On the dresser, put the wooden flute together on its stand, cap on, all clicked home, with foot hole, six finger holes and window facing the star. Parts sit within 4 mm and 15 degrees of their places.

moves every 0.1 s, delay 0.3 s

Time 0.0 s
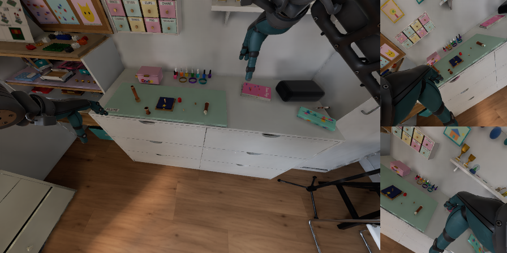C553 R541547341500600501513499599096t515488623i521606624m504606625r487607622e594544261 L418587314500600499487500401096t515512623i521394624m504394625r487393622e355559224 E508553

hold
B500501502
B500503508
B500506518
B500509528
B500512536
B501516544
B502519552
B502522560
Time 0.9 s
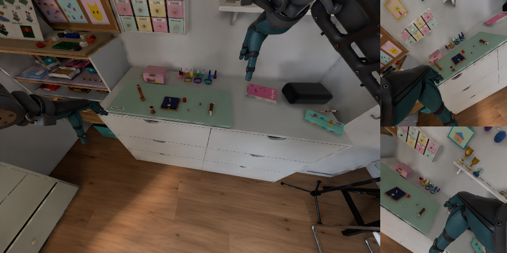C553 R541547341500600501513499599096t515488623i521606624m504606625r487607622e594544261 L418587314500600499487499401096t515512623i521394624m504394625r487393622e355559224 E508553

B503524567
B505527573
B507529577
B509530581
B511531585
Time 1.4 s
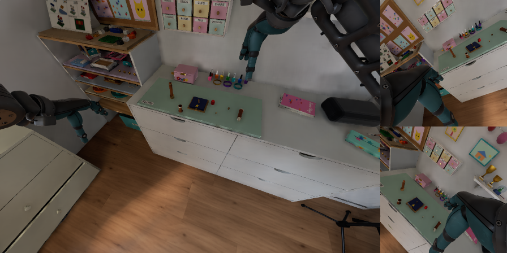C553 R541547341500600500513500599096t515488623i521606624m504606625r487607622e591543264 L418587314500600499487500401096t515512623i521394624m504394625r487393622e353559221 E508553

B513532587
B516532588
B518530588
B519529587
B520527585
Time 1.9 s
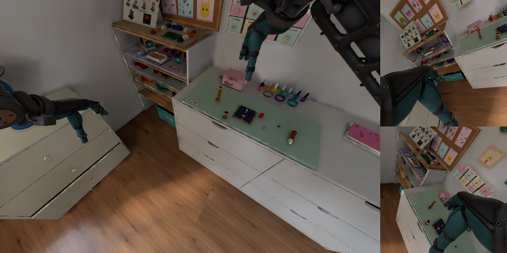C553 R541547341500600500513500599096t515488623i521606624m504606625r487607622e591543265 L418587314500600500487500401096t515512623i521394624m504394625r487393622e352560221 E508553

B521525583
B521522579
B521519574
B520516569
B518513563
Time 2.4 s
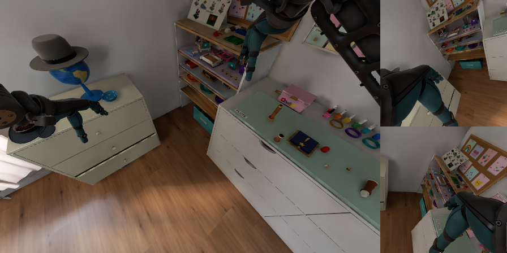C553 R541547341500600500513500599096t515488623i521606624m504606625r487607622e594543261 L418587315500600500487500401096t515512623i521394624m504394625r487393622e355560224 E508553

B516511555
B514509547
B512507539
B510504531
B507503522
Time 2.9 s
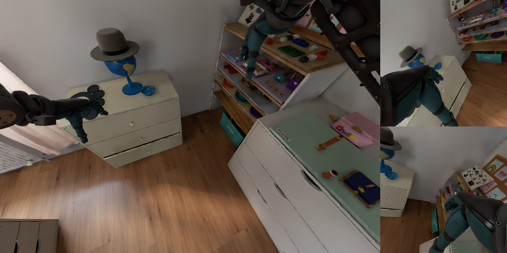C553 R541547341500600500513500599096t515488623i521606624m504606625r487607622e594543261 L418587315500600500487500401096t515512623i521394624m504394625r487393622e355560224 E508553

B504502512
hold
hold
hold
hold
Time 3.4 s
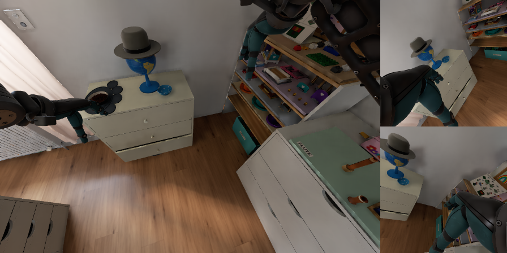C553 R541547341500600501513499599096t515488623i521606624m504606625r487607622e594543261 L418587314500600500487500401096t515512623i521394624m504394625r487393622e355559224 E508553

hold
E494499
E475495
E444490
E409483
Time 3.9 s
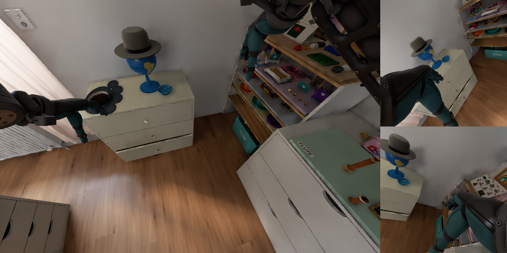C553 R541547341500600501513499599096t515488623i521606624m504606625r487607622e594544261 L418587314500600499487499401096t515512623i521394624m504394625r487393622e355559224 E508553

E378478
E357474
E347472
E350472
E366475
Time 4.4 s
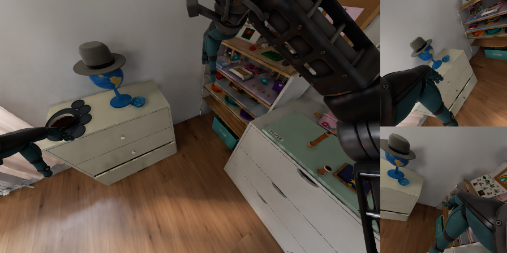C550 R506548348500600501483499599096t515488623i521606624m504606625r487607622e581545286 L397588286500600500517499401096t515512623i521394624m504394625r487393622e363560181 E490550

E394480
E430487
hold
hold
hold
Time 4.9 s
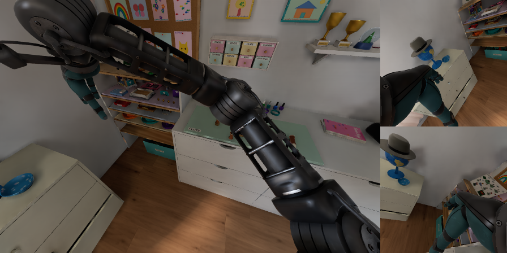C542 R423551317499600500419499559096t515488623i521606624m504606625r487607622e519548326 L387591197501600500581499441096t515512623i521394624m504394625r487393622e436563098 E446542

hold
hold
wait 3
Ri501500500r500487501
Ri502500500m501500500r500460494
Ri502500500m502500500r502439468
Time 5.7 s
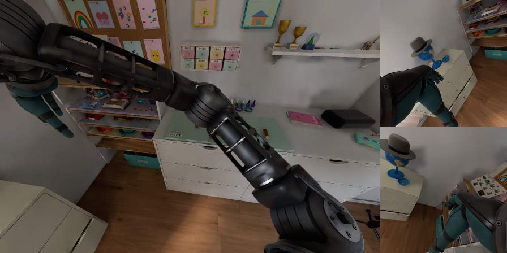C541 R415551310499600500414499552096t515488623i521606624m504606625r487607622e511548327 L390592187501600500585499448096t515512623i521394624m504394625r487393622e447564093 E441541

Rm502500500r503450451
Rr503477453
hold
Rr500500491
Rt500502501i500497501m500498500
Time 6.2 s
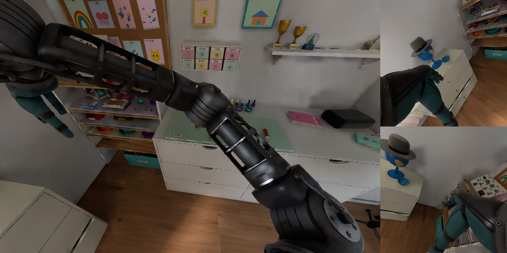C541 R415551310499600500414499552096t515488623i523606624m506606625r490540575e511548327 L390592187501600500585499448096t515512623i521394624m504394625r487393622e447564093 E441541

R500498500t500512501i500485501m500488500
R500497500t500511501
R500497500t500513501i501489500m500488500
Rt500512500i501490500m500488500
R500499500t500512500i500489500m500488500
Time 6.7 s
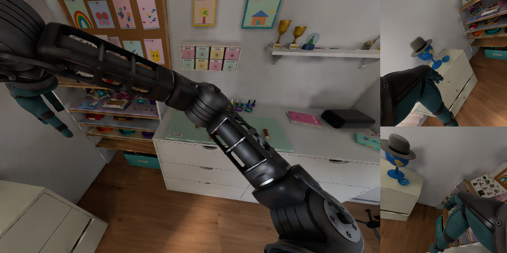C541 R415551310499600500414499552082t515497624i523592626m506597625r490540566e510548327 L390592187501600500585499448096t515512623i521394624m504394625r487393622e447564093 E441541

Rt500511500i500489500m500488500
Rt500511500i500490500m500488500
Rt500510500i500495500m500495500
Rt500502500i500496500m500495500
Rt500503500m500497500
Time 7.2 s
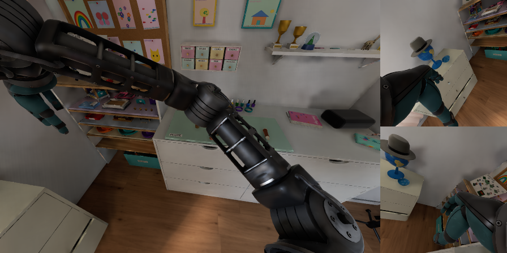C541 R415550310499600500414499552052t515513625i524579626m506580625r490540566e510547327 L390592187501600500586499448096t515512623i521394624m504394625r487393622e447564093 E441541

R499501498499500501500t500504499i500495499m500496499r500500499
R498503496496500502500t500502500i500499500m500499500
R496505492493499503500
R493507489489499504500
R492508485486499505500r500500501
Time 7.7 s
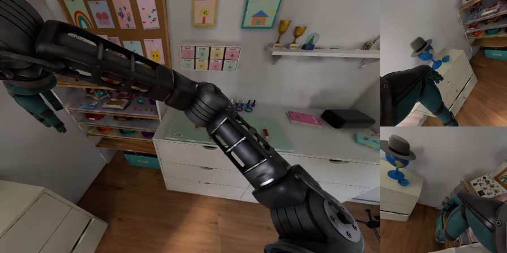C541 R415551309498600498414499552035t515521624i524571625m506573625r490540566e510548327 L390592187501600500585499448096t515512623i521394624m504394625r487393622e447564093 E441541

R491508481482500506500
R491508478479500507500
R491506476475500508500e503519508
R492503475471501508500
R494498473467502508500
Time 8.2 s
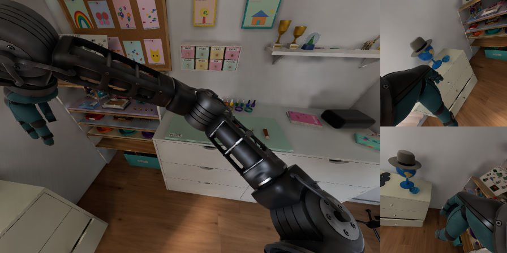C541 R411554301491597476414504550037t515520625i524572626m506573625r490540566e510553329 L390592187501600500585499448096t515512623i521394624m504394625r487393622e447564093 E441541

R495494474463503507500
R498489477459504506500
R501483481455504505500e509533509
R504477488452505504500e512532509
R507472497449505502500
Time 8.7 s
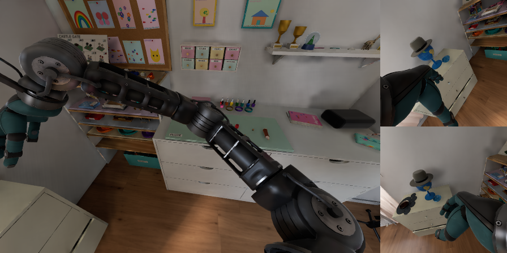C541 R407552287478567429414520546037t515520625i524572626m506573625r490540566e511565333 L390591187501600500585499448096t515512623i521394624m504394625r487393622e448563093 E441541

R510468508446505499500
R514466519443504498500
R517465532440503496500
R520469546438502495500e526538504
R523473558437501495500
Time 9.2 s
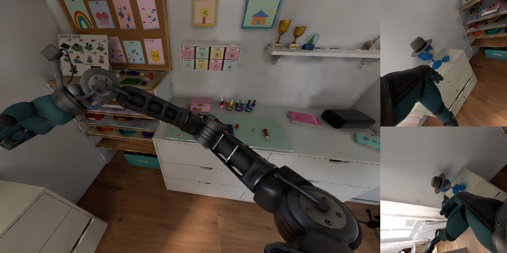C541 R410536284468489406416549522037t515520625i524572626m506573625r490540566e517583337 L390592187501600500585499448096t515512623i521394624m504394625r487393622e447564093 E441541

R526480568436499495500
R530489575435497495500
R532500581435496496500
R535510584435495497500
R538520583435494499500
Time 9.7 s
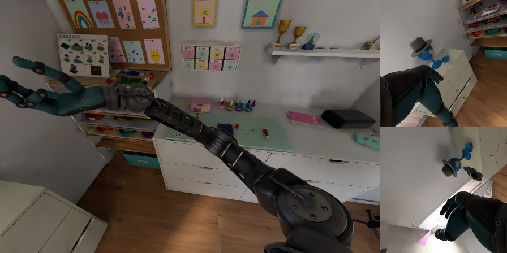C541 R422519313462414465421549464037t515520625i524572626m506573625r490540566e530601338 L390591187501600500585499448096t515512623i521394624m504394625r487393622e447564093 E441541

R540530580436494501500
R541539575437494503500
R542547570438495506500e538519490
R543553565439497508500e539514490
R545559561440500509500e539510490
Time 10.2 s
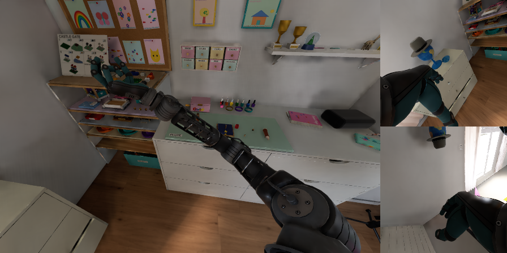C541 R440528358458431558428486432037t515520625i524572626m506573625r490540566e549615337 L390591187501600500585500448096t515512623i521394624m504394625r487393622e447564093 E441541

R546563556442503509500e538506490
R548566550444506510500e537503491
R550567545447509511500e535501491
R552567539449512512500e534498491
R553564532452515512500e532495491
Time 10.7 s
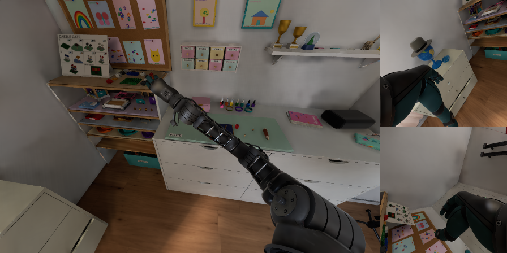C541 R465563393460518590439422489037t515520625i524572626m506573625r490540566e573621331 L390592187501600500585500448096t515512623i521394624m504394625r487393622e447564093 E441541

R554559524455517511500e530493492
R553553516459518510500e528491493
R551547509462519509500e526489494
R550540504466520507500e524487495
R548533500470520505500e521486497
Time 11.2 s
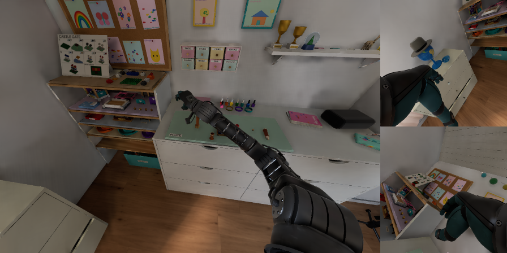C541 R492597406468575559463433565037t515520625i524572626m506573625r490540566e590619326 L390592187501600500585500448096t515512623i521394624m504394625r487393622e447564093 E441541

R546526496474520501500e519484498
R542518493478518497500e516483500
R538512491482515494500e513483501
R533507491486512493500e510485502
R529503491489510492500e508487502
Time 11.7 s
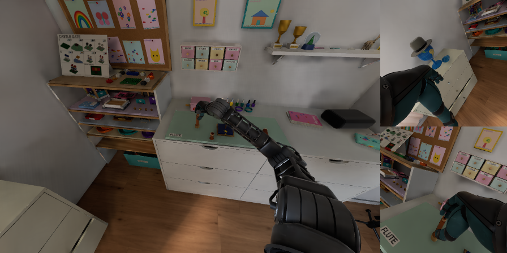C541 R514613405475593527492470595037t515520625i524572626m506573625r490540566e599614324 L390592187501600500585499448096t515512623i521394624m504394625r487393622e447564093 E441541

R524500491491508492500e505488503
R520499491493506492500e504488503
R517498492494505493500e504491502
R514499493495504494500e502493502
R510498495496503496500e502495501
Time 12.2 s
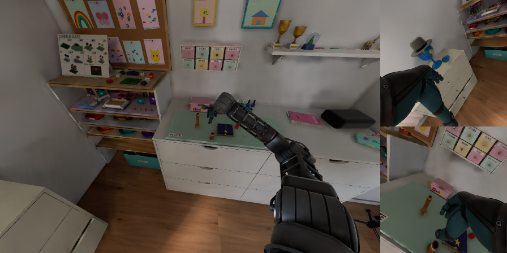C541 R531615399491599509510492599037t515520625i524572626m506573625r490540566e604606325 L390592187501600500585500448096t515512623i521394624m504394625r487393622e447564093 E441541

R507499497497502497500e501496501
R504499498e501497501
hold
hold
hold
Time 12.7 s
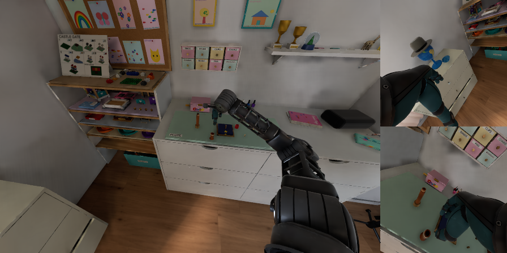C541 R536615397498600503514497599037t515520625i524572626m506573625r490540566e605603326 L390592187501600500585500448096t515512623i521394624m504394625r487393622e447564093 E441541

R500506500
R500513500
R500522499
R500527499
R500531500
R500530500
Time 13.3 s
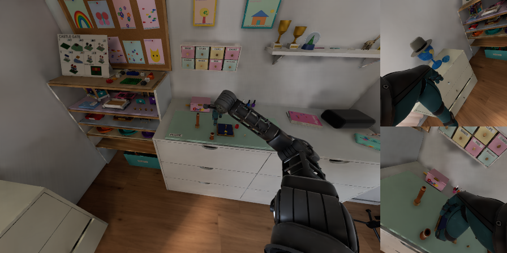C541 R536618397498600503514498599037t515520625i524572626m506573625r490540566e605605324 L390591187501600500586499448096t515512623i521394624m504394625r487393622e447563093 E441541

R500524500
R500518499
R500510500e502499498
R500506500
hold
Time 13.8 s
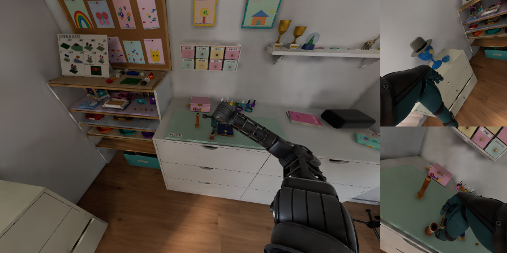C541 R536631396498600503514498599037t515520625i524572626m506573625r490540566e607609321 L390591187501600500586499448096t515512623i521394624m504394625r487393622e448563093 E441541

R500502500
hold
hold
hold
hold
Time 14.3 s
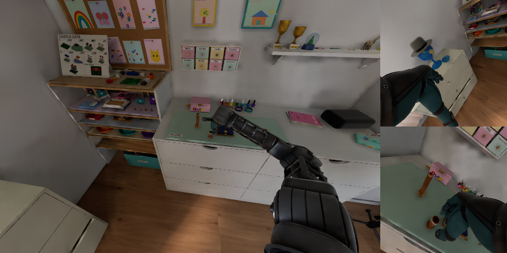C541 R536634396498600503514497599037t515520625i524572626m506573625r490540566e607609321 L390592187501600500585500448096t515512623i521394624m504394625r487393622e447564093 E441541

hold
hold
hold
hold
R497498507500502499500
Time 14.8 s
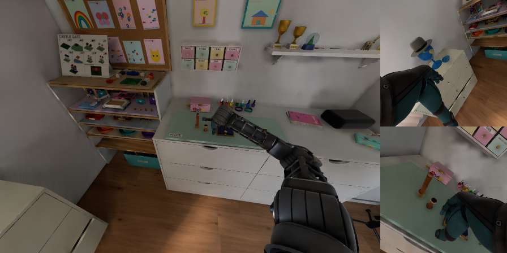C541 R536634396498600503514497599037t515520625i524572626m506573625r490540566e607609320 L390592187501600500585499448096t515512623i521394624m504394625r487393622e447564093 E441541

R493496516500505499500
R488492528501509500500
R485491535501512500500
R484491536500513500500e477453533
R485493533500512500500e478439530
R490498527501510500500
R496506518501506500500
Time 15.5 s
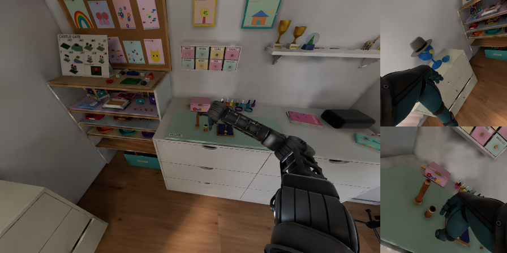C541 R531632408499600503527497596037t515520625i524572626m506573625r490540566e599595333 L390592187501600500586499448096t515512623i521394624m504394625r487393622e447564093 E441541

R499511509500503500500
R500510502500501500500
R499505500
hold
R500502500
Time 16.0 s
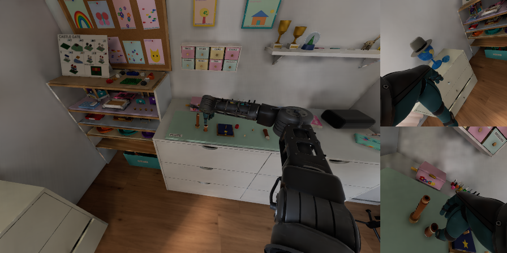C541 R527633418500600503538497592037t515520625i524572626m506573625r490540566e592573340 L390592187501600500586499448096t515512623i521394624m504394625r487393622e447564093 E441541

hold
hold
hold
R500500500500503500500
R500501500500506500500
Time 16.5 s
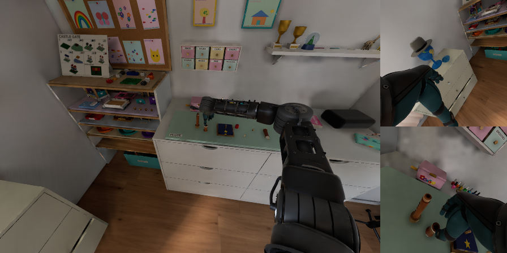C541 R527634418500600504538497592037t515520625i524572626m506573625r490540566e591571340 L390592187501600500586499448096t515512623i521394624m504394625r487393622e447564093 E441541

R500502500500509500500
R500504499500512500500
R500506499500515501500
R499509499500515500500
R499517500500510500500
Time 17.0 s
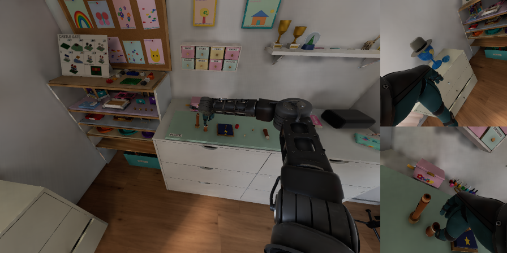C541 R527635418500600504545497589037t515520625i524572626m506573625r490540566e588566341 L390592187501600500585500448096t515512623i521394624m504394625r487393622e447564093 E441541

R500524499t500506500i500494500m500495500
R501525499
R501520500t500506500i500494500m500495500
R500511501501500500500t500505500i500494500m500495500
Rt500505500i500494500m500495500
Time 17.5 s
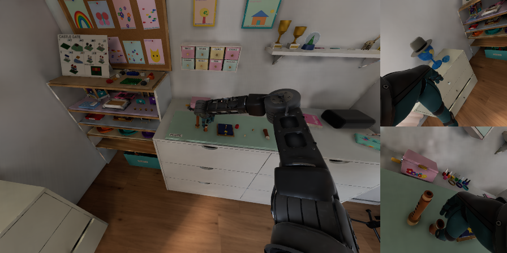C541 R526642417500600503561497579035t515521625i524571626m506572625r490540566e579560343 L390592187501600500586500448096t515512623i521394624m504394625r487393622e447564093 E441541

Rt500505500i500494500m500495500
Rt500505500i500493500m500495500
Rt500501500i500498500m500495500
Rm500495500
Rm500495500
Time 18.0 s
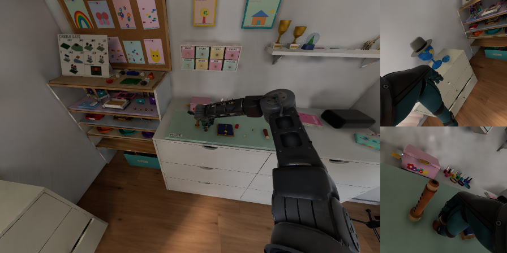C541 R527647417500600504561497579017t515530625i524561626m506564625r490540566e576561344 L390592187501600500586499448096t515512623i521394624m504394625r487393622e447564093 E441541

Rm500494500
Rt500507498i499495499m500499499r500500499
Rt501513497i499493498m500498498r500500498
R500496500i499493498r500500497
R500489500t501512497m500496498r500500497
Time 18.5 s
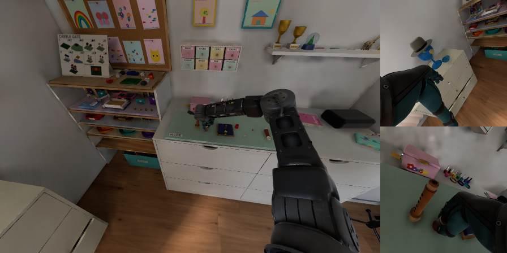C541 R527647417500600504561497579014t515529625i524560626m506557626r490540566e576561344 L390592187501600500585499448096t515512623i521394624m504394625r487393622e447564093 E441541

R500482500500497500500r500500497
R502478500500491500500r500500497
R504479500499486500500r500500497
R505484499499483500500t502512497i498492498r500500497
R502488499500481500500i498492497r500501497e536566487
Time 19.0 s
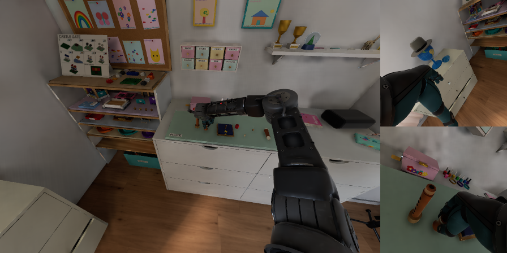C541 R527642417500600504559497581012t514531625i524559626m506558625r490540562e581561343 L390592187501600500585500448096t515512623i521394624m504394625r487393622e447564093 E441541

R500490498500480501500t502513496m500495497e527583484
R503491498500480501500t502515495r500501498e518570482
R508490500500480500500i498491497r500501498e514543483
R509491501501480500500e512528485
R509492501500480500500r500501499e510521487
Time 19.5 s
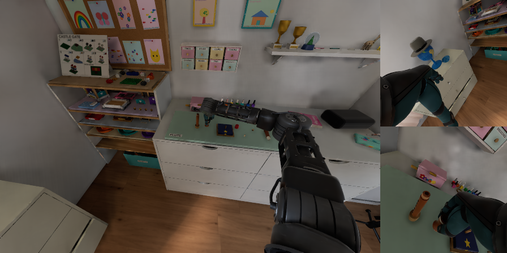C541 R528634417498600503531498595012t514531625i524559626m506557625r490541558e596590336 L390592187501600500585499448096t515512623i521394624m504394625r487393622e447564093 E441541

R509494500500480500500
R509495500500480500500
R510496500500481500500
R510496500500481500500
R511496500501480500500
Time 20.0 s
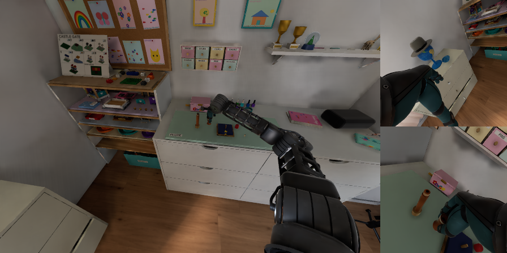C541 R532630417497600503500497600012t514532624i524560626m507558625r490542556e601600330 L390592187501600500585499448096t515512623i521394624m504394625r487393622e447564093 E441541

R511497500501480501500
R511499500500480500500
R511498500500480500500t503514496r500501500
R511498501500480500500
R512499500500480500500
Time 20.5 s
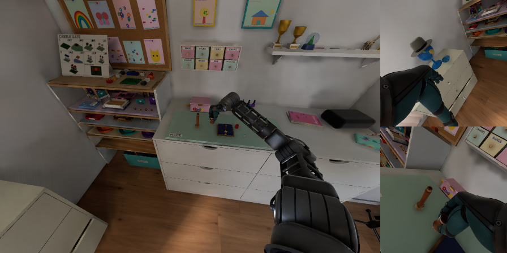C541 R538628417496600503463496593012t514532624i524560626m507558625r490542556e604606325 L390592187501600500585499448096t515512623i521394624m504394625r487393622e447564093 E441541

R512499500500480500500
R513500500500480500500e501496501
R513500500500480500500
R513500500500480500500
R512499500500480501500
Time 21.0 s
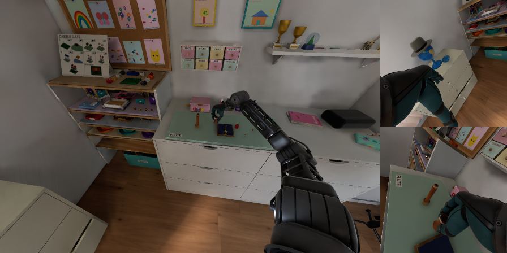C541 R544628417496600501433496574012t515532624i524560626m507557625r490543556e604607324 L390592187501600500585499448096t515512623i521394624m504394625r487393622e447564093 E441541

R512499500500481500500
R512500500500481500500
R513500500500480500500
R513500501500480500500
R513500501500480499500
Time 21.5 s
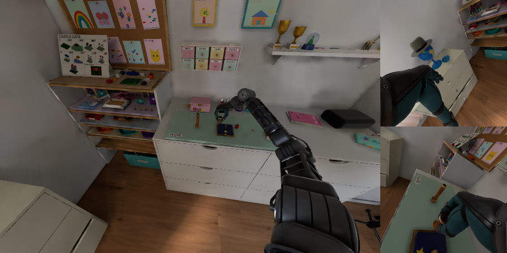C541 R550628417495600500414496550012t515532624i524560626m507557625r490543556e603605326 L390592187501600500585500448096t515512623i521394624m504394625r487393622e447564093 E441541

R512500500500480499500
R512499500500480500500
R512500500500481500500
R511502500500483500500e493477509
R509505500500487500500
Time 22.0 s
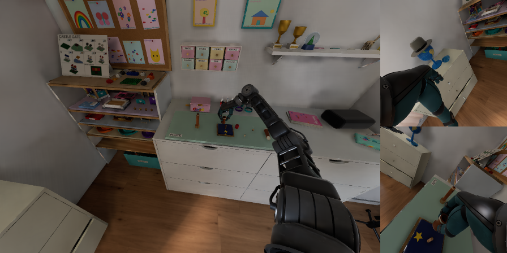C541 R556628417496600498402497518012t515532624i524560626m507557625r490543556e600598332 L390592187501600500585500448096t515512623i521394624m504394625r487393622e447564093 E441541

R506509500500491500500
R503510500500495500500
R501508500
R501504500
R500502500
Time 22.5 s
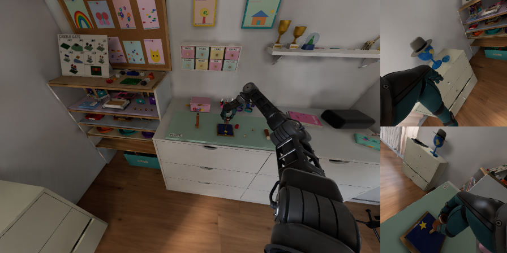C541 R561630417496600497400496491012t515532624i524560626m507557625r490543556e596589336 L390592187501600500585499448096t515512623i521394624m504394625r487393622e447564093 E441541

R500502500
hold
hold
hold
R498504502498500500500
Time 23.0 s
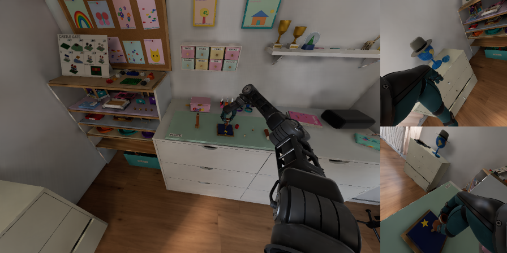C541 R561632417497600497401496489012t515532624i524560626m507557625r490543556e595589337 L390592187501600500586499448096t515512623i521394624m504394625r487393622e447564093 E441541

R500506504496501499500
R501504504497502499500
R502503502e495503502
R501506499
R500507499t502514496m499496499
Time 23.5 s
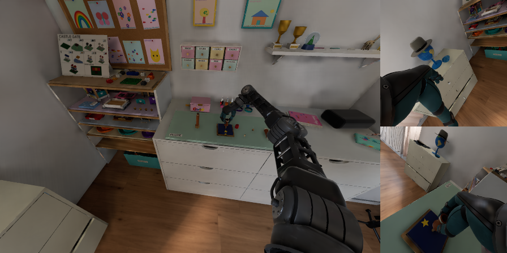C541 R561634418497600494400497491012t515532624i524560626m507557625r490543556e592586339 L390592187501600500585500448096t515512623i521394624m504394625r487393622e447564093 E441541

R500506500
R500506500
hold
hold
hold
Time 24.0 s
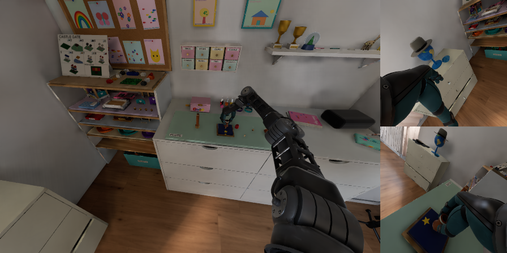C541 R562637418498600494400497491012t515532624i524560626m506558625r490543556e591588339 L390592187501600500585500448096t515512623i521394624m504394625r487393622e447564093 E441541

hold
R500505500
R500511500500499501500
R500515500
R499513500501500501500t501510498i499493498m500497499
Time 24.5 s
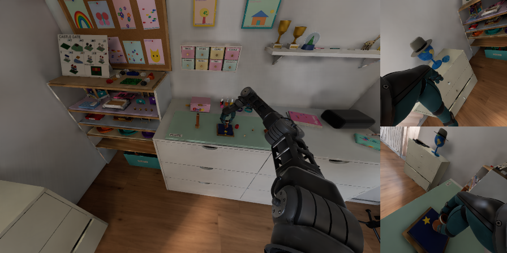C541 R561638418498600494400497491012t515532624i524560626m506557625r490543556e591589339 L390592187501600500585499448096t515512623i521394624m504394625r487393622e447564093 E441541

R500509500501500500500t500504499i500497499m500499499
Rt500499500i500501500m500501500
Rt500497500i499503500m500504500
Rt500495500i500505500m500506501
Rt501490499i500512499m500512500r500498504
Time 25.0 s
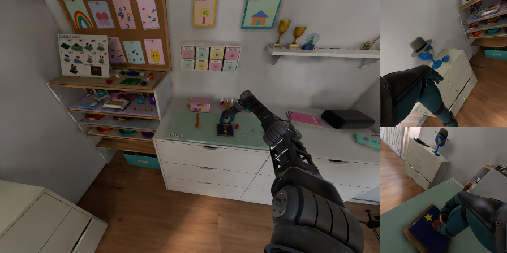C541 R561643418496600495401496490012t515531625i525560626m506558625r490543556e590591339 L390592187501600500585499448096t515512623i521394624m504394625r487393622e447564093 E441541

Rt500494499i500509499r500499505
Rt500497500i499505500r500499505
Ri499500500r500499505
Ri500499500r500499505
Rt500501500m501500500r500499504
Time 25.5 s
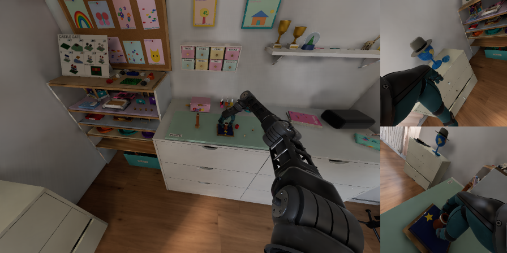C541 R561643418497600494401496490033t515522624i524572625m506570625r490542561e590591339 L390592187501600500585500448096t515512623i521394624m504394625r487393622e447564093 E441541

hold
hold
R500493500t500498500i500502500m500502500
R500484500
R499471501500501500500i500501500
R497465501500503500500t500502500i500499500m500499500
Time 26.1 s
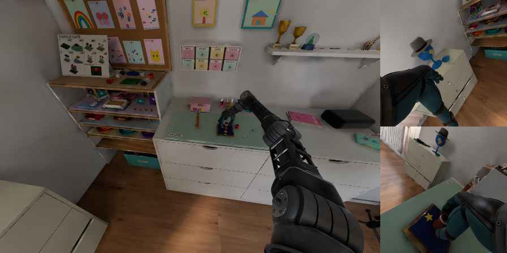C541 R561643418497600494401496490032t515523624i524571625m507571625r490540566e590591339 L390592187501600500585499448096t515512623i521394624m504394625r487393622e447564093 E441541

R491468501500508500500t500502500
R486478501500513500500t500501500
R483487502500518500500e510520491
R483491502500520500500
R482494503500520500500
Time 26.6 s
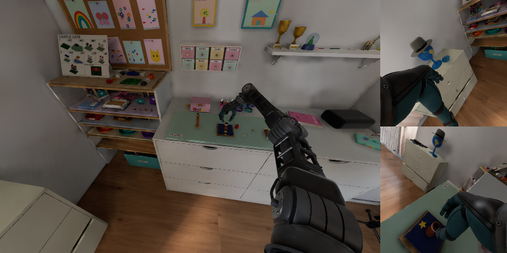C541 R560630418497600495400496495034t515523624i524571625m507571625r490540566e594587338 L390592187501600500585499448096t515512623i521394624m504394625r487393622e447564093 E441541

R481494503500519500500
R481495504501519500500
R481494503501520500500
R481495503500520500500
R481495503500520500500
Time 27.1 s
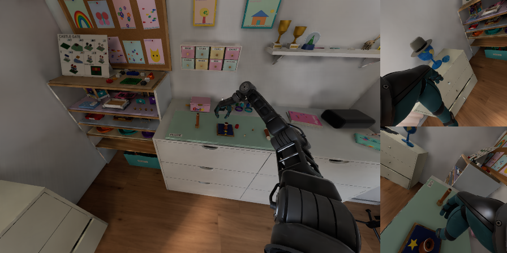C541 R551625419495600496404497528033t515523624i524571625m507571625r490540566e598596333 L390592187501600500585499448096t515512623i521394624m504394625r487393622e447564093 E441541

R481495503500519499500
R481495503500519499500
R481495503501520500500
R481494503501520500500e502493501
R481495502500520500500
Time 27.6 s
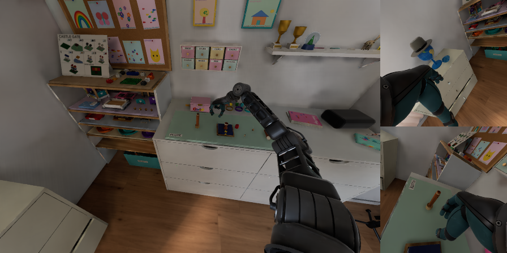C541 R541622421495600499419497559033t515523624i524571625m507571625r490540566e600599331 L390592187501600500586499448096t515512623i521394624m504394625r487393622e447564093 E441541

R481495503500520500500
R481495504500520500500
R482494503500519499500
R482494503500519499500
R481494503500520500500
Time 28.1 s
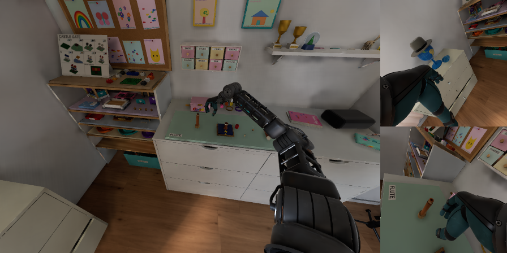C541 R531619423495600501447496585033t515523624i524571625m507571625r490540566e599594333 L390592187501600500586499448096t515512623i521394624m504394625r487393622e447564093 E441541

R481494503500520500500
R481494503500520500500
R482494504500520499500
R482494504500520499500
R484496504500519500500
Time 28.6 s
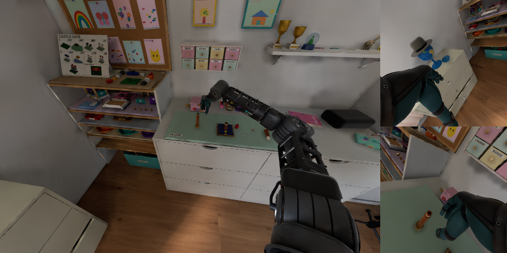C541 R521616424497600502478497598033t515523624i524571625m507571625r490540566e594578338 L390592187501600500585499448096t515512623i521394624m504394625r487393622e447564093 E441541

R485500503500516500500
R490506502500512500500
R493511501501507500500
R498511500
R499507500500501500500
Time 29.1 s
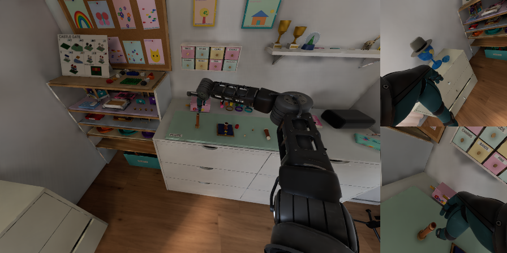C541 R513615426498600503509497600033t515523624i524571625m507571625r490540566e581558342 L390592187501600500586499448096t515512623i521394624m504394625r487393622e447564093 E441541

R500503500
hold
R500500500
hold
hold
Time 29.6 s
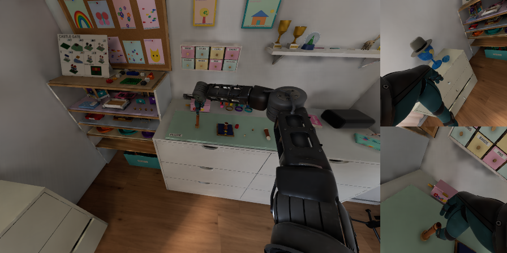C541 R511619426498600503514497599033t515523624i524571625m507571625r490540566e579557342 L390592187501600500585499448096t515512623i521394624m504394625r487393622e447564093 E441541

hold
R500501500500502500500
R500502500500505500500
R501503499500508500500
R501503499500511500500
R501506499500513500500
R501508500501514500500
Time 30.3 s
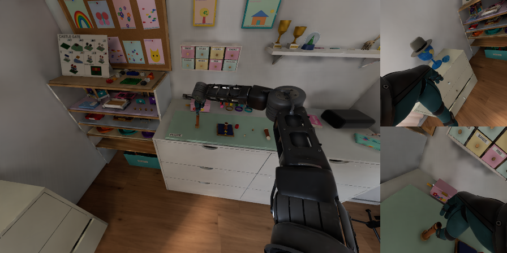C541 R511619426498600503518497598033t515523624i524571625m507571625r490540566e579557343 L390592187501600500585499448096t515512623i521394624m504394625r487393622e447564093 E441541

R501515500501510500500
R501521499500506499500
R501526499
R500526500t500505500i500495500m500495500
R500523501
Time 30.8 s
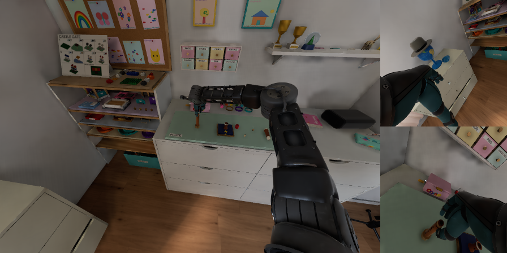C541 R512624426499600504537496593033t515523624i524571625m507571625r490540566e573555343 L390592187501600500585500448096t515512623i521394624m504394625r487393622e447564093 E441541

R500518500t500505500i500495500m500495500
R500511500t500505500i500495500m500495500
Rt500504500i500495500m500495500
Rt500504500i500494500m500495500
Rt500505500i500494500m500495500
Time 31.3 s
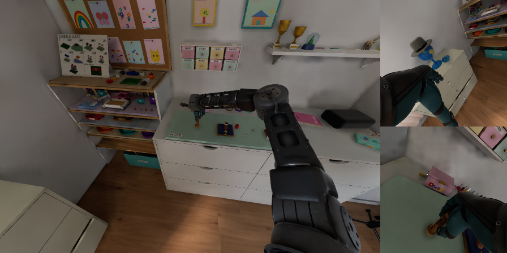C541 R512636426500600504538497592021t515529624i524565626m507565625r490540566e569557345 L390592187501600500586499448096t515512623i521394624m504394625r487393622e447564093 E441541

Rt500500499i500499500m500495500
Rt500500499m500495500
Rt501506499i499496499m500499500
Rt501512497i499493498m500498498r500500498
Rt501514497i499492498r500500497
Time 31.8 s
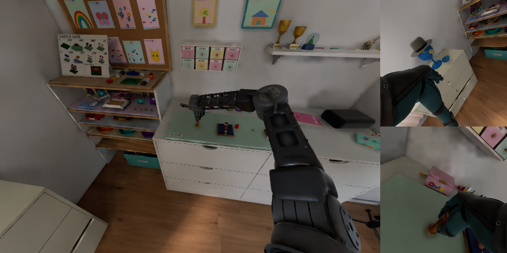C541 R512636426500600504538497592015t515530625i524561626m507559626r490540566e569557345 L390592187501600500585499448096t515512623i521394624m504394625r487393622e447564093 E441541

R500496500m499497498
R500488500r500500497
R505479503500498500500t502510497m499496498r500500497e513501498
R513473509500496500500i498491497
R526475517500492500500r500500497
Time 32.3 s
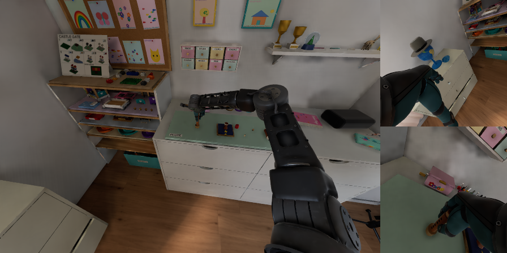C541 R512635426499600504538497592012t514533624i525561626m506558625r490540563e569557345 L390592187501600500585499448096t515512623i521394624m504394625r487393622e447564093 E441541

R538482526500488500500
R548489529500485500500
R553490526500483501500t502511497m501498499r500501498
R549491514500483501500t502512497i498491497
R542492498500483500500t502514496i498490497m500497499r500501498e536563484
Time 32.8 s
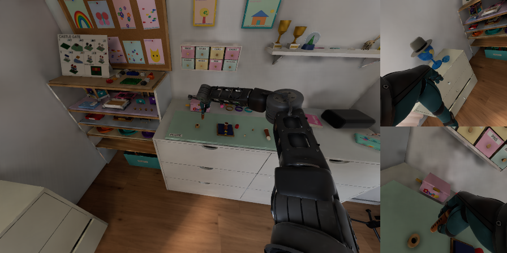C541 R524624434499600504526497597011t514533624i524561626m506557624r490540559e579560343 L390591187501600500585500448096t515512623i521394624m504394625r487393622e447564093 E441541

R537492486500484499500t502515495i498489496m500496498r500501499e528569479
R538492473500484499500e524567473
R535491462500484500500r500501499e521561469
R533491457500486500500t503514496e520548467
R529494460500488499500
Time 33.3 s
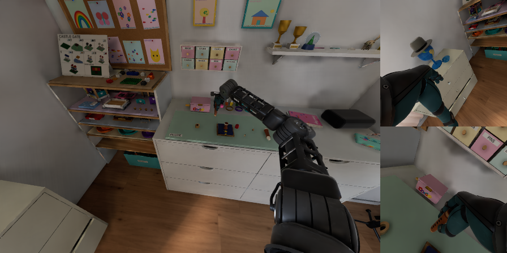C541 R549618434497600503495497600011t514533624i525560626m506557624r490542556e600593333 L390592187501600500586500448096t515512623i521394624m504394625r487393622e447564093 E441541

R519500472500491499500
R510508484499494500500
R503509493499497500500t503513496m499497499
R500506497t503511497i498491497m500498500
R499503500
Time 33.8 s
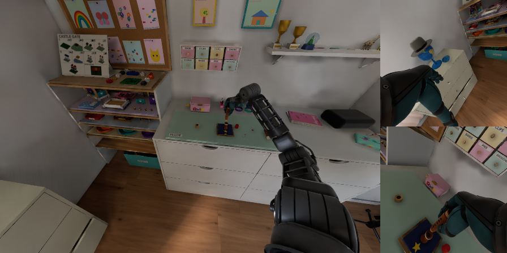C541 R561617418497600504478496597011t514533624i525560626m507557624r490543555e606609322 L390592187501600500585499448096t515512623i521394624m504394625r487393622e447564093 E441541

hold
hold
hold
hold
R501501500500503500500
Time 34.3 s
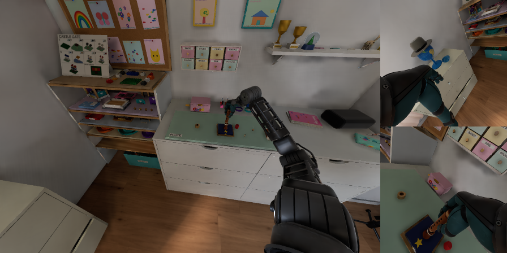C541 R562619417497600503476497597011t515533624i525560626m507558625r490543555e607611320 L390592187501600500585499448096t515512623i521394624m504394625r487393622e447564093 E441541

R501501501500505500500
R502501501500507500500
R502501501501507500500
R501502501
R500503500
R500504500
R500506500
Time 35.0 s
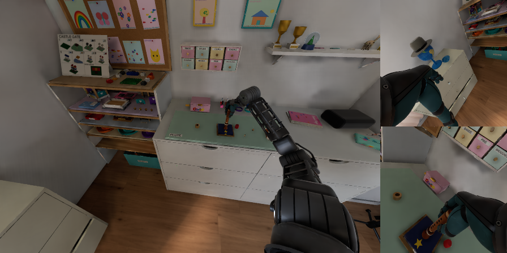C541 R562620417497600504484496599011t515533624i525560626m507558625r490543555e607612319 L390592187501600500585499448096t515512623i521394624m504394625r487393622e447564093 E441541

R500507500
R500508499499500500500t503512496i497490496
R500508498t503514496i497489496
Rt504515496m499497499
hold
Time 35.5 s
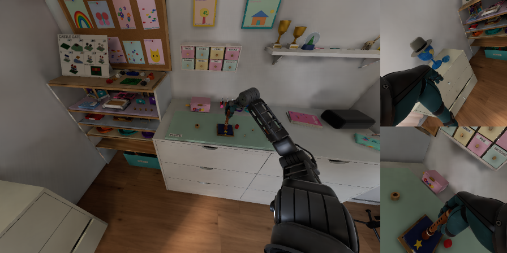C541 R562621418497600505485495599011t515533624i525560626m507557625r490543555e607612319 L390592187501600500585500448096t515512623i521394624m504394625r487393622e447564093 E441541

hold
R501503499m500498499
R501500499
R500497499
R500494499
R500494500
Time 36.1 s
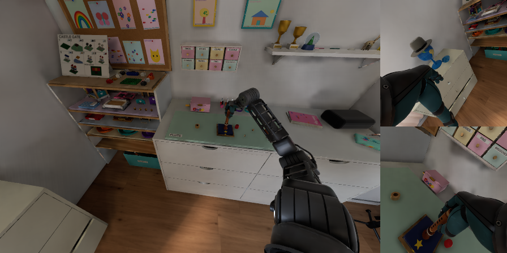C541 R562621418497600504485496599010t514533624i524560625m506556624r490543555e607612319 L390592187501600500585500448096t515512623i521394624m504394625r487393622e447564093 E441541

hold
hold
hold
hold
R501500499500501502500
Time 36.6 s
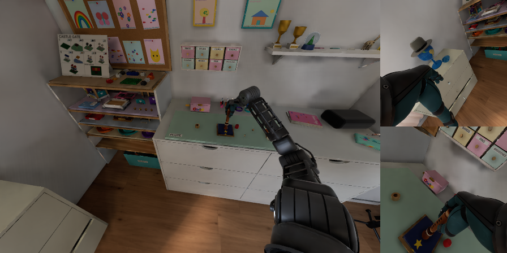C541 R562619417497600504485496599011t515533625i524560626m506557625r490543555e606612320 L390592187501600500586499448096t515512623i521394624m504394625r487393622e447564093 E441541

R502501498501501503500
R501503499501501503500
R500504500t503515495i497487496
R500504500
R500505500
R500506500
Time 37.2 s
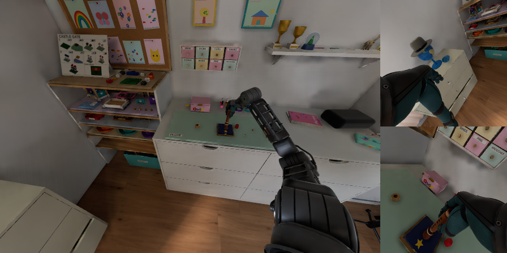C541 R563620417494600504487495599011t515533625i524561626m506557625r490543555e606613318 L390592187501600500585499448096t515512623i521394624m504394625r487393622e447564093 E441541

R500506500t502510497i499489496m501500500
R501506499t502511497m500499500
Rt502513497i498488496
Rt502514496i497487496m500497499
hold
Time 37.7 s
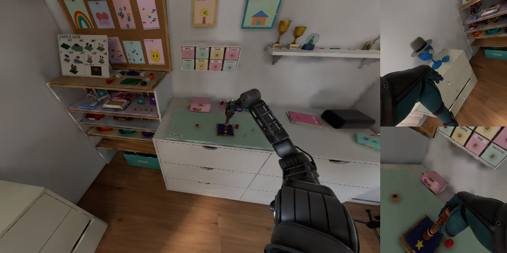C541 R563622417494600505487494599011t515533624i525561626m506557625r490543555e606614318 L390592187501600500585500448096t515512623i521394624m504394625r487393622e447564093 E441541

hold
R501502499e503497500
R501499499
R501496499
R500493499
Rt503510497i498489496m500499500
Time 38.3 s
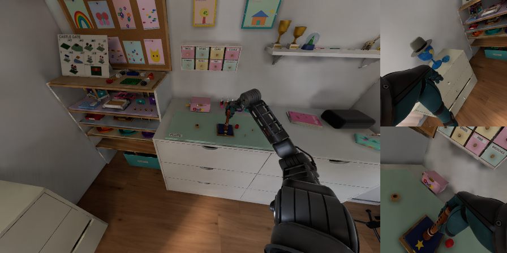C541 R563621417494600505487494599010t515533624i524561626m506557625r490543555e607613318 L390591187501600500585500448096t515512623i521394624m504394625r487393622e447564093 E441541

R500497500
hold
R500500500m500500499
hold
hold
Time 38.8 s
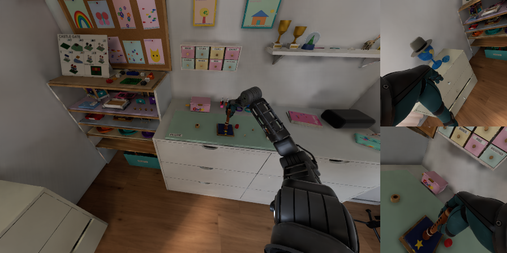C541 R563619417494600504487495599011t514532625i524560626m506557625r490543555e607612318 L390591187501600500586500448096t515512623i521394624m504394625r487393622e447564093 E441541

R500501500501500501500
R500503501502500503500
R500504501t503512497m500499500
R500504500m500498500
R500505500
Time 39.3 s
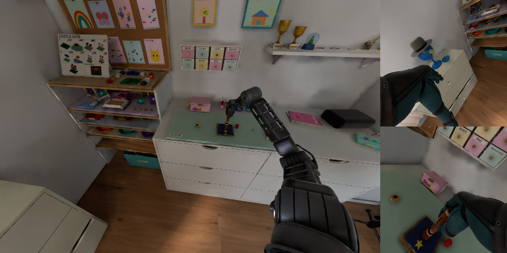C541 R563619417493600505487494599012t514532625i524560626m507558625r490543555e607613318 L390591187501600500586499448096t515512623i521394624m504394625r487393622e447564093 E441541

R501506500t503513496
R501506500i498489496
R500508499t504515496m500498499
R500508499500500500500i497488496
hold
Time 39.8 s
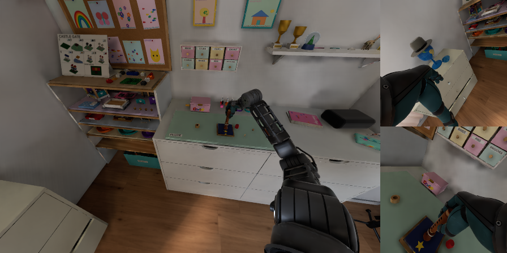C541 R563621417491599506487492599011t514532625i524560626m507557625r490543555e607615317 L390591187501600500585499448096t515512623i521394624m504394625r487393622e447564093 E441541

R500503499
hold
hold
hold
hold
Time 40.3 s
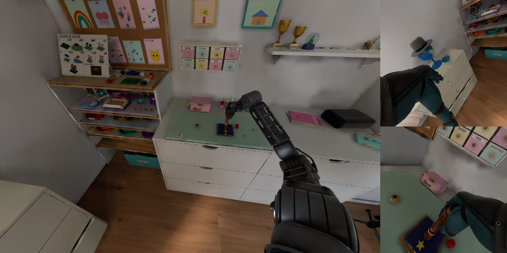C541 R563623417491599507487492599010t514533625i523561626m507556625r490543555e607615316 L390591187501600500585499448096t515512623i521394624m504394625r487393622e447564093 E441541

hold
hold
R500497500
R500493500
R500493500
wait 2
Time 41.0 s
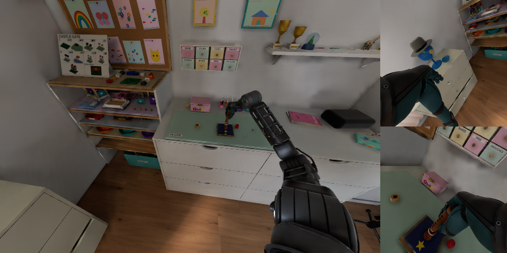C541 R563622417491599507487492599010t514533625i523561626m507556625r490543555e607615316 L390591187501600500585499448096t515512623i521394624m504394625r487393622e447564093 E441541

hold
hold
R501501500500497500500
R502502499500495500500
R502503499500496500500i498486495m499500500
R501503500
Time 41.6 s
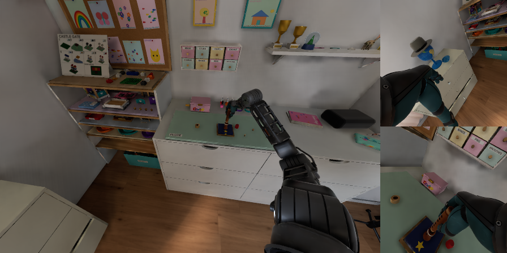C541 R563621417491599507486492599010t515533625i523561626m507556625r490543555e607615317 L390591187501600500586499448096t515512623i521394624m504394625r487393622e447564093 E441541

R500504500
R499505500t503513496m500496498
R499506500
R500506500
R501505500
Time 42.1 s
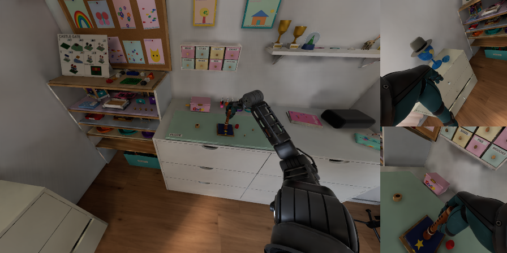C541 R563622417491599506482492598010t515533625i524561626m506556625r490543555e607615316 L390591187501600500585500448096t515512623i521394624m504394625r487393622e447564093 E441541

hold
hold
R500505500499499500500t504513496i498488496m500500499
R500507500498499499500
R500506500499497499500
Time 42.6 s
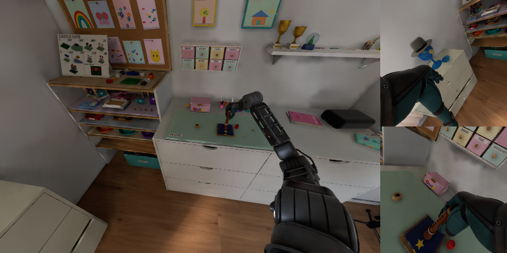C541 R563624417491599507482492598009t514533625i524561626m506554623r490543555e607616316 L390591187501600500586499448096t515512623i521394624m504394625r487393622e447564093 E441541

R500505500499494499500t504511497i498489496m500500501
R500505499499490500500
R500504499499486500500t503511497
R500504500500484500500
R500504500500483500500e501494503
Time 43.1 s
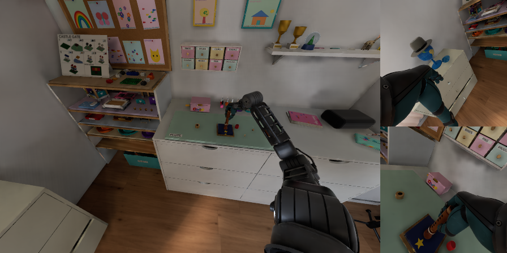C541 R563624418492600505476493597009t515534624i524561626m506555624r490543555e607616316 L390591187501600500585500448096t515512623i521394624m504394625r487393622e447564093 E441541

R499504500500482500500
R500504500499482500500
R500504500499482500500
R500503499500483500500
R499503499500484500500
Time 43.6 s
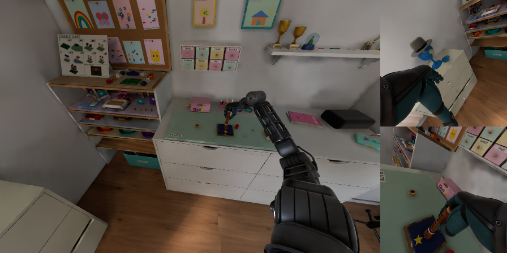C541 R563625418491600502447494585009t516533624i524561626m506555624r490543555e606613318 L390592187501600500585499448096t515512623i521394624m504394625r487393622e447564093 E441541

R500503499500486500500t501510497
R500503500499489500500
R500504499500493500500t501508498i499491498
R500503499500496499500t500503499i500497499
Rt500499500i500501500m500501500
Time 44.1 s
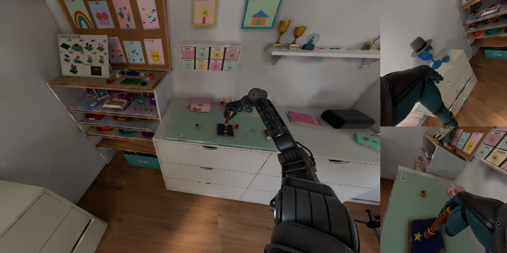C541 R563625418490600499428494569010t515533624i524561626m506555624r490543555e605610322 L390592187501600500585500448096t515512623i521394624m504394625r487393622e447564093 E441541

R500503499t500497500i499503500m500504500
Rt500495500i499505500m500506500
Rt500491500i499508499m500511501r500498505
Rt500494500i500505499m500510501r500497506
Rt500497500r500497507
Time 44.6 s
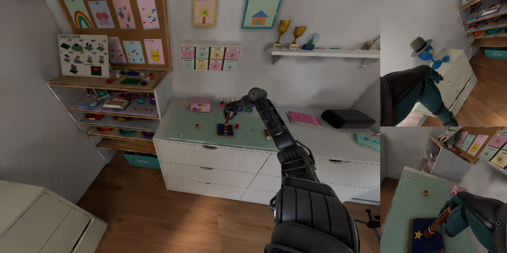C541 R563626418491600499425494566016t515530624i524565626m506558624r490543555e605609323 L390592187501600500585499448096t515512623i521394624m504394625r487393622e447564093 E441541

Ri500499500r500500506
Ri500499500
R500499500
R500494500501500500500r500500501
R500488499502500500500
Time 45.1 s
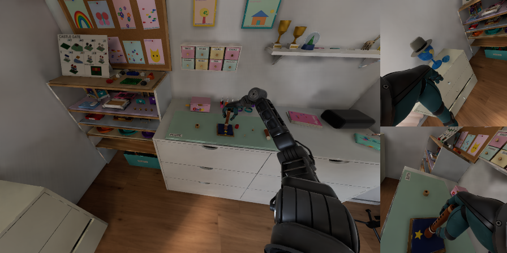C541 R563626418491600499425494566029t515524624i524569625m506568625r490540564e605609323 L390592187501600500585499448096t515512623i521394624m504394625r487393622e447564093 E441541

R499480498503500500500
R499473497504500500500
R499469497505501500500
R500470497505501500500t500506500i500495500m500496500
R500476498504500500500
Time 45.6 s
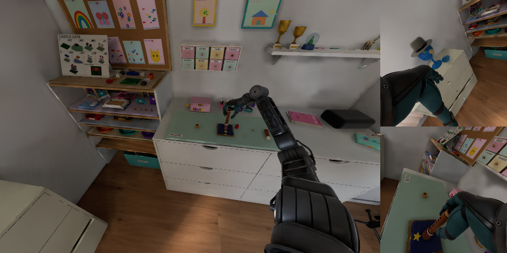C541 R563618417491600503425492566029t515524624i524569625m506568625r490540566e605609323 L390592187501600500585499448096t515512623i521394624m504394625r487393622e447564093 E441541

R500483499t500505500i500495500m500496500e502494502
R499491499501500500500t500505500i500495500m500496500e503495501
Rt500504500i500495500m500496500
Rt500505500i500495500m500496500
Rt500505500i500495500m500496500
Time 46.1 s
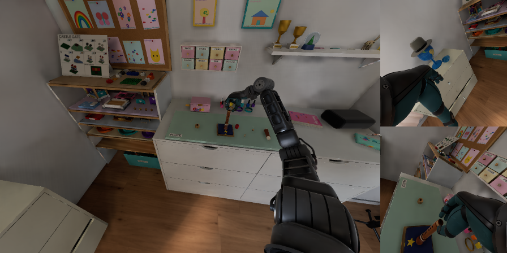C541 R562607416491599509426488566017t515531625i524563625m506563625r490540566e606606323 L390592187501600500585500448096t515512623i521394624m504394625r487393622e447564093 E441541

Rt500505500i500495500m500496500
Rt500505500i500494500m500496500
Rt500505500i500494500m500496500
R500501501t500505500m500496500
R500504502m500496500
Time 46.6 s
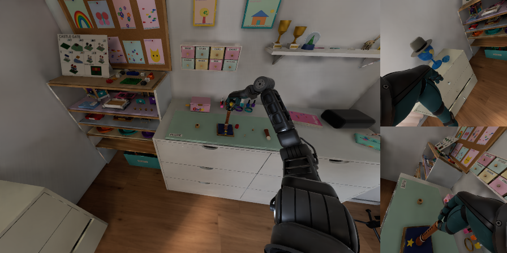C541 R562607416491599509426488566004t515538625i524556626m506558625r490540566e606606323 L390591187501600500585500448096t515512623i521394624m504394625r487393622e447564093 E441541

R500506501t500502499i499498499m501500500
R500507499499500499500t500506498i499496499m500499499r500500499
R501510497t501511496i498494498m500497498r500500497
R502516496t501512496i498493498m500495498
R503521495498500499500m500496498r500500497
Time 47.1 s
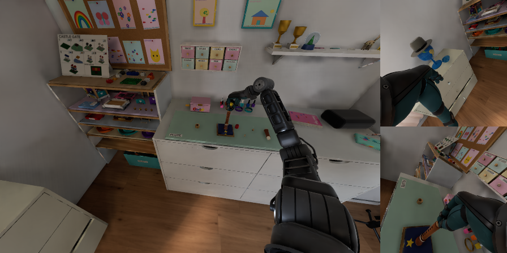C541 R562608417491599509426487566000t515542625i524551626m506553625r490540566e606607323 L390592187501600500586500448096t515512623i521394624m504394625r487393622e447564093 E441541

R502523495497500498500i498492497r500500497
R502524496
Rr500500497
R503522495
R502517496498500498500r500501497
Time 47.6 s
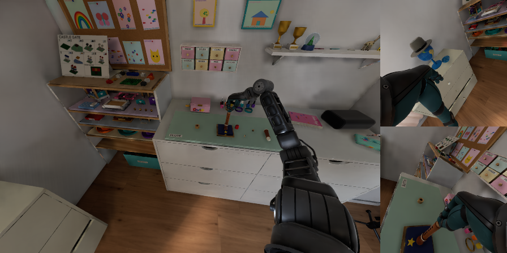C541 R562610416492599509426488566000t515544624i524550626m506552624r490540561e606608322 L390592188501600500585500448096t515512623i521394624m504394625r487393622e447564093 E441541

R502512498499500499500
R501507499
R501505500r500501499
hold
hold
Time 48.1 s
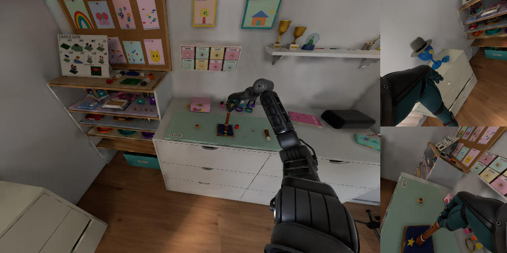C541 R562609416491599509426488566000t515544624i524550626m506552624r490541557e606608322 L390592187501600500585500448096t515512623i521394624m504394625r487393622e447564093 E441541

R500505499500500500500r499501499
hold
R501504499
R501497499
R502490499500500499500i498493497
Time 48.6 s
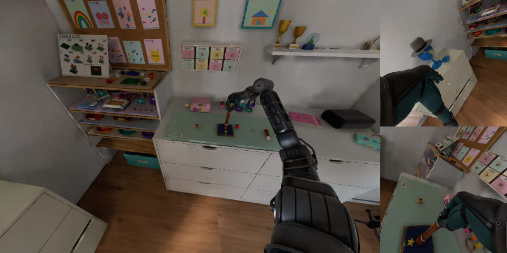C541 R562609417491599509426488566000t515544624i524550626m506552624r489543556e606607323 L390591187501600500586500448096t515512623i521394624m504394625r487393622e447564093 E441541

R513488498501498499500t501503498i500500499m500503500r501499502
R527492496502495498500t501488500i501512501m500513501r501499505
R542503492502492496500t500478501i501518501m500517501r501497507
R550512490502490495500t500479501i500518500m500516501r500498507e509503490
R554518489502489495500t500487500i499512499r500499505
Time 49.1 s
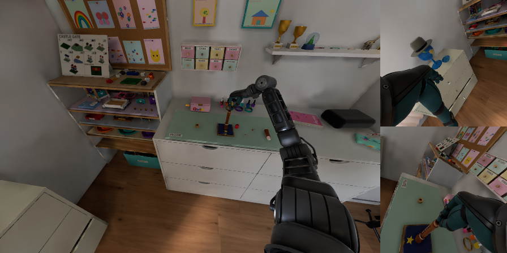C541 R566606416492599509424488564000t515544624i524552626m506554624r490542557e606606324 L390591187501600500585500448096t515512623i521394624m504394625r487393622e447564093 E441541

R554519490502489495500r500500503
R553522490502489495500
R552524490503489495500
R551527490503489495500
R550529490503489495500
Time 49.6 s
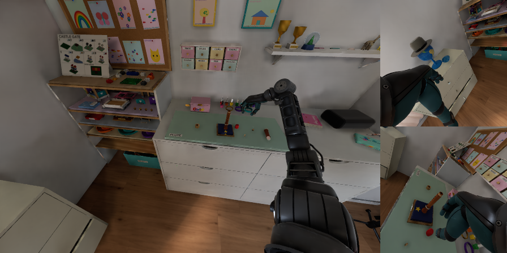C541 R591613411498599512413492549035t515522624i524572625m506572625r490540565e609608319 L390592187501600500585499448096t515512623i521394624m504394625r487393622e447564093 E441541

R549531491503489496500
R547531491503489496500
R542530492503490496500
R535528493503492496500
R522525495502495497500
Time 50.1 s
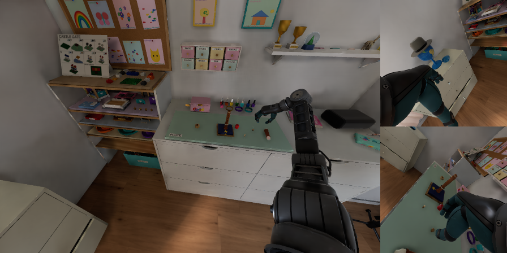C541 R617627407502598517405497531035t515522624i523572625m506572625r490540566e613609315 L390592187501600500585500448096t515512623i521394624m504394625r487393622e447564093 E441541

R510521498
R502513500
R500507500
hold
hold
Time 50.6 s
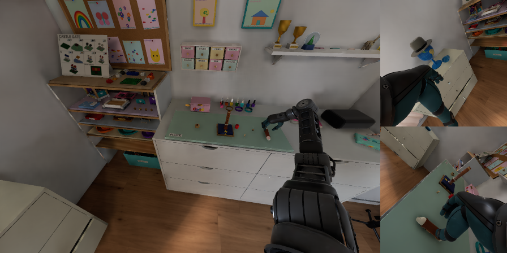C541 R630640404505598521402500522035t515522624i523572625m506572625r490540566e614607315 L390592187501600500585499448096t515512623i521394624m504394625r487393622e447564093 E441541

R500500500
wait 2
R500501499503500500500
R501503498506500499500e504510488
R501505495509499498500
R501507493511499497500
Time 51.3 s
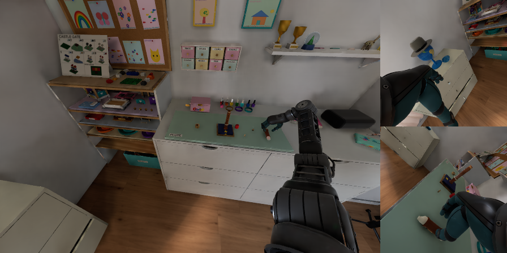C541 R630641404505598521402500522035t515522624i523572625m506572625r490540566e614608314 L390592187501600500585499448096t515512623i521394624m504394625r487393622e447564093 E441541

R501512491512500497500
R500516490510500498500t500505500i500495500m500495500
R499518491
R499516494i500495500m500495500
R499510497t500504500i500495500m500495500
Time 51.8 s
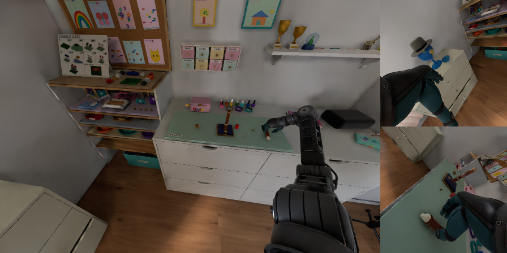C541 R630644402509593536402501522035t515522624i523572625m506572625r490540566e615617305 L390592187501600500585499448096t515512623i521394624m504394625r487393622e447564093 E441541

Ri500495500m500495500
Rt500503500i500495500m500495500
R500500500t500499500i501500500m500495500
Ri500501500m500497500
Rt501507499i499496499m500498499
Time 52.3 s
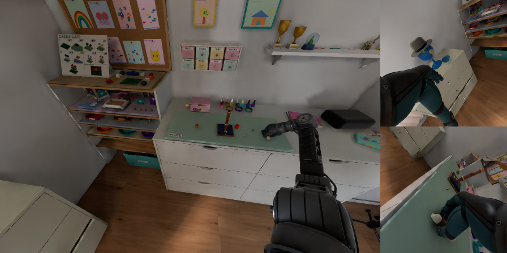C541 R630650400509591540402501521021t515527624i524564626m506564626r490540566e614622300 L390592187501600500585499448096t515512623i521394624m504394625r487393622e447564093 E441541

Rt501515496i499492498m499496497r500500497
Rt502519494i499491497m499493496
Rt501518495r500500497
R500496500i498491497m500492497r500500497
R500488500r500500497
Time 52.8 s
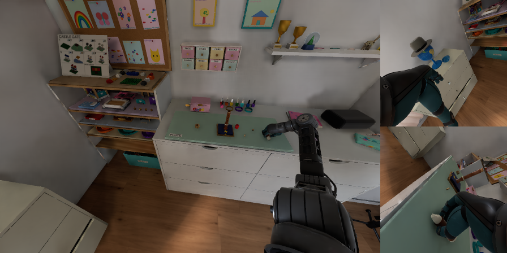C541 R630650400509591540402500521019t515528624i524563625m506562625r490540564e614622300 L390592187501600500585499448096t515512623i521394624m504394625r487393622e447564093 E441541

R498477501500500501500r500500497
R496466502499501502500
R490462504497504506500r500501497
R481462507494507511500
R474466509492509514500
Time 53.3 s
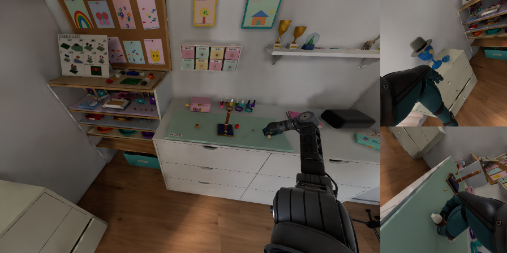C541 R630644400508591540402500521018t515529624i523563625m506562625r490540560e615620301 L390592187501600500585499448096t515512623i521394624m504394625r487393622e447564093 E441541

R472468510491509515500r499501499
R473469509491509516500
R473469509491509516500
R473469509492510516500r500501499
R473471509491510515500
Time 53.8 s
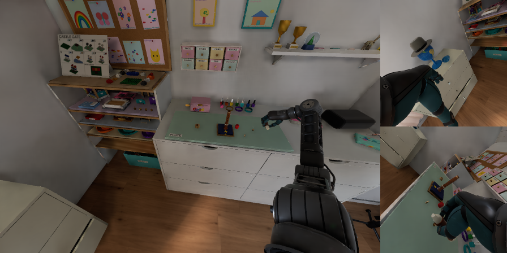C541 R618626403494596529408483535018t515529624i523563625m506562625r490542557e613616309 L390592187501600500585500448096t515512623i521394624m504394625r487393622e447564093 E441541

R473473509490509515500
R474476509489509515500
R475479509488509514500
R475481509487508513500
R476482509487508513500e496493509
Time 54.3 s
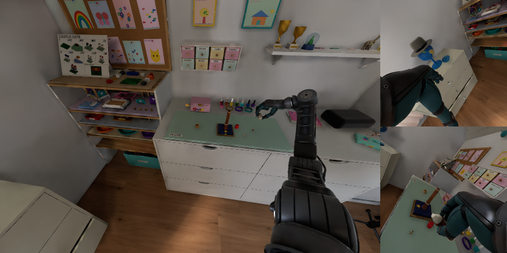C541 R605613406473595517420468551018t515529624i523563625m506562625r490543556e610614315 L390592187501600500585499448096t515512623i521394624m504394625r487393622e447564093 E441541

R477484509487508513500
R477487508486507512500
R477489508485507512500
R478490508485507511500
R479491508484506511500
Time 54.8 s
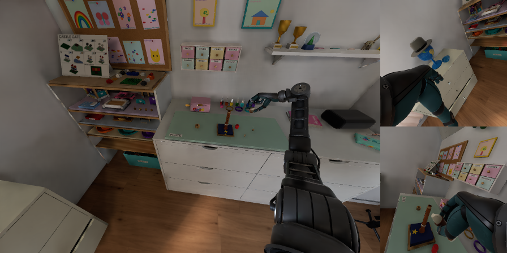C541 R591602411451587500439465571018t515529624i523563625m506562625r490543556e606610321 L390592187501600500585499448096t515512623i521394624m504394625r487393622e447564093 E441541

R479492508484506511500
R479493508484506511500
R480495507484506510500
R480495507484506510500
R479494507484506511500
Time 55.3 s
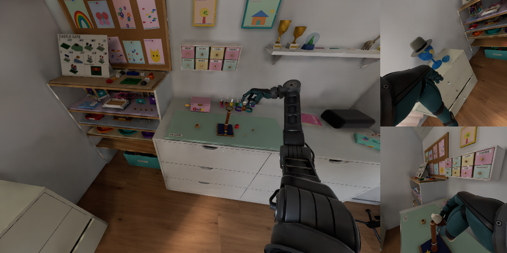C541 R579597414434574484453477585018t515529624i523563625m506562625r490543556e603607325 L390592187501600500586499448096t515512623i521394624m504394625r487393622e447564093 E441541

R479495507484506511500
R480496506485505510500e497499503
R483498506486505509500
R487501504489504507500
R491507502493502505500
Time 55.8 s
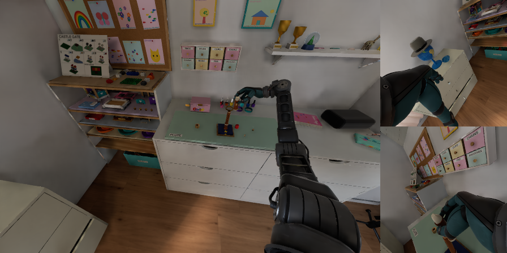C541 R568593417420554473465495594018t515529624i523563625m506562625r490543556e600607328 L390592187501600500585499448096t515512623i521394624m504394625r487393622e447564093 E441541

R495510501496501503500
R498508501
R500504501
R500502500
hold
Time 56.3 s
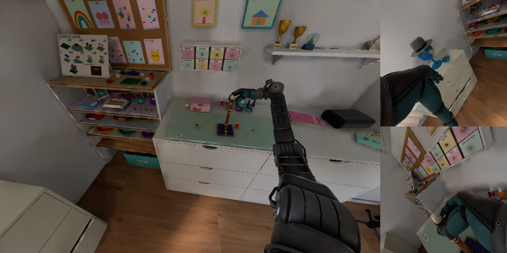C541 R562595418414542470469506595018t515529624i523563625m506562625r490543556e599608328 L390592187501600500585499448096t515512623i521394624m504394625r487393622e447564093 E441541

hold
hold
hold
R502500499500502500500
R503501498500504500500
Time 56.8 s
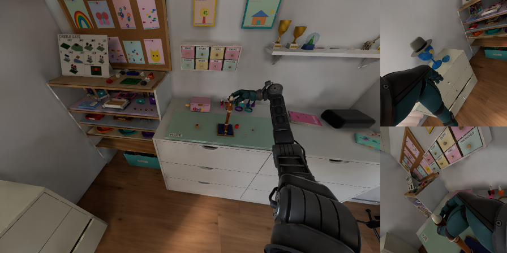C541 R562596418414542470469506595018t515529624i523563625m506562625r490543556e599609327 L390592187501600500585499448096t515512623i521394624m504394625r487393622e447564093 E441541

R503503498500504500500
R501503499
R500504501
R500505501
R501507500
R500509499
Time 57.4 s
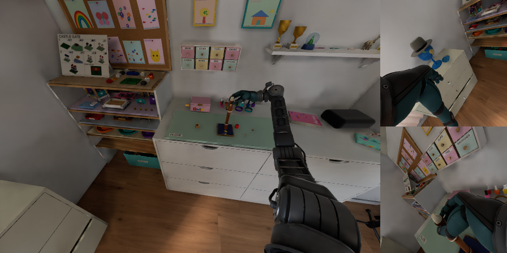C541 R563597418413542474474505596018t515529624i523563625m506562625r490543556e599611325 L390592187501600500585499448096t515512623i521394624m504394625r487393622e447564093 E441541

R500509499
Rt497517495
hold
hold
R499503498
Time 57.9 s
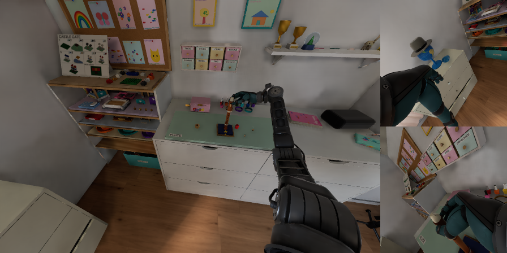C541 R563598418413541474474505596018t518529624i523562625m507561625r490543556e599612325 L390592187501600500585500448096t515512623i521394624m504394625r487393622e447564093 E441541

R499499499
R500496499t495517495i500492498m499493498
R500494500
R500494500t498514496i500494499m500493498
Rt500512497i499497499m500493497
Rt501512497
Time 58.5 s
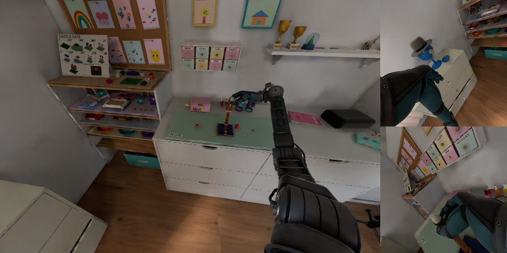C541 R563597418413542474473506596018t514529624i524561625m506562626r490543556e599611326 L390592187501600500585499448096t515512623i521394624m504394625r487393622e447564093 E441541

hold
Rt502512497i500496499
hold
hold
R500500501499497499500
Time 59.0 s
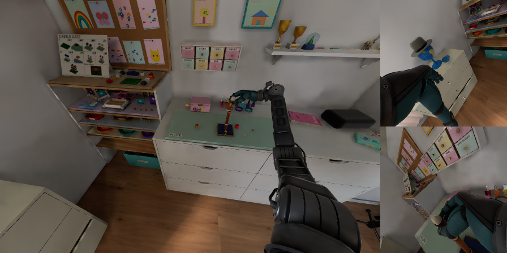C541 R563596418413542474473505596018t513529624i523561625m507563626r490543556e599611326 L390592187501600500586499448096t515512623i521394624m504394625r487393622e447564093 E441541

R499500503498494498500
R499500504497492498500
R499500503498492498500
R500502501
R500502500
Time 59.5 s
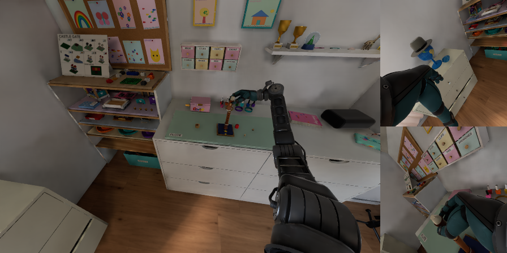C541 R563596419415543468469508595018t514529624i524562625m507563626r490543556e599606329 L390592187501600500585499448096t515512623i521394624m504394625r487393622e447564093 E441541

R500505500499500500500
R500506500
R500507500
R500507500
R500507499t500514496i499494498
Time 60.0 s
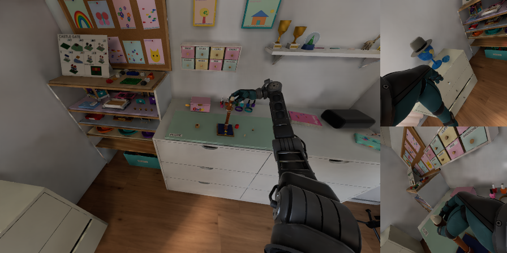C541 R563597419418543463463510592018t514529624i524562625m507563626r490543556e598603331 L390592187501600500585499448096t515512623i521394624m504394625r487393622e447564093 E441541

Rt500516495m499492497
Rt500517495i498492497
Rt499516495i498491497
Rt498516495
hold
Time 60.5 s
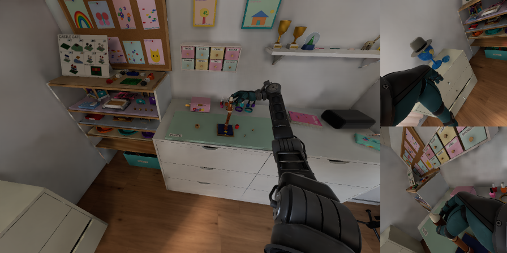C541 R563598419418543463463510592017t517530624i524563626m506562625r490543556e598604330 L390592187501600500585500448096t515512623i521394624m504394625r487393622e447564093 E441541

hold
R500501499
R500498499
R500496499
R500494500
R500495500
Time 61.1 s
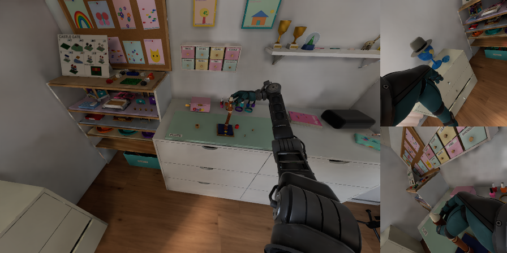C541 R563598419418543463463510592017t516530624i524563625m506562625r490543556e598604330 L390592187501600500585500448096t515512623i521394624m504394625r487393622e447564093 E441541

hold
hold
hold
hold
R501500500501498502500
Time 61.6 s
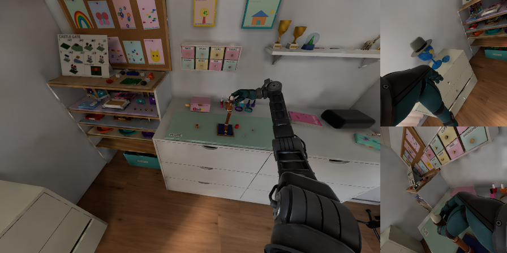C541 R563596419418543463463510592017t514530624i524562625m506562625r490543556e598603331 L390592187501600500585500448096t515512623i521394624m504394625r487393622e447564093 E441541

R502500499502496504500
R502499498503494506500
R503498498504493508500
R503499498504494507500
R502500498503495506500
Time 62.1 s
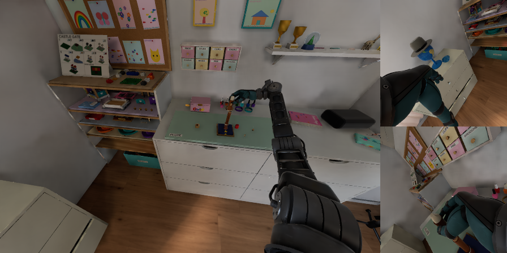C541 R563596419418541460460507591017t514530624i524562625m506562625r490543556e598603331 L390592187501600500585499448096t515512623i521394624m504394625r487393622e447564093 E441541

hold
R500501500
hold
hold
hold
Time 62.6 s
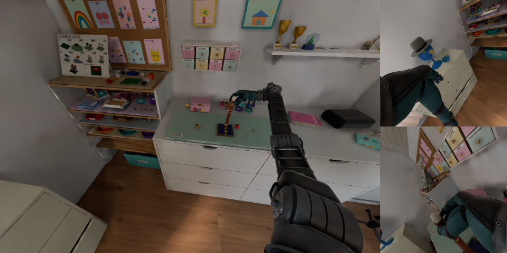C541 R564596418418535455452499588017t514530624i524562625m506562625r490543556e595600333 L390592187501600500585499448096t515512623i521394624m504394625r487393622e447564093 E441541

R501501500499501499500
R501503500499503499500
R501504500
R500504499500502500500
R500504500
R500505500
R500507500e503500499
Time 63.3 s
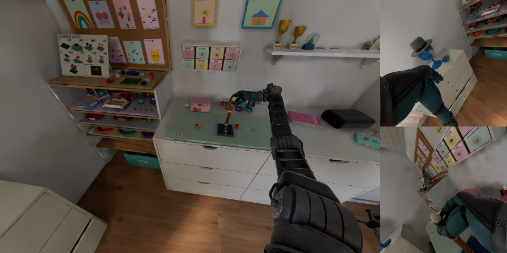C541 R565597418417535458455500589017t514530624i524562625m506562625r490543556e596602332 L390592187501600500585499448096t515512623i521394624m504394625r487393622e447564093 E441541

R500509500
hold
hold
hold
R500503498
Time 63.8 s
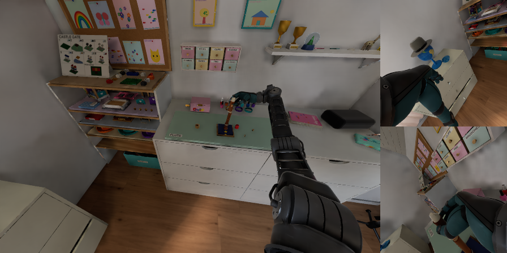C541 R565599418416535458455499589017t517530624i524562625m506562625r490543556e597603331 L390592187501600500585500448096t515512623i521394624m504394625r487393622e447564093 E441541

R500499498t496516495
R500495498
R500493499
R500494500
hold
Rt502516495
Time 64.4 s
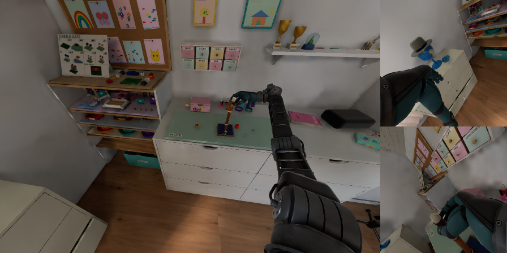C541 R565597417416535458455500589017t513530624i524562625m506563626r490543556e597602332 L390592187501600500585499448096t515512623i521394624m504394625r487393622e447564093 E441541

hold
hold
R500500500499502498500
R500500500498505496500
R501501500497507495500
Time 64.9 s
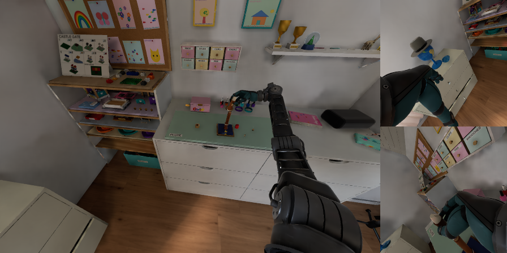C541 R565596417416535458455500589017t513530624i524562625m506563626r490543556e597602332 L390592187501600500586499448096t515512623i521394624m504394625r487393622e447564093 E441541

R501502500497507495500
hold
R500502500499502499500
R500504500
R500506500
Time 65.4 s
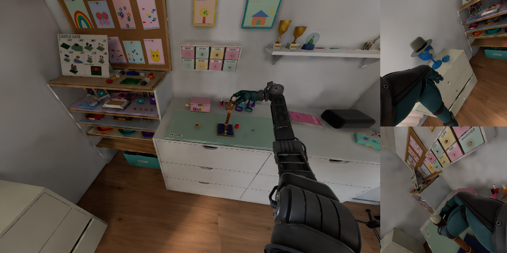C541 R565597418415539464464506593017t513530624i524562625m506563626r490543556e599606329 L390592187501600500585499448096t515512623i521394624m504394625r487393622e447564093 E441541

R500507500
R500508500
hold
hold
hold
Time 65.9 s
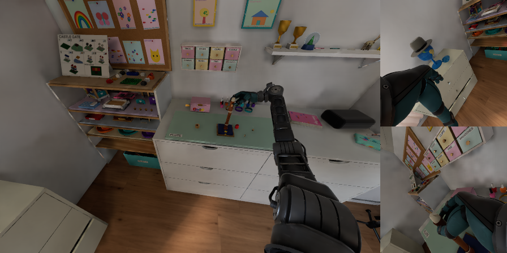C541 R565598418415539465464506593017t515529624i524562625m506562625r490543556e599607328 L390592187501600500585500448096t515512623i521394624m504394625r487393622e447564093 E441541

R500502498
R500499498
R500495498
R500493499
R500493500
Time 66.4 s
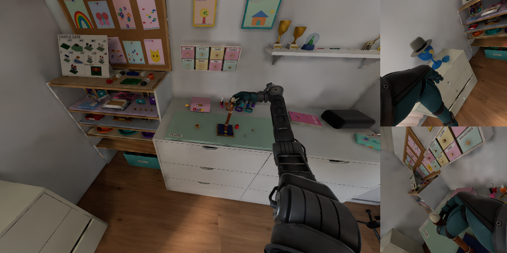C541 R565598418415539465464506593017t515530624i524562625m506562625r490543556e599607328 L390592187501600500585499448096t515512623i521394624m504394625r487393622e447564093 E441541

R500497501
hold
hold
hold
R499501501501496500500
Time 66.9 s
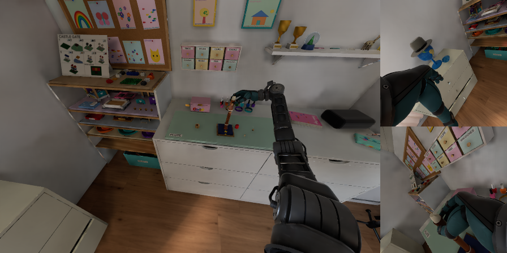C541 R565596418415539465464507593017t514530624i524562625m506562625r490543556e599606329 L390592187501600500585500448096t515512623i521394624m504394625r487393622e447564093 E441541

R499503501502494501500
R500503501502495501500
R500503500501498500500
R500504500
R500506500
R500507500
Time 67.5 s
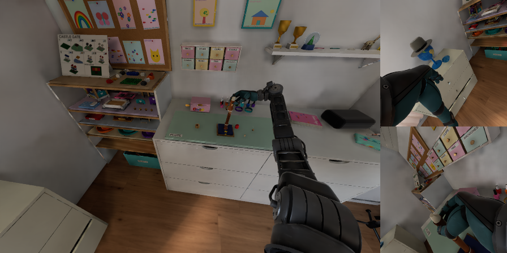C541 R565597418417539460458504591017t514530624i524562625m506562625r490543556e598603331 L390592187501600500585500448096t515512623i521394624m504394625r487393622e447564093 E441541

R500508500
hold
R500507499
hold
hold
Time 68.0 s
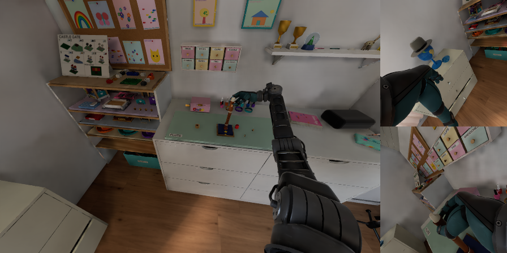C541 R565598418417540460458504591017t516530624i524562625m506562625r490543556e598604330 L390592187501600500585500448096t515512623i521394624m504394625r487393622e447564093 E441541

Rt496515496i498490497m500493498
hold
hold
R500502498
R500499498
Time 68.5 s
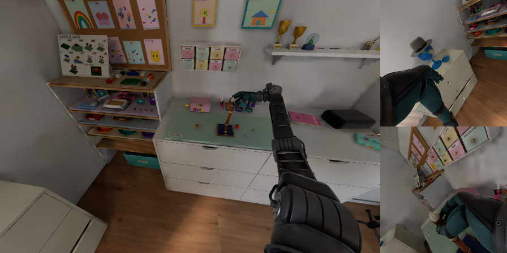C541 R565599418417540460458504591017t517530624i524563626m506561625r490543556e598603331 L390592187501600500585500448096t515512623i521394624m504394625r487393622e447564093 E441541

R500496498
R500494499
R500495500
Rt501517495i499492497
hold
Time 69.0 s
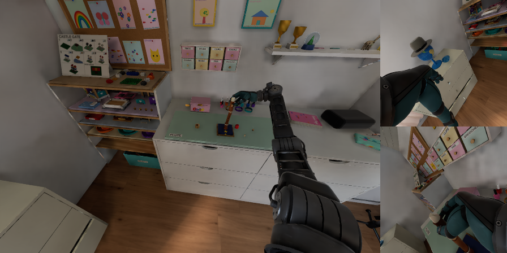C541 R565598418417540460458504591017t514529624i523562625m506561625r490543556e598603331 L390592187501600500585499448096t515512623i521394624m504394625r487393622e447564093 E441541

hold
hold
R501500500499502500500
R503500499498503499500
R504501498497504499500t503517495
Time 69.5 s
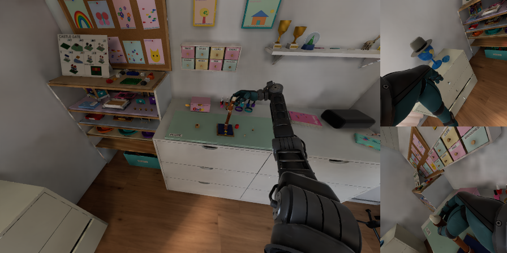C541 R565597418417540460458505591017t512529624i523561625m506562626r490543556e598603331 L390592187501600500586499448096t515512623i521394624m504394625r487393622e447564093 E441541

R503501499497504499500
R501502500498503499500
R500502500
R500504500
R500506500
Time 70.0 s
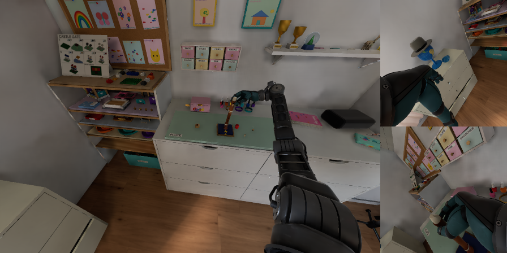C541 R566597418416539463464509593017t513529624i523561625m506562626r490543556e599605329 L390592187501600500585499448096t515512623i521394624m504394625r487393622e447564093 E441541

R500507500
R499508500
R499508499
hold
hold
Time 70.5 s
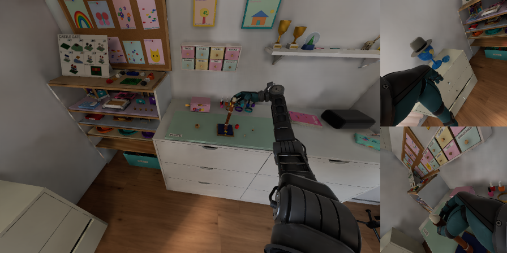C541 R566598418415539464464508593017t514529624i524561625m506562625r490543556e599606329 L390592187501600500585500448096t515512623i521394624m504394625r487393622e447564093 E441541

hold
R500501500
hold
hold
R498502500499500499500
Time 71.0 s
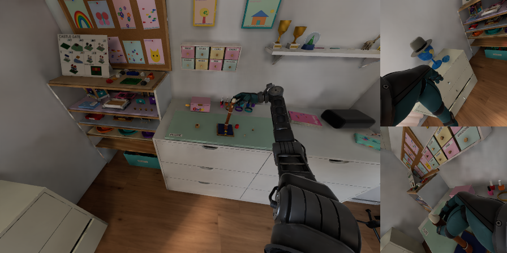C541 R566600418415539464464509593017t515529624i523561625m506562626r490543556e599607328 L390592187501600500585499448096t515512623i521394624m504394625r487393622e447564093 E441541

R496502501498500498500
R495503501497500497500
R495503501498500496500t500513496i499494498m500494497
R496503500t500504499i500498499m500498499
R498503500499500499500t499499500i500501500m500501500
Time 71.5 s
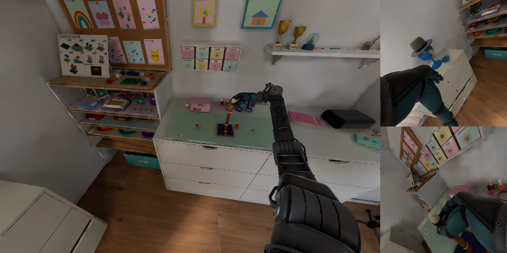C541 R565600418416540463464511593017t515529624i523561625m506562626r490543556e599606329 L390592187501600500585500448096t515512623i521394624m504394625r487393622e447564093 E441541

Rt499497500i500503500m500503500
Rt499495500i500505500m500505500
Rt500494500i500507500m500508500r500498504
Rt500498500i500505500m500506500r500497506
Rm500503500r501497507
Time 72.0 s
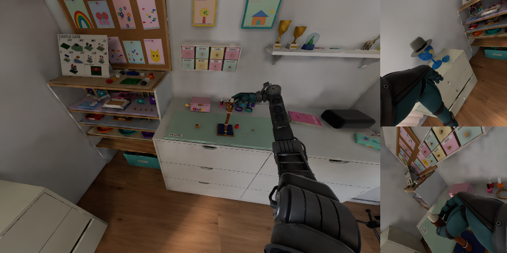C541 R564601418417542462465514593024t515525625i524565625m507565625r490543556e599605329 L390592187501600500585499448096t515512623i521394624m504394625r487393622e447564093 E441541

R501499500t500499500i500503500m500502500r500499506
R506497503t500499500
R514495506500500499500t500498500i500503500m500502500
R521496509501501496500r500501501
R524499510502503492500
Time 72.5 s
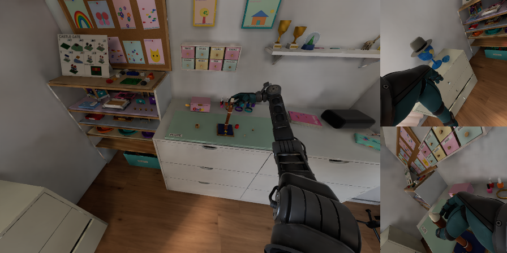C541 R565601419417542462465514593034t515522625i524571625m507571625r490540565e599605330 L390592187501600500585499448096t515512623i521394624m504394625r487393622e447564093 E441541

R520507508503505488500
R514514505504506484500e510501494
R510519503505506482500e512508489
R508519502505506481500
R507519502505506481500
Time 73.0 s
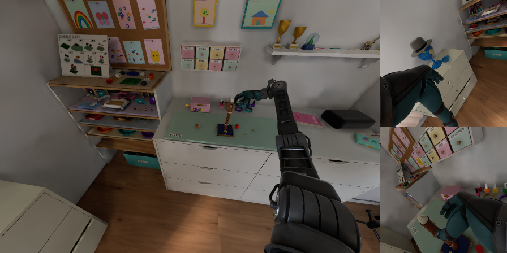C541 R574602423421553468471515595037t515521625i524573625m507572625r490540566e600598331 L390592187501600500585500448096t515512623i521394624m504394625r487393622e447564093 E441541

R506520502505507481500
R506521502505507481500
R505521501505507481500
R504521501504506482500
R504521501504506482500
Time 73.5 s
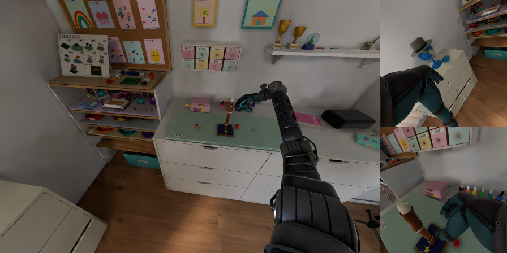C541 R579613424440578482487513598037t515521625i524573625m507572625r490540566e605603326 L390591187501600500585500448096t515512623i521394624m504394625r487393622e447564093 E441541

R504522501505506481500
R504522501505507481500
R503523501505507481500
R503523502504506482500
R503523501504505483500
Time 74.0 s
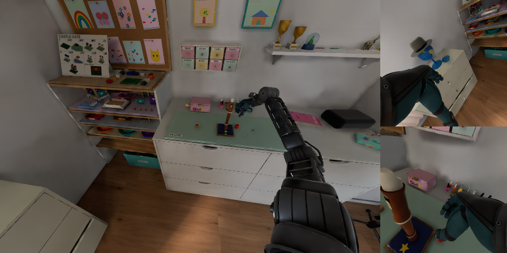C541 R582625426471596495503506600037t515521625i524573625m507572625r490540566e610607319 L390592187501600500585499448096t515512623i521394624m504394625r487393622e447564093 E441541

R503523501504505486500e505499495
R501523500503504490500e504499496
R501520500501502495500
R500513500500501498500
R501507500
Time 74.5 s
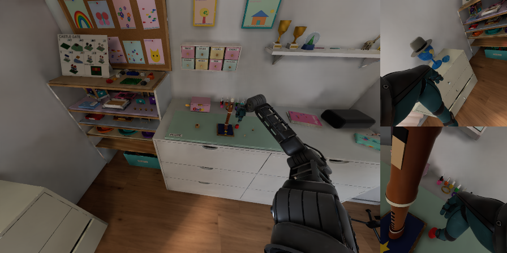C541 R584637427497600503513497599037t515521625i524573625m507572625r490540566e612608316 L390592187501600500586499448096t515512623i521394624m504394625r487393622e447564093 E441541

R500503501
hold
R500500500
hold
hold
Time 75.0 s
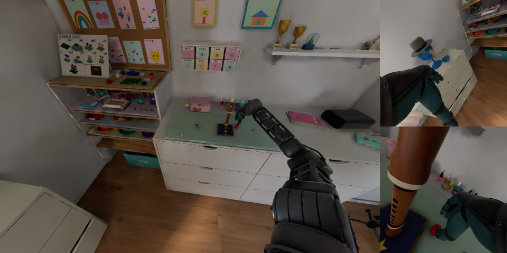C541 R585641427499600503514497599037t515521625i524573625m507572625r490540566e612608316 L390592187501600500585499448096t515512623i521394624m504394625r487393622e447564093 E441541

R500500500
R500501500
R501504498500499500500
R502508495
R502513494501499499500
R501517496t500506500i500496500m500495500
R500517498
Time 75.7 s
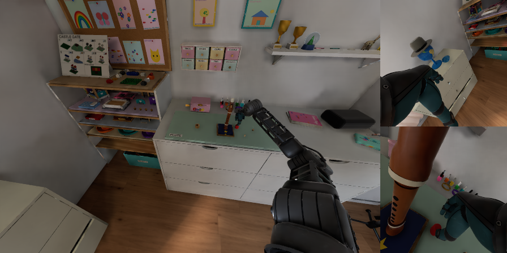C541 R585642426499600504513497599037t515521625i524573625m507572625r490540566e612609315 L390592187501600500585500448096t515512623i521394624m504394625r487393622e447564093 E441541

R500514500i500496500m500495500
Rt500505500i500496500m500494500
R500502500t500504500i500496500m500495500
R500500500t500505500i500496500m500494500
Rt500500499i500496500m500499499
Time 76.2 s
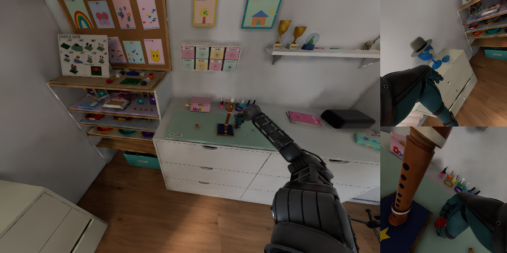C541 R585649425500600504513496599026t515527625i524569625m507567625r490540566e613612313 L390592187501600500585499448096t515512623i521394624m504394625r487393622e447564093 E441541

Rt500502499i500501500m500498499
Rt500508498i499499499m499496498
Rt501513497i499497499m499494498r500500497
Rt501514497i499494499m499493498
Rr500500497
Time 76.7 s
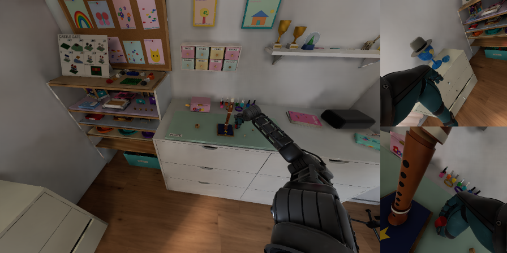C541 R585650425500600504513496599021t515528624i524566625m507563625r490540566e613612313 L390592187501600500585499448096t515512623i521394624m504394625r487393622e447564093 E441541

R500496500i499493498r500500497
R500488500
R498476500500499500500t500509498i500495499m500495498r500500497
R496464500500498500500t500510497r500501497e503489505
R494454499500497500500
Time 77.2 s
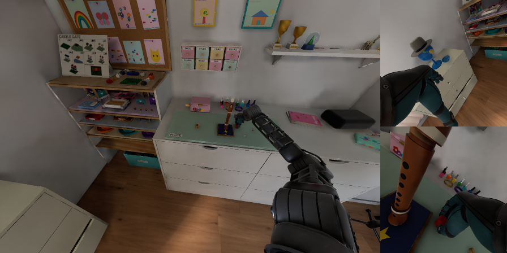C541 R585649425500600504513496599018t516530624i523565625m506563626r490541561e613612313 L390592187501600500585499448096t515512623i521394624m504394625r487393622e447564093 E441541

R492447497499496500500r500501498
R490443497499495500500
R489441497500494500500r500501498
R489441497500494500500e496481514
R489441496500494500500e495478516
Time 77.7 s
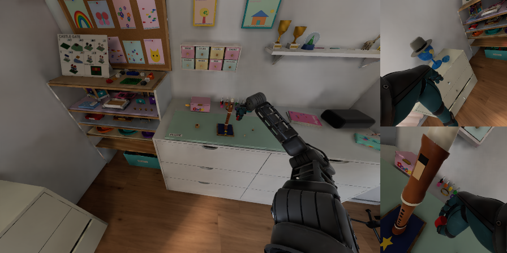C541 R583627424499600504508496600018t515530624i524565625m506563626r490542557e613607316 L390592187501600500585500448096t515512623i521394624m504394625r487393622e447564093 E441541

R488441496500494500500e493477517
R488441497500494500500e490477518
R485443496500494500500e488475519
R481445494500494500500e487474518
R475459491500494500500
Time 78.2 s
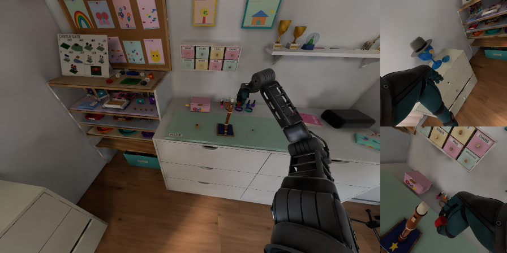C541 R577598422499600504498496600018t515530624i524565625m506563626r490543556e611598323 L390592187501600500585499448096t515512623i521394624m504394625r487393622e447564093 E441541

R468482489500495500500
R471503490500497500500
R481514493500498500500
R492514497
R498510500
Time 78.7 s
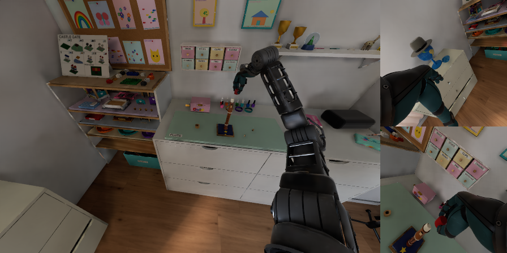C541 R565579418499600505488495599018t515530624i524565625m506563626r490543556e606588330 L390592187501600500585499448096t515512623i521394624m504394625r487393622e447565093 E441541

R500504500
R500502500
R500501500
hold
hold
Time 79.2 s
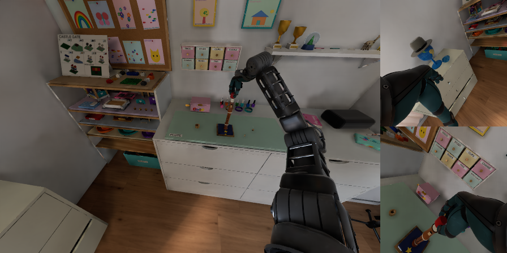C541 R561584417498600505487495599018t515530624i524565625m506563626r490543556e606590329 L390592187501600500585499448096t515512623i521394624m504394625r487393622e447564093 E441541

Ri498495498m501495498r500501500
hold
hold
R503501501499500501500
R505503502498500501500
R504506502
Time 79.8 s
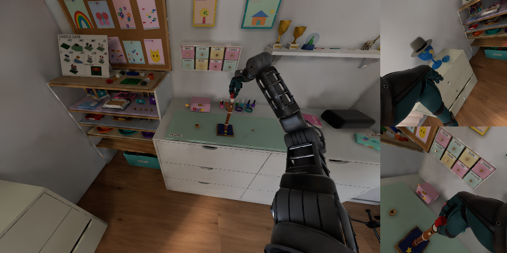C541 R561584417498600505487495599019t515530624i523565625m507563626r490543556e606590329 L390592187501600500585499448096t515512623i521394624m504394625r487393622e447564093 E441541

R501508501
R500510499
R500510499
R500510500
R500510500
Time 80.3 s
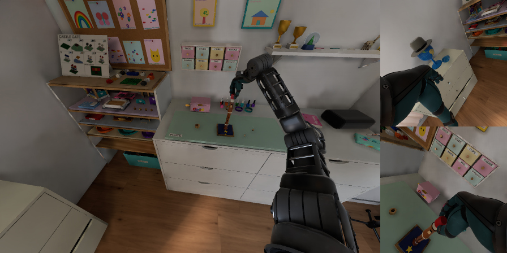C541 R563586417497600503487497599019t515530624i523565625m507563626r490544556e607591329 L390592187501600500585500448096t515512623i521394624m504394625r487393622e447565093 E441541

R500509500
R500506499
hold
hold
Rt500512497i500494499m499494498
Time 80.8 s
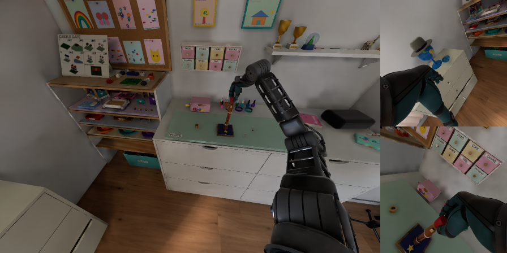C541 R563591417498600503487497599019t515530624i523565625m507563626r490544556e608593327 L390592187501600500585499448096t515512623i521394624m504394625r487393622e447565093 E441541

Rt500514496i499493498m499493497
R500502500i499493498
hold
hold
hold
Rt501507498i500497499m500497499
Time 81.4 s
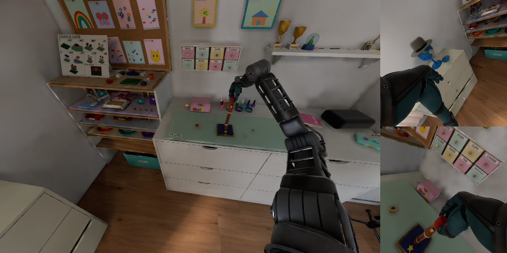C541 R563591417497600503487497599018t514530624i523565625m506563625r490544556e608594327 L390592187501600500585499448096t515512623i521394624m504394625r487393622e447565093 E441541

Rt501500500i500499500m500499500
Rt500498500i500502500m500502500
Rt500496500i500504500m500504500
Rt500490500i500511500m500512500r500499502
Rr500499505
Ri500504500m500507500r500499505
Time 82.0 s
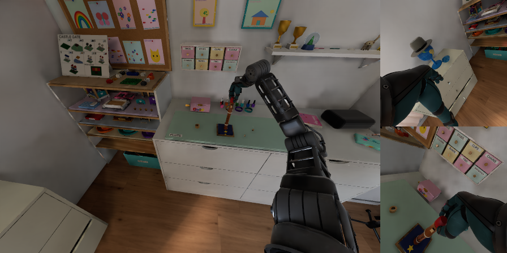C541 R563591417498600503487497599022t515528624i524566625m506564625r490544556e608593327 L390592187501600500585500448096t515512623i521394624m504394625r487393622e447565093 E441541

Rt500498500m500501500r500499505
R500500500499500500500r500499505
R500502501497500500500r500498504
R500504502496500500500r500499503
R500506502495500499500
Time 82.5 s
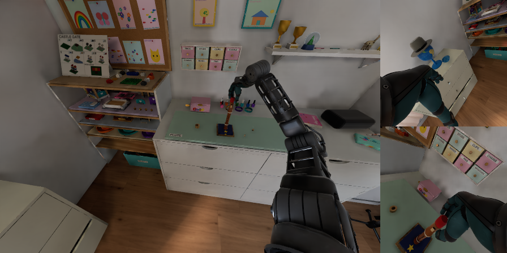C541 R563591417498600502487497599040t514519624i524574625m506574626r490542563e608594327 L390592187501600500585499448096t515512623i521394624m504394625r487393622e447564093 E441541

R500508501495500499500
R500510501e502496500
R500509500498500500500
hold
hold
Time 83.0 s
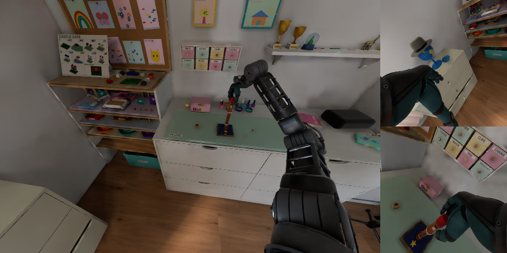C541 R563595417498600495487505599040t514519624i524574625m506574626r490541566e607591328 L390592187501600500585500448096t515512623i521394624m504394625r487393622e447564093 E441541

hold
Rt501505500i500496500m500495500
R500500500
Rt500505500i500496500m500495500
Rt500504500i500496500m500494500
Rt500504500i500496500m500495500
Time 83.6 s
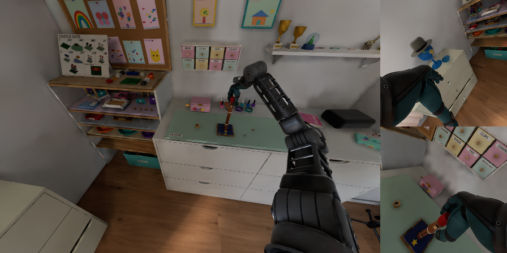C541 R563596417498600494487506599038t515520624i524573625m506573626r490541566e607591328 L390591187501600500586499448096t515512623i521394624m504394625r487393622e447564093 E441541

Rt500504500i500496500m500494500
Rt500504500i500496500m500494500
Rt500504500i500496501m500494500
Rt499500500i500496500m500499499
hold
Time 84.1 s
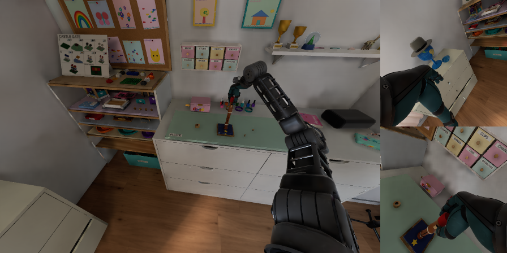C541 R563596417498600494487506599023t515527624i524567625m506564626r490541566e607591328 L390591187501600500585499448096t515512623i521394624m504394625r487393622e447564093 E441541

Rt500507498m500496498
Rt502514497i499497499m500493498r500500497
hold
Rt501512497i499496498r500500497
R500500500500499500500t501510497r500500497
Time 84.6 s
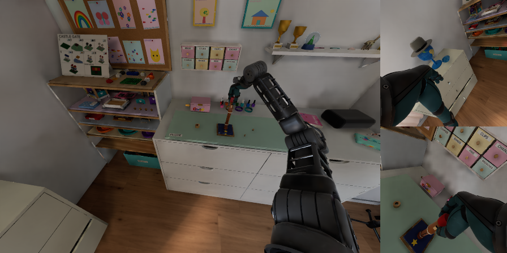C541 R563595417498600494487506599020t515527625i524563625m506561625r490541566e607591328 L390591187501600500585499448096t515512623i521394624m504394625r487393622e447564093 E441541

R500500500500497500500t500510497
R500500500500495500500r500500497
R500500500501493501500
R500500500501493501500r500501497
R500500500500494501500
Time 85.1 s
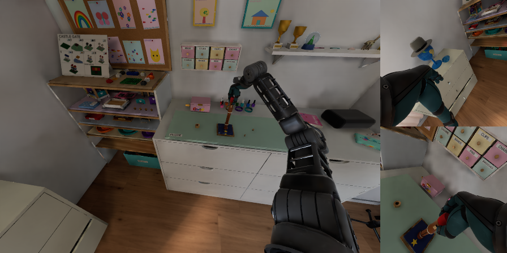C541 R563596417499600494484506599018t516529624i523564625m506561626r490541561e607591328 L390591187501600500585499448096t515512623i521394624m504394625r487393622e447564093 E441541

R500500500500496500500t500505499i500498500m500497499r500500499
Rt500499500i500499500m500499500r500499502
R499500500500499500500t500498500i500502500m500502500r500499502
Rt500496500i500504500m500504500
Rt500492500i500510500m500513500r500500502
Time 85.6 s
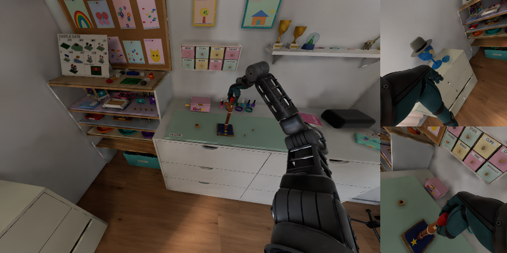C541 R563596417498600495475505597019t516529624i524564625m506561626r490541558e607592328 L390591187501600500586499448096t515512623i521394624m504394625r487393622e447564093 E441541

Rt500494500i500508500r500500504
Ri500504500m500507500r500500505
Rr500500504
hold
Rr500500501
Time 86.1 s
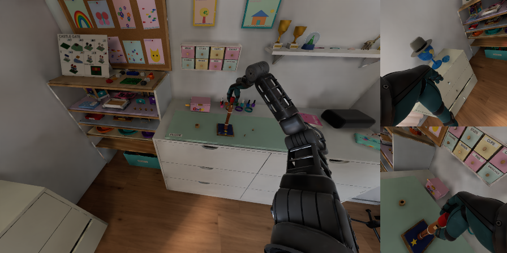C541 R562596417499600495474505596037t515520625i524573625m506573626r490540562e607591328 L390591187501600500585499448096t515512623i521394624m504394625r487393622e447564093 E441541

Rr500500501
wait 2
R500493500
R500486500
R500477500
R500473500
R500474500
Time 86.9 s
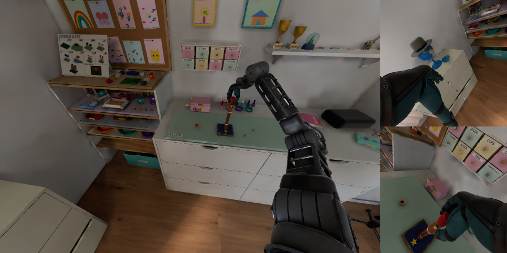C541 R563595417499600494474505596038t515520624i524573625m506574626r490540566e607591328 L390591187501600500585499448096t515512623i521394624m504394625r487393622e447564093 E441541

R500480500
R500489500
hold
hold
hold
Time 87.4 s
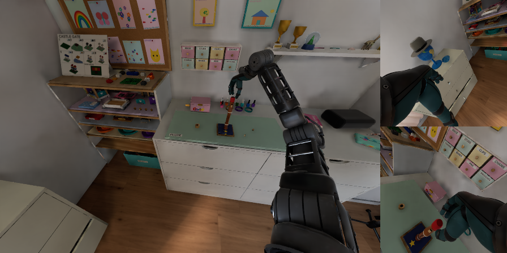C541 R563583417498600495474505596038t515520624i524573625m506574626r490540566e604586332 L390591187501600500585500448096t515512623i521394624m504394625r487393622e447564093 E441541

Rt504502500i500505501m500501500
Rt529517498i501520500m500512502r500499507
Rt548537485i502542493m500532502r499508533
Rt546555468i503557477m499564487r495550553
Rt519562457i501544477m498562477r493594531
Rt491551461m498541477r494594496
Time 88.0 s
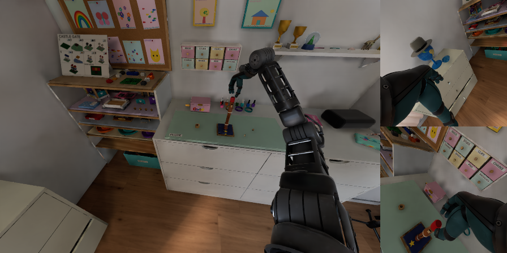C541 R563582417498600495474505596040t534528625i524586626m506581627r490539571e604586332 L390591187501600500585499448096t515512623i521394624m504394625r487393622e447564093 E441541

Rt484529479i500509492m499516487
Ri501506493m500506494r499518485
Rt496503499m500503497r500505494
R499502501501500500500m500502498r500501499
R498505503504500501500i500501499
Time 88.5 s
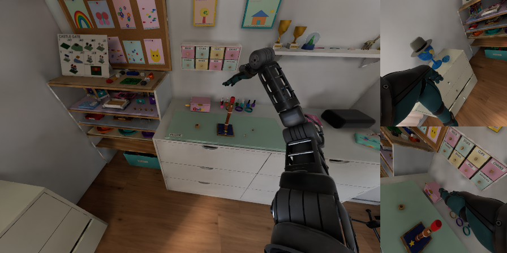C541 R563582417498600495474505596028t559602575i526640601m505651605r483643601e604586332 L390591187501600500585499448096t515512623i521394624m504394625r487393622e447564093 E441541

R496509505508500502500t501499500
R494513507512500503500r500500499
R491518509515500503500t499500500r500500499e512520485
R490521511517500503500
R489523512519501504500r500499500
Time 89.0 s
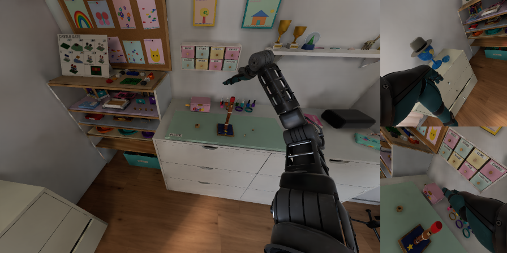C541 R561585419497600502474497597030t556604574i527643597m505653602r483644599e606590329 L390591187501600500585499448096t515512623i521394624m504394625r487393622e447564093 E441541

R489523513520501504500r500503496
R490522511518500504500
R492519510515499503500
R494519507511500503500
R496520504508500502500
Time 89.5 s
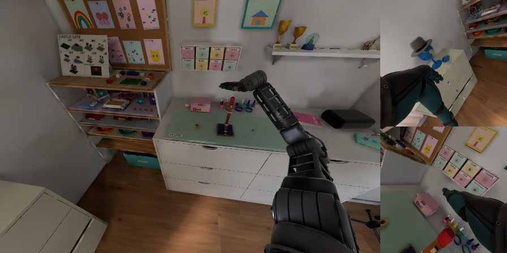C541 R556595426491594533476466591029t555604574i527643597m505653602r483640603e611602321 L390592187501600500585499448096t515512623i521394624m504394625r487393622e447564093 E441541

R498520502
R500518501
R500513500e503502496
R500509498
R499508497501500501500
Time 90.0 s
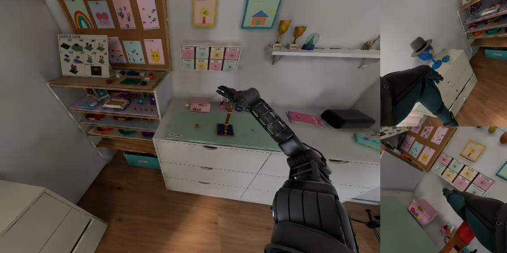C541 R554604429488588546477452585029t555604574i527643597m505653602r483641602e612608316 L390592187501600500585499448096t515512623i521394624m504394625r487393622e447564093 E441541

R499512496
R499516496501501502500
R501521496
R502524497501501502500
R503530496501501503500
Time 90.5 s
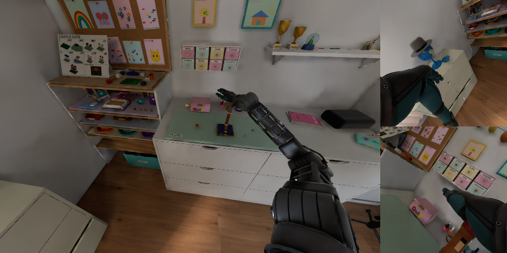C541 R553608428487587547477451584029t555604574i527643597m505653602r483642602e613610314 L390592187501600500586500448096t515512623i521394624m504394625r487393622e447564093 E441541

R502532495
hold
R502528496
R502521498501501503500
R502514499501500502500
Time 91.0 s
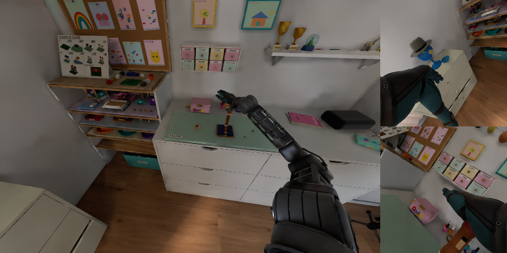C541 R553609428487587548478450584029t555604574i527643597m505653602r483642602e613612312 L390592188501600500585500448096t515512623i521394624m504394625r487393622e447564092 E441541

R502506500501500501500
R501503501e501500498
R500502501
hold
hold
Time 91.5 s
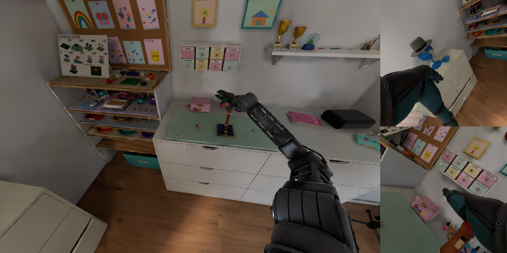C541 R553609428489589545476454586029t555604574i527643597m505653602r483642602e613609315 L390592187501600500585500448096t515512623i521394624m504394625r487393622e447564093 E441541

hold
R500496499
R501488498500500500500
R504476491496500499500
R508469482492500498500
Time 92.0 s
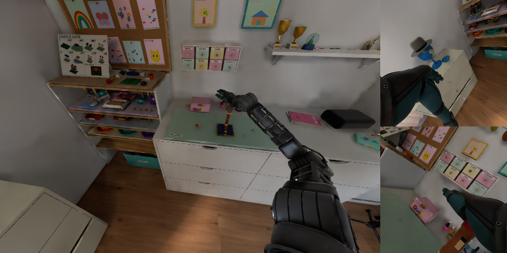C541 R553609428488588546477452585029t555604574i527643597m505653602r483642602e613609315 L390592187501600500586500448096t515512623i521394624m504394625r487393622e447564093 E441541

R513466470487500497500
R517467462484500496500
R518466458482500495500
R518467458481500495500
R517469461482500495500e500481510
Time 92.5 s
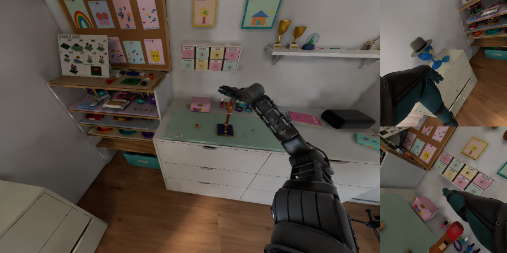C541 R557596419491593534476464590029t555604574i527643597m505653602r483642602e613605317 L390592187501600500585499448096t515512623i521394624m504394625r487393622e447564093 E441541

R515474466485500495500
R511481474488500496500
R507486482491500498500
R504492491495500499500
R502496497
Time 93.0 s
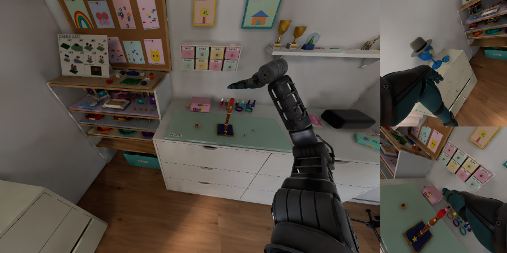C541 R565583400498600509475491596029t555604574i527643597m505653602r483642602e613598320 L390592187501600500585500448096t515512623i521394624m504394625r487393622e447564093 E441541

hold
hold
hold
hold
hold
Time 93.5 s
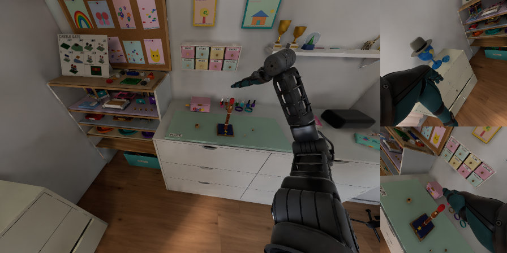C541 R567579395500600501474499597029t555604574i527643597m505653602r483642602e612596322 L390592187501600500585499448096t515512623i521394624m504394625r487393622e447564093 E441541

hold
hold
hold
hold
hold
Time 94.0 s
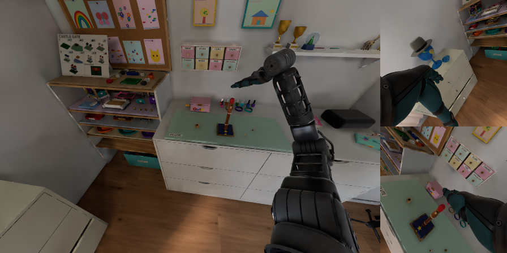C541 R567579395500600501474499597029t555604574i527643597m505653602r483642602e612596322 L390592187501600500585499448096t515512623i521394624m504394625r487393622e447564093 E441541

hold
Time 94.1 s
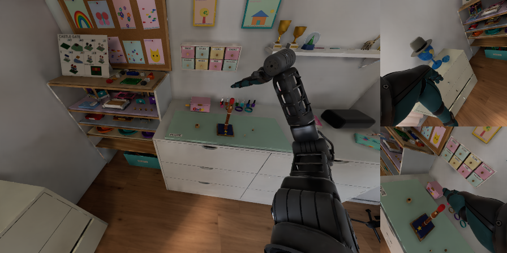C541 R567579395500600501474499597029t555604574i527643597m505653602r483642601e612596322 L390592187501600500585499448096t515512623i521394624m504394625r487393622e447564093 E441541

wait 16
Rr500499500
Rr499503496
done
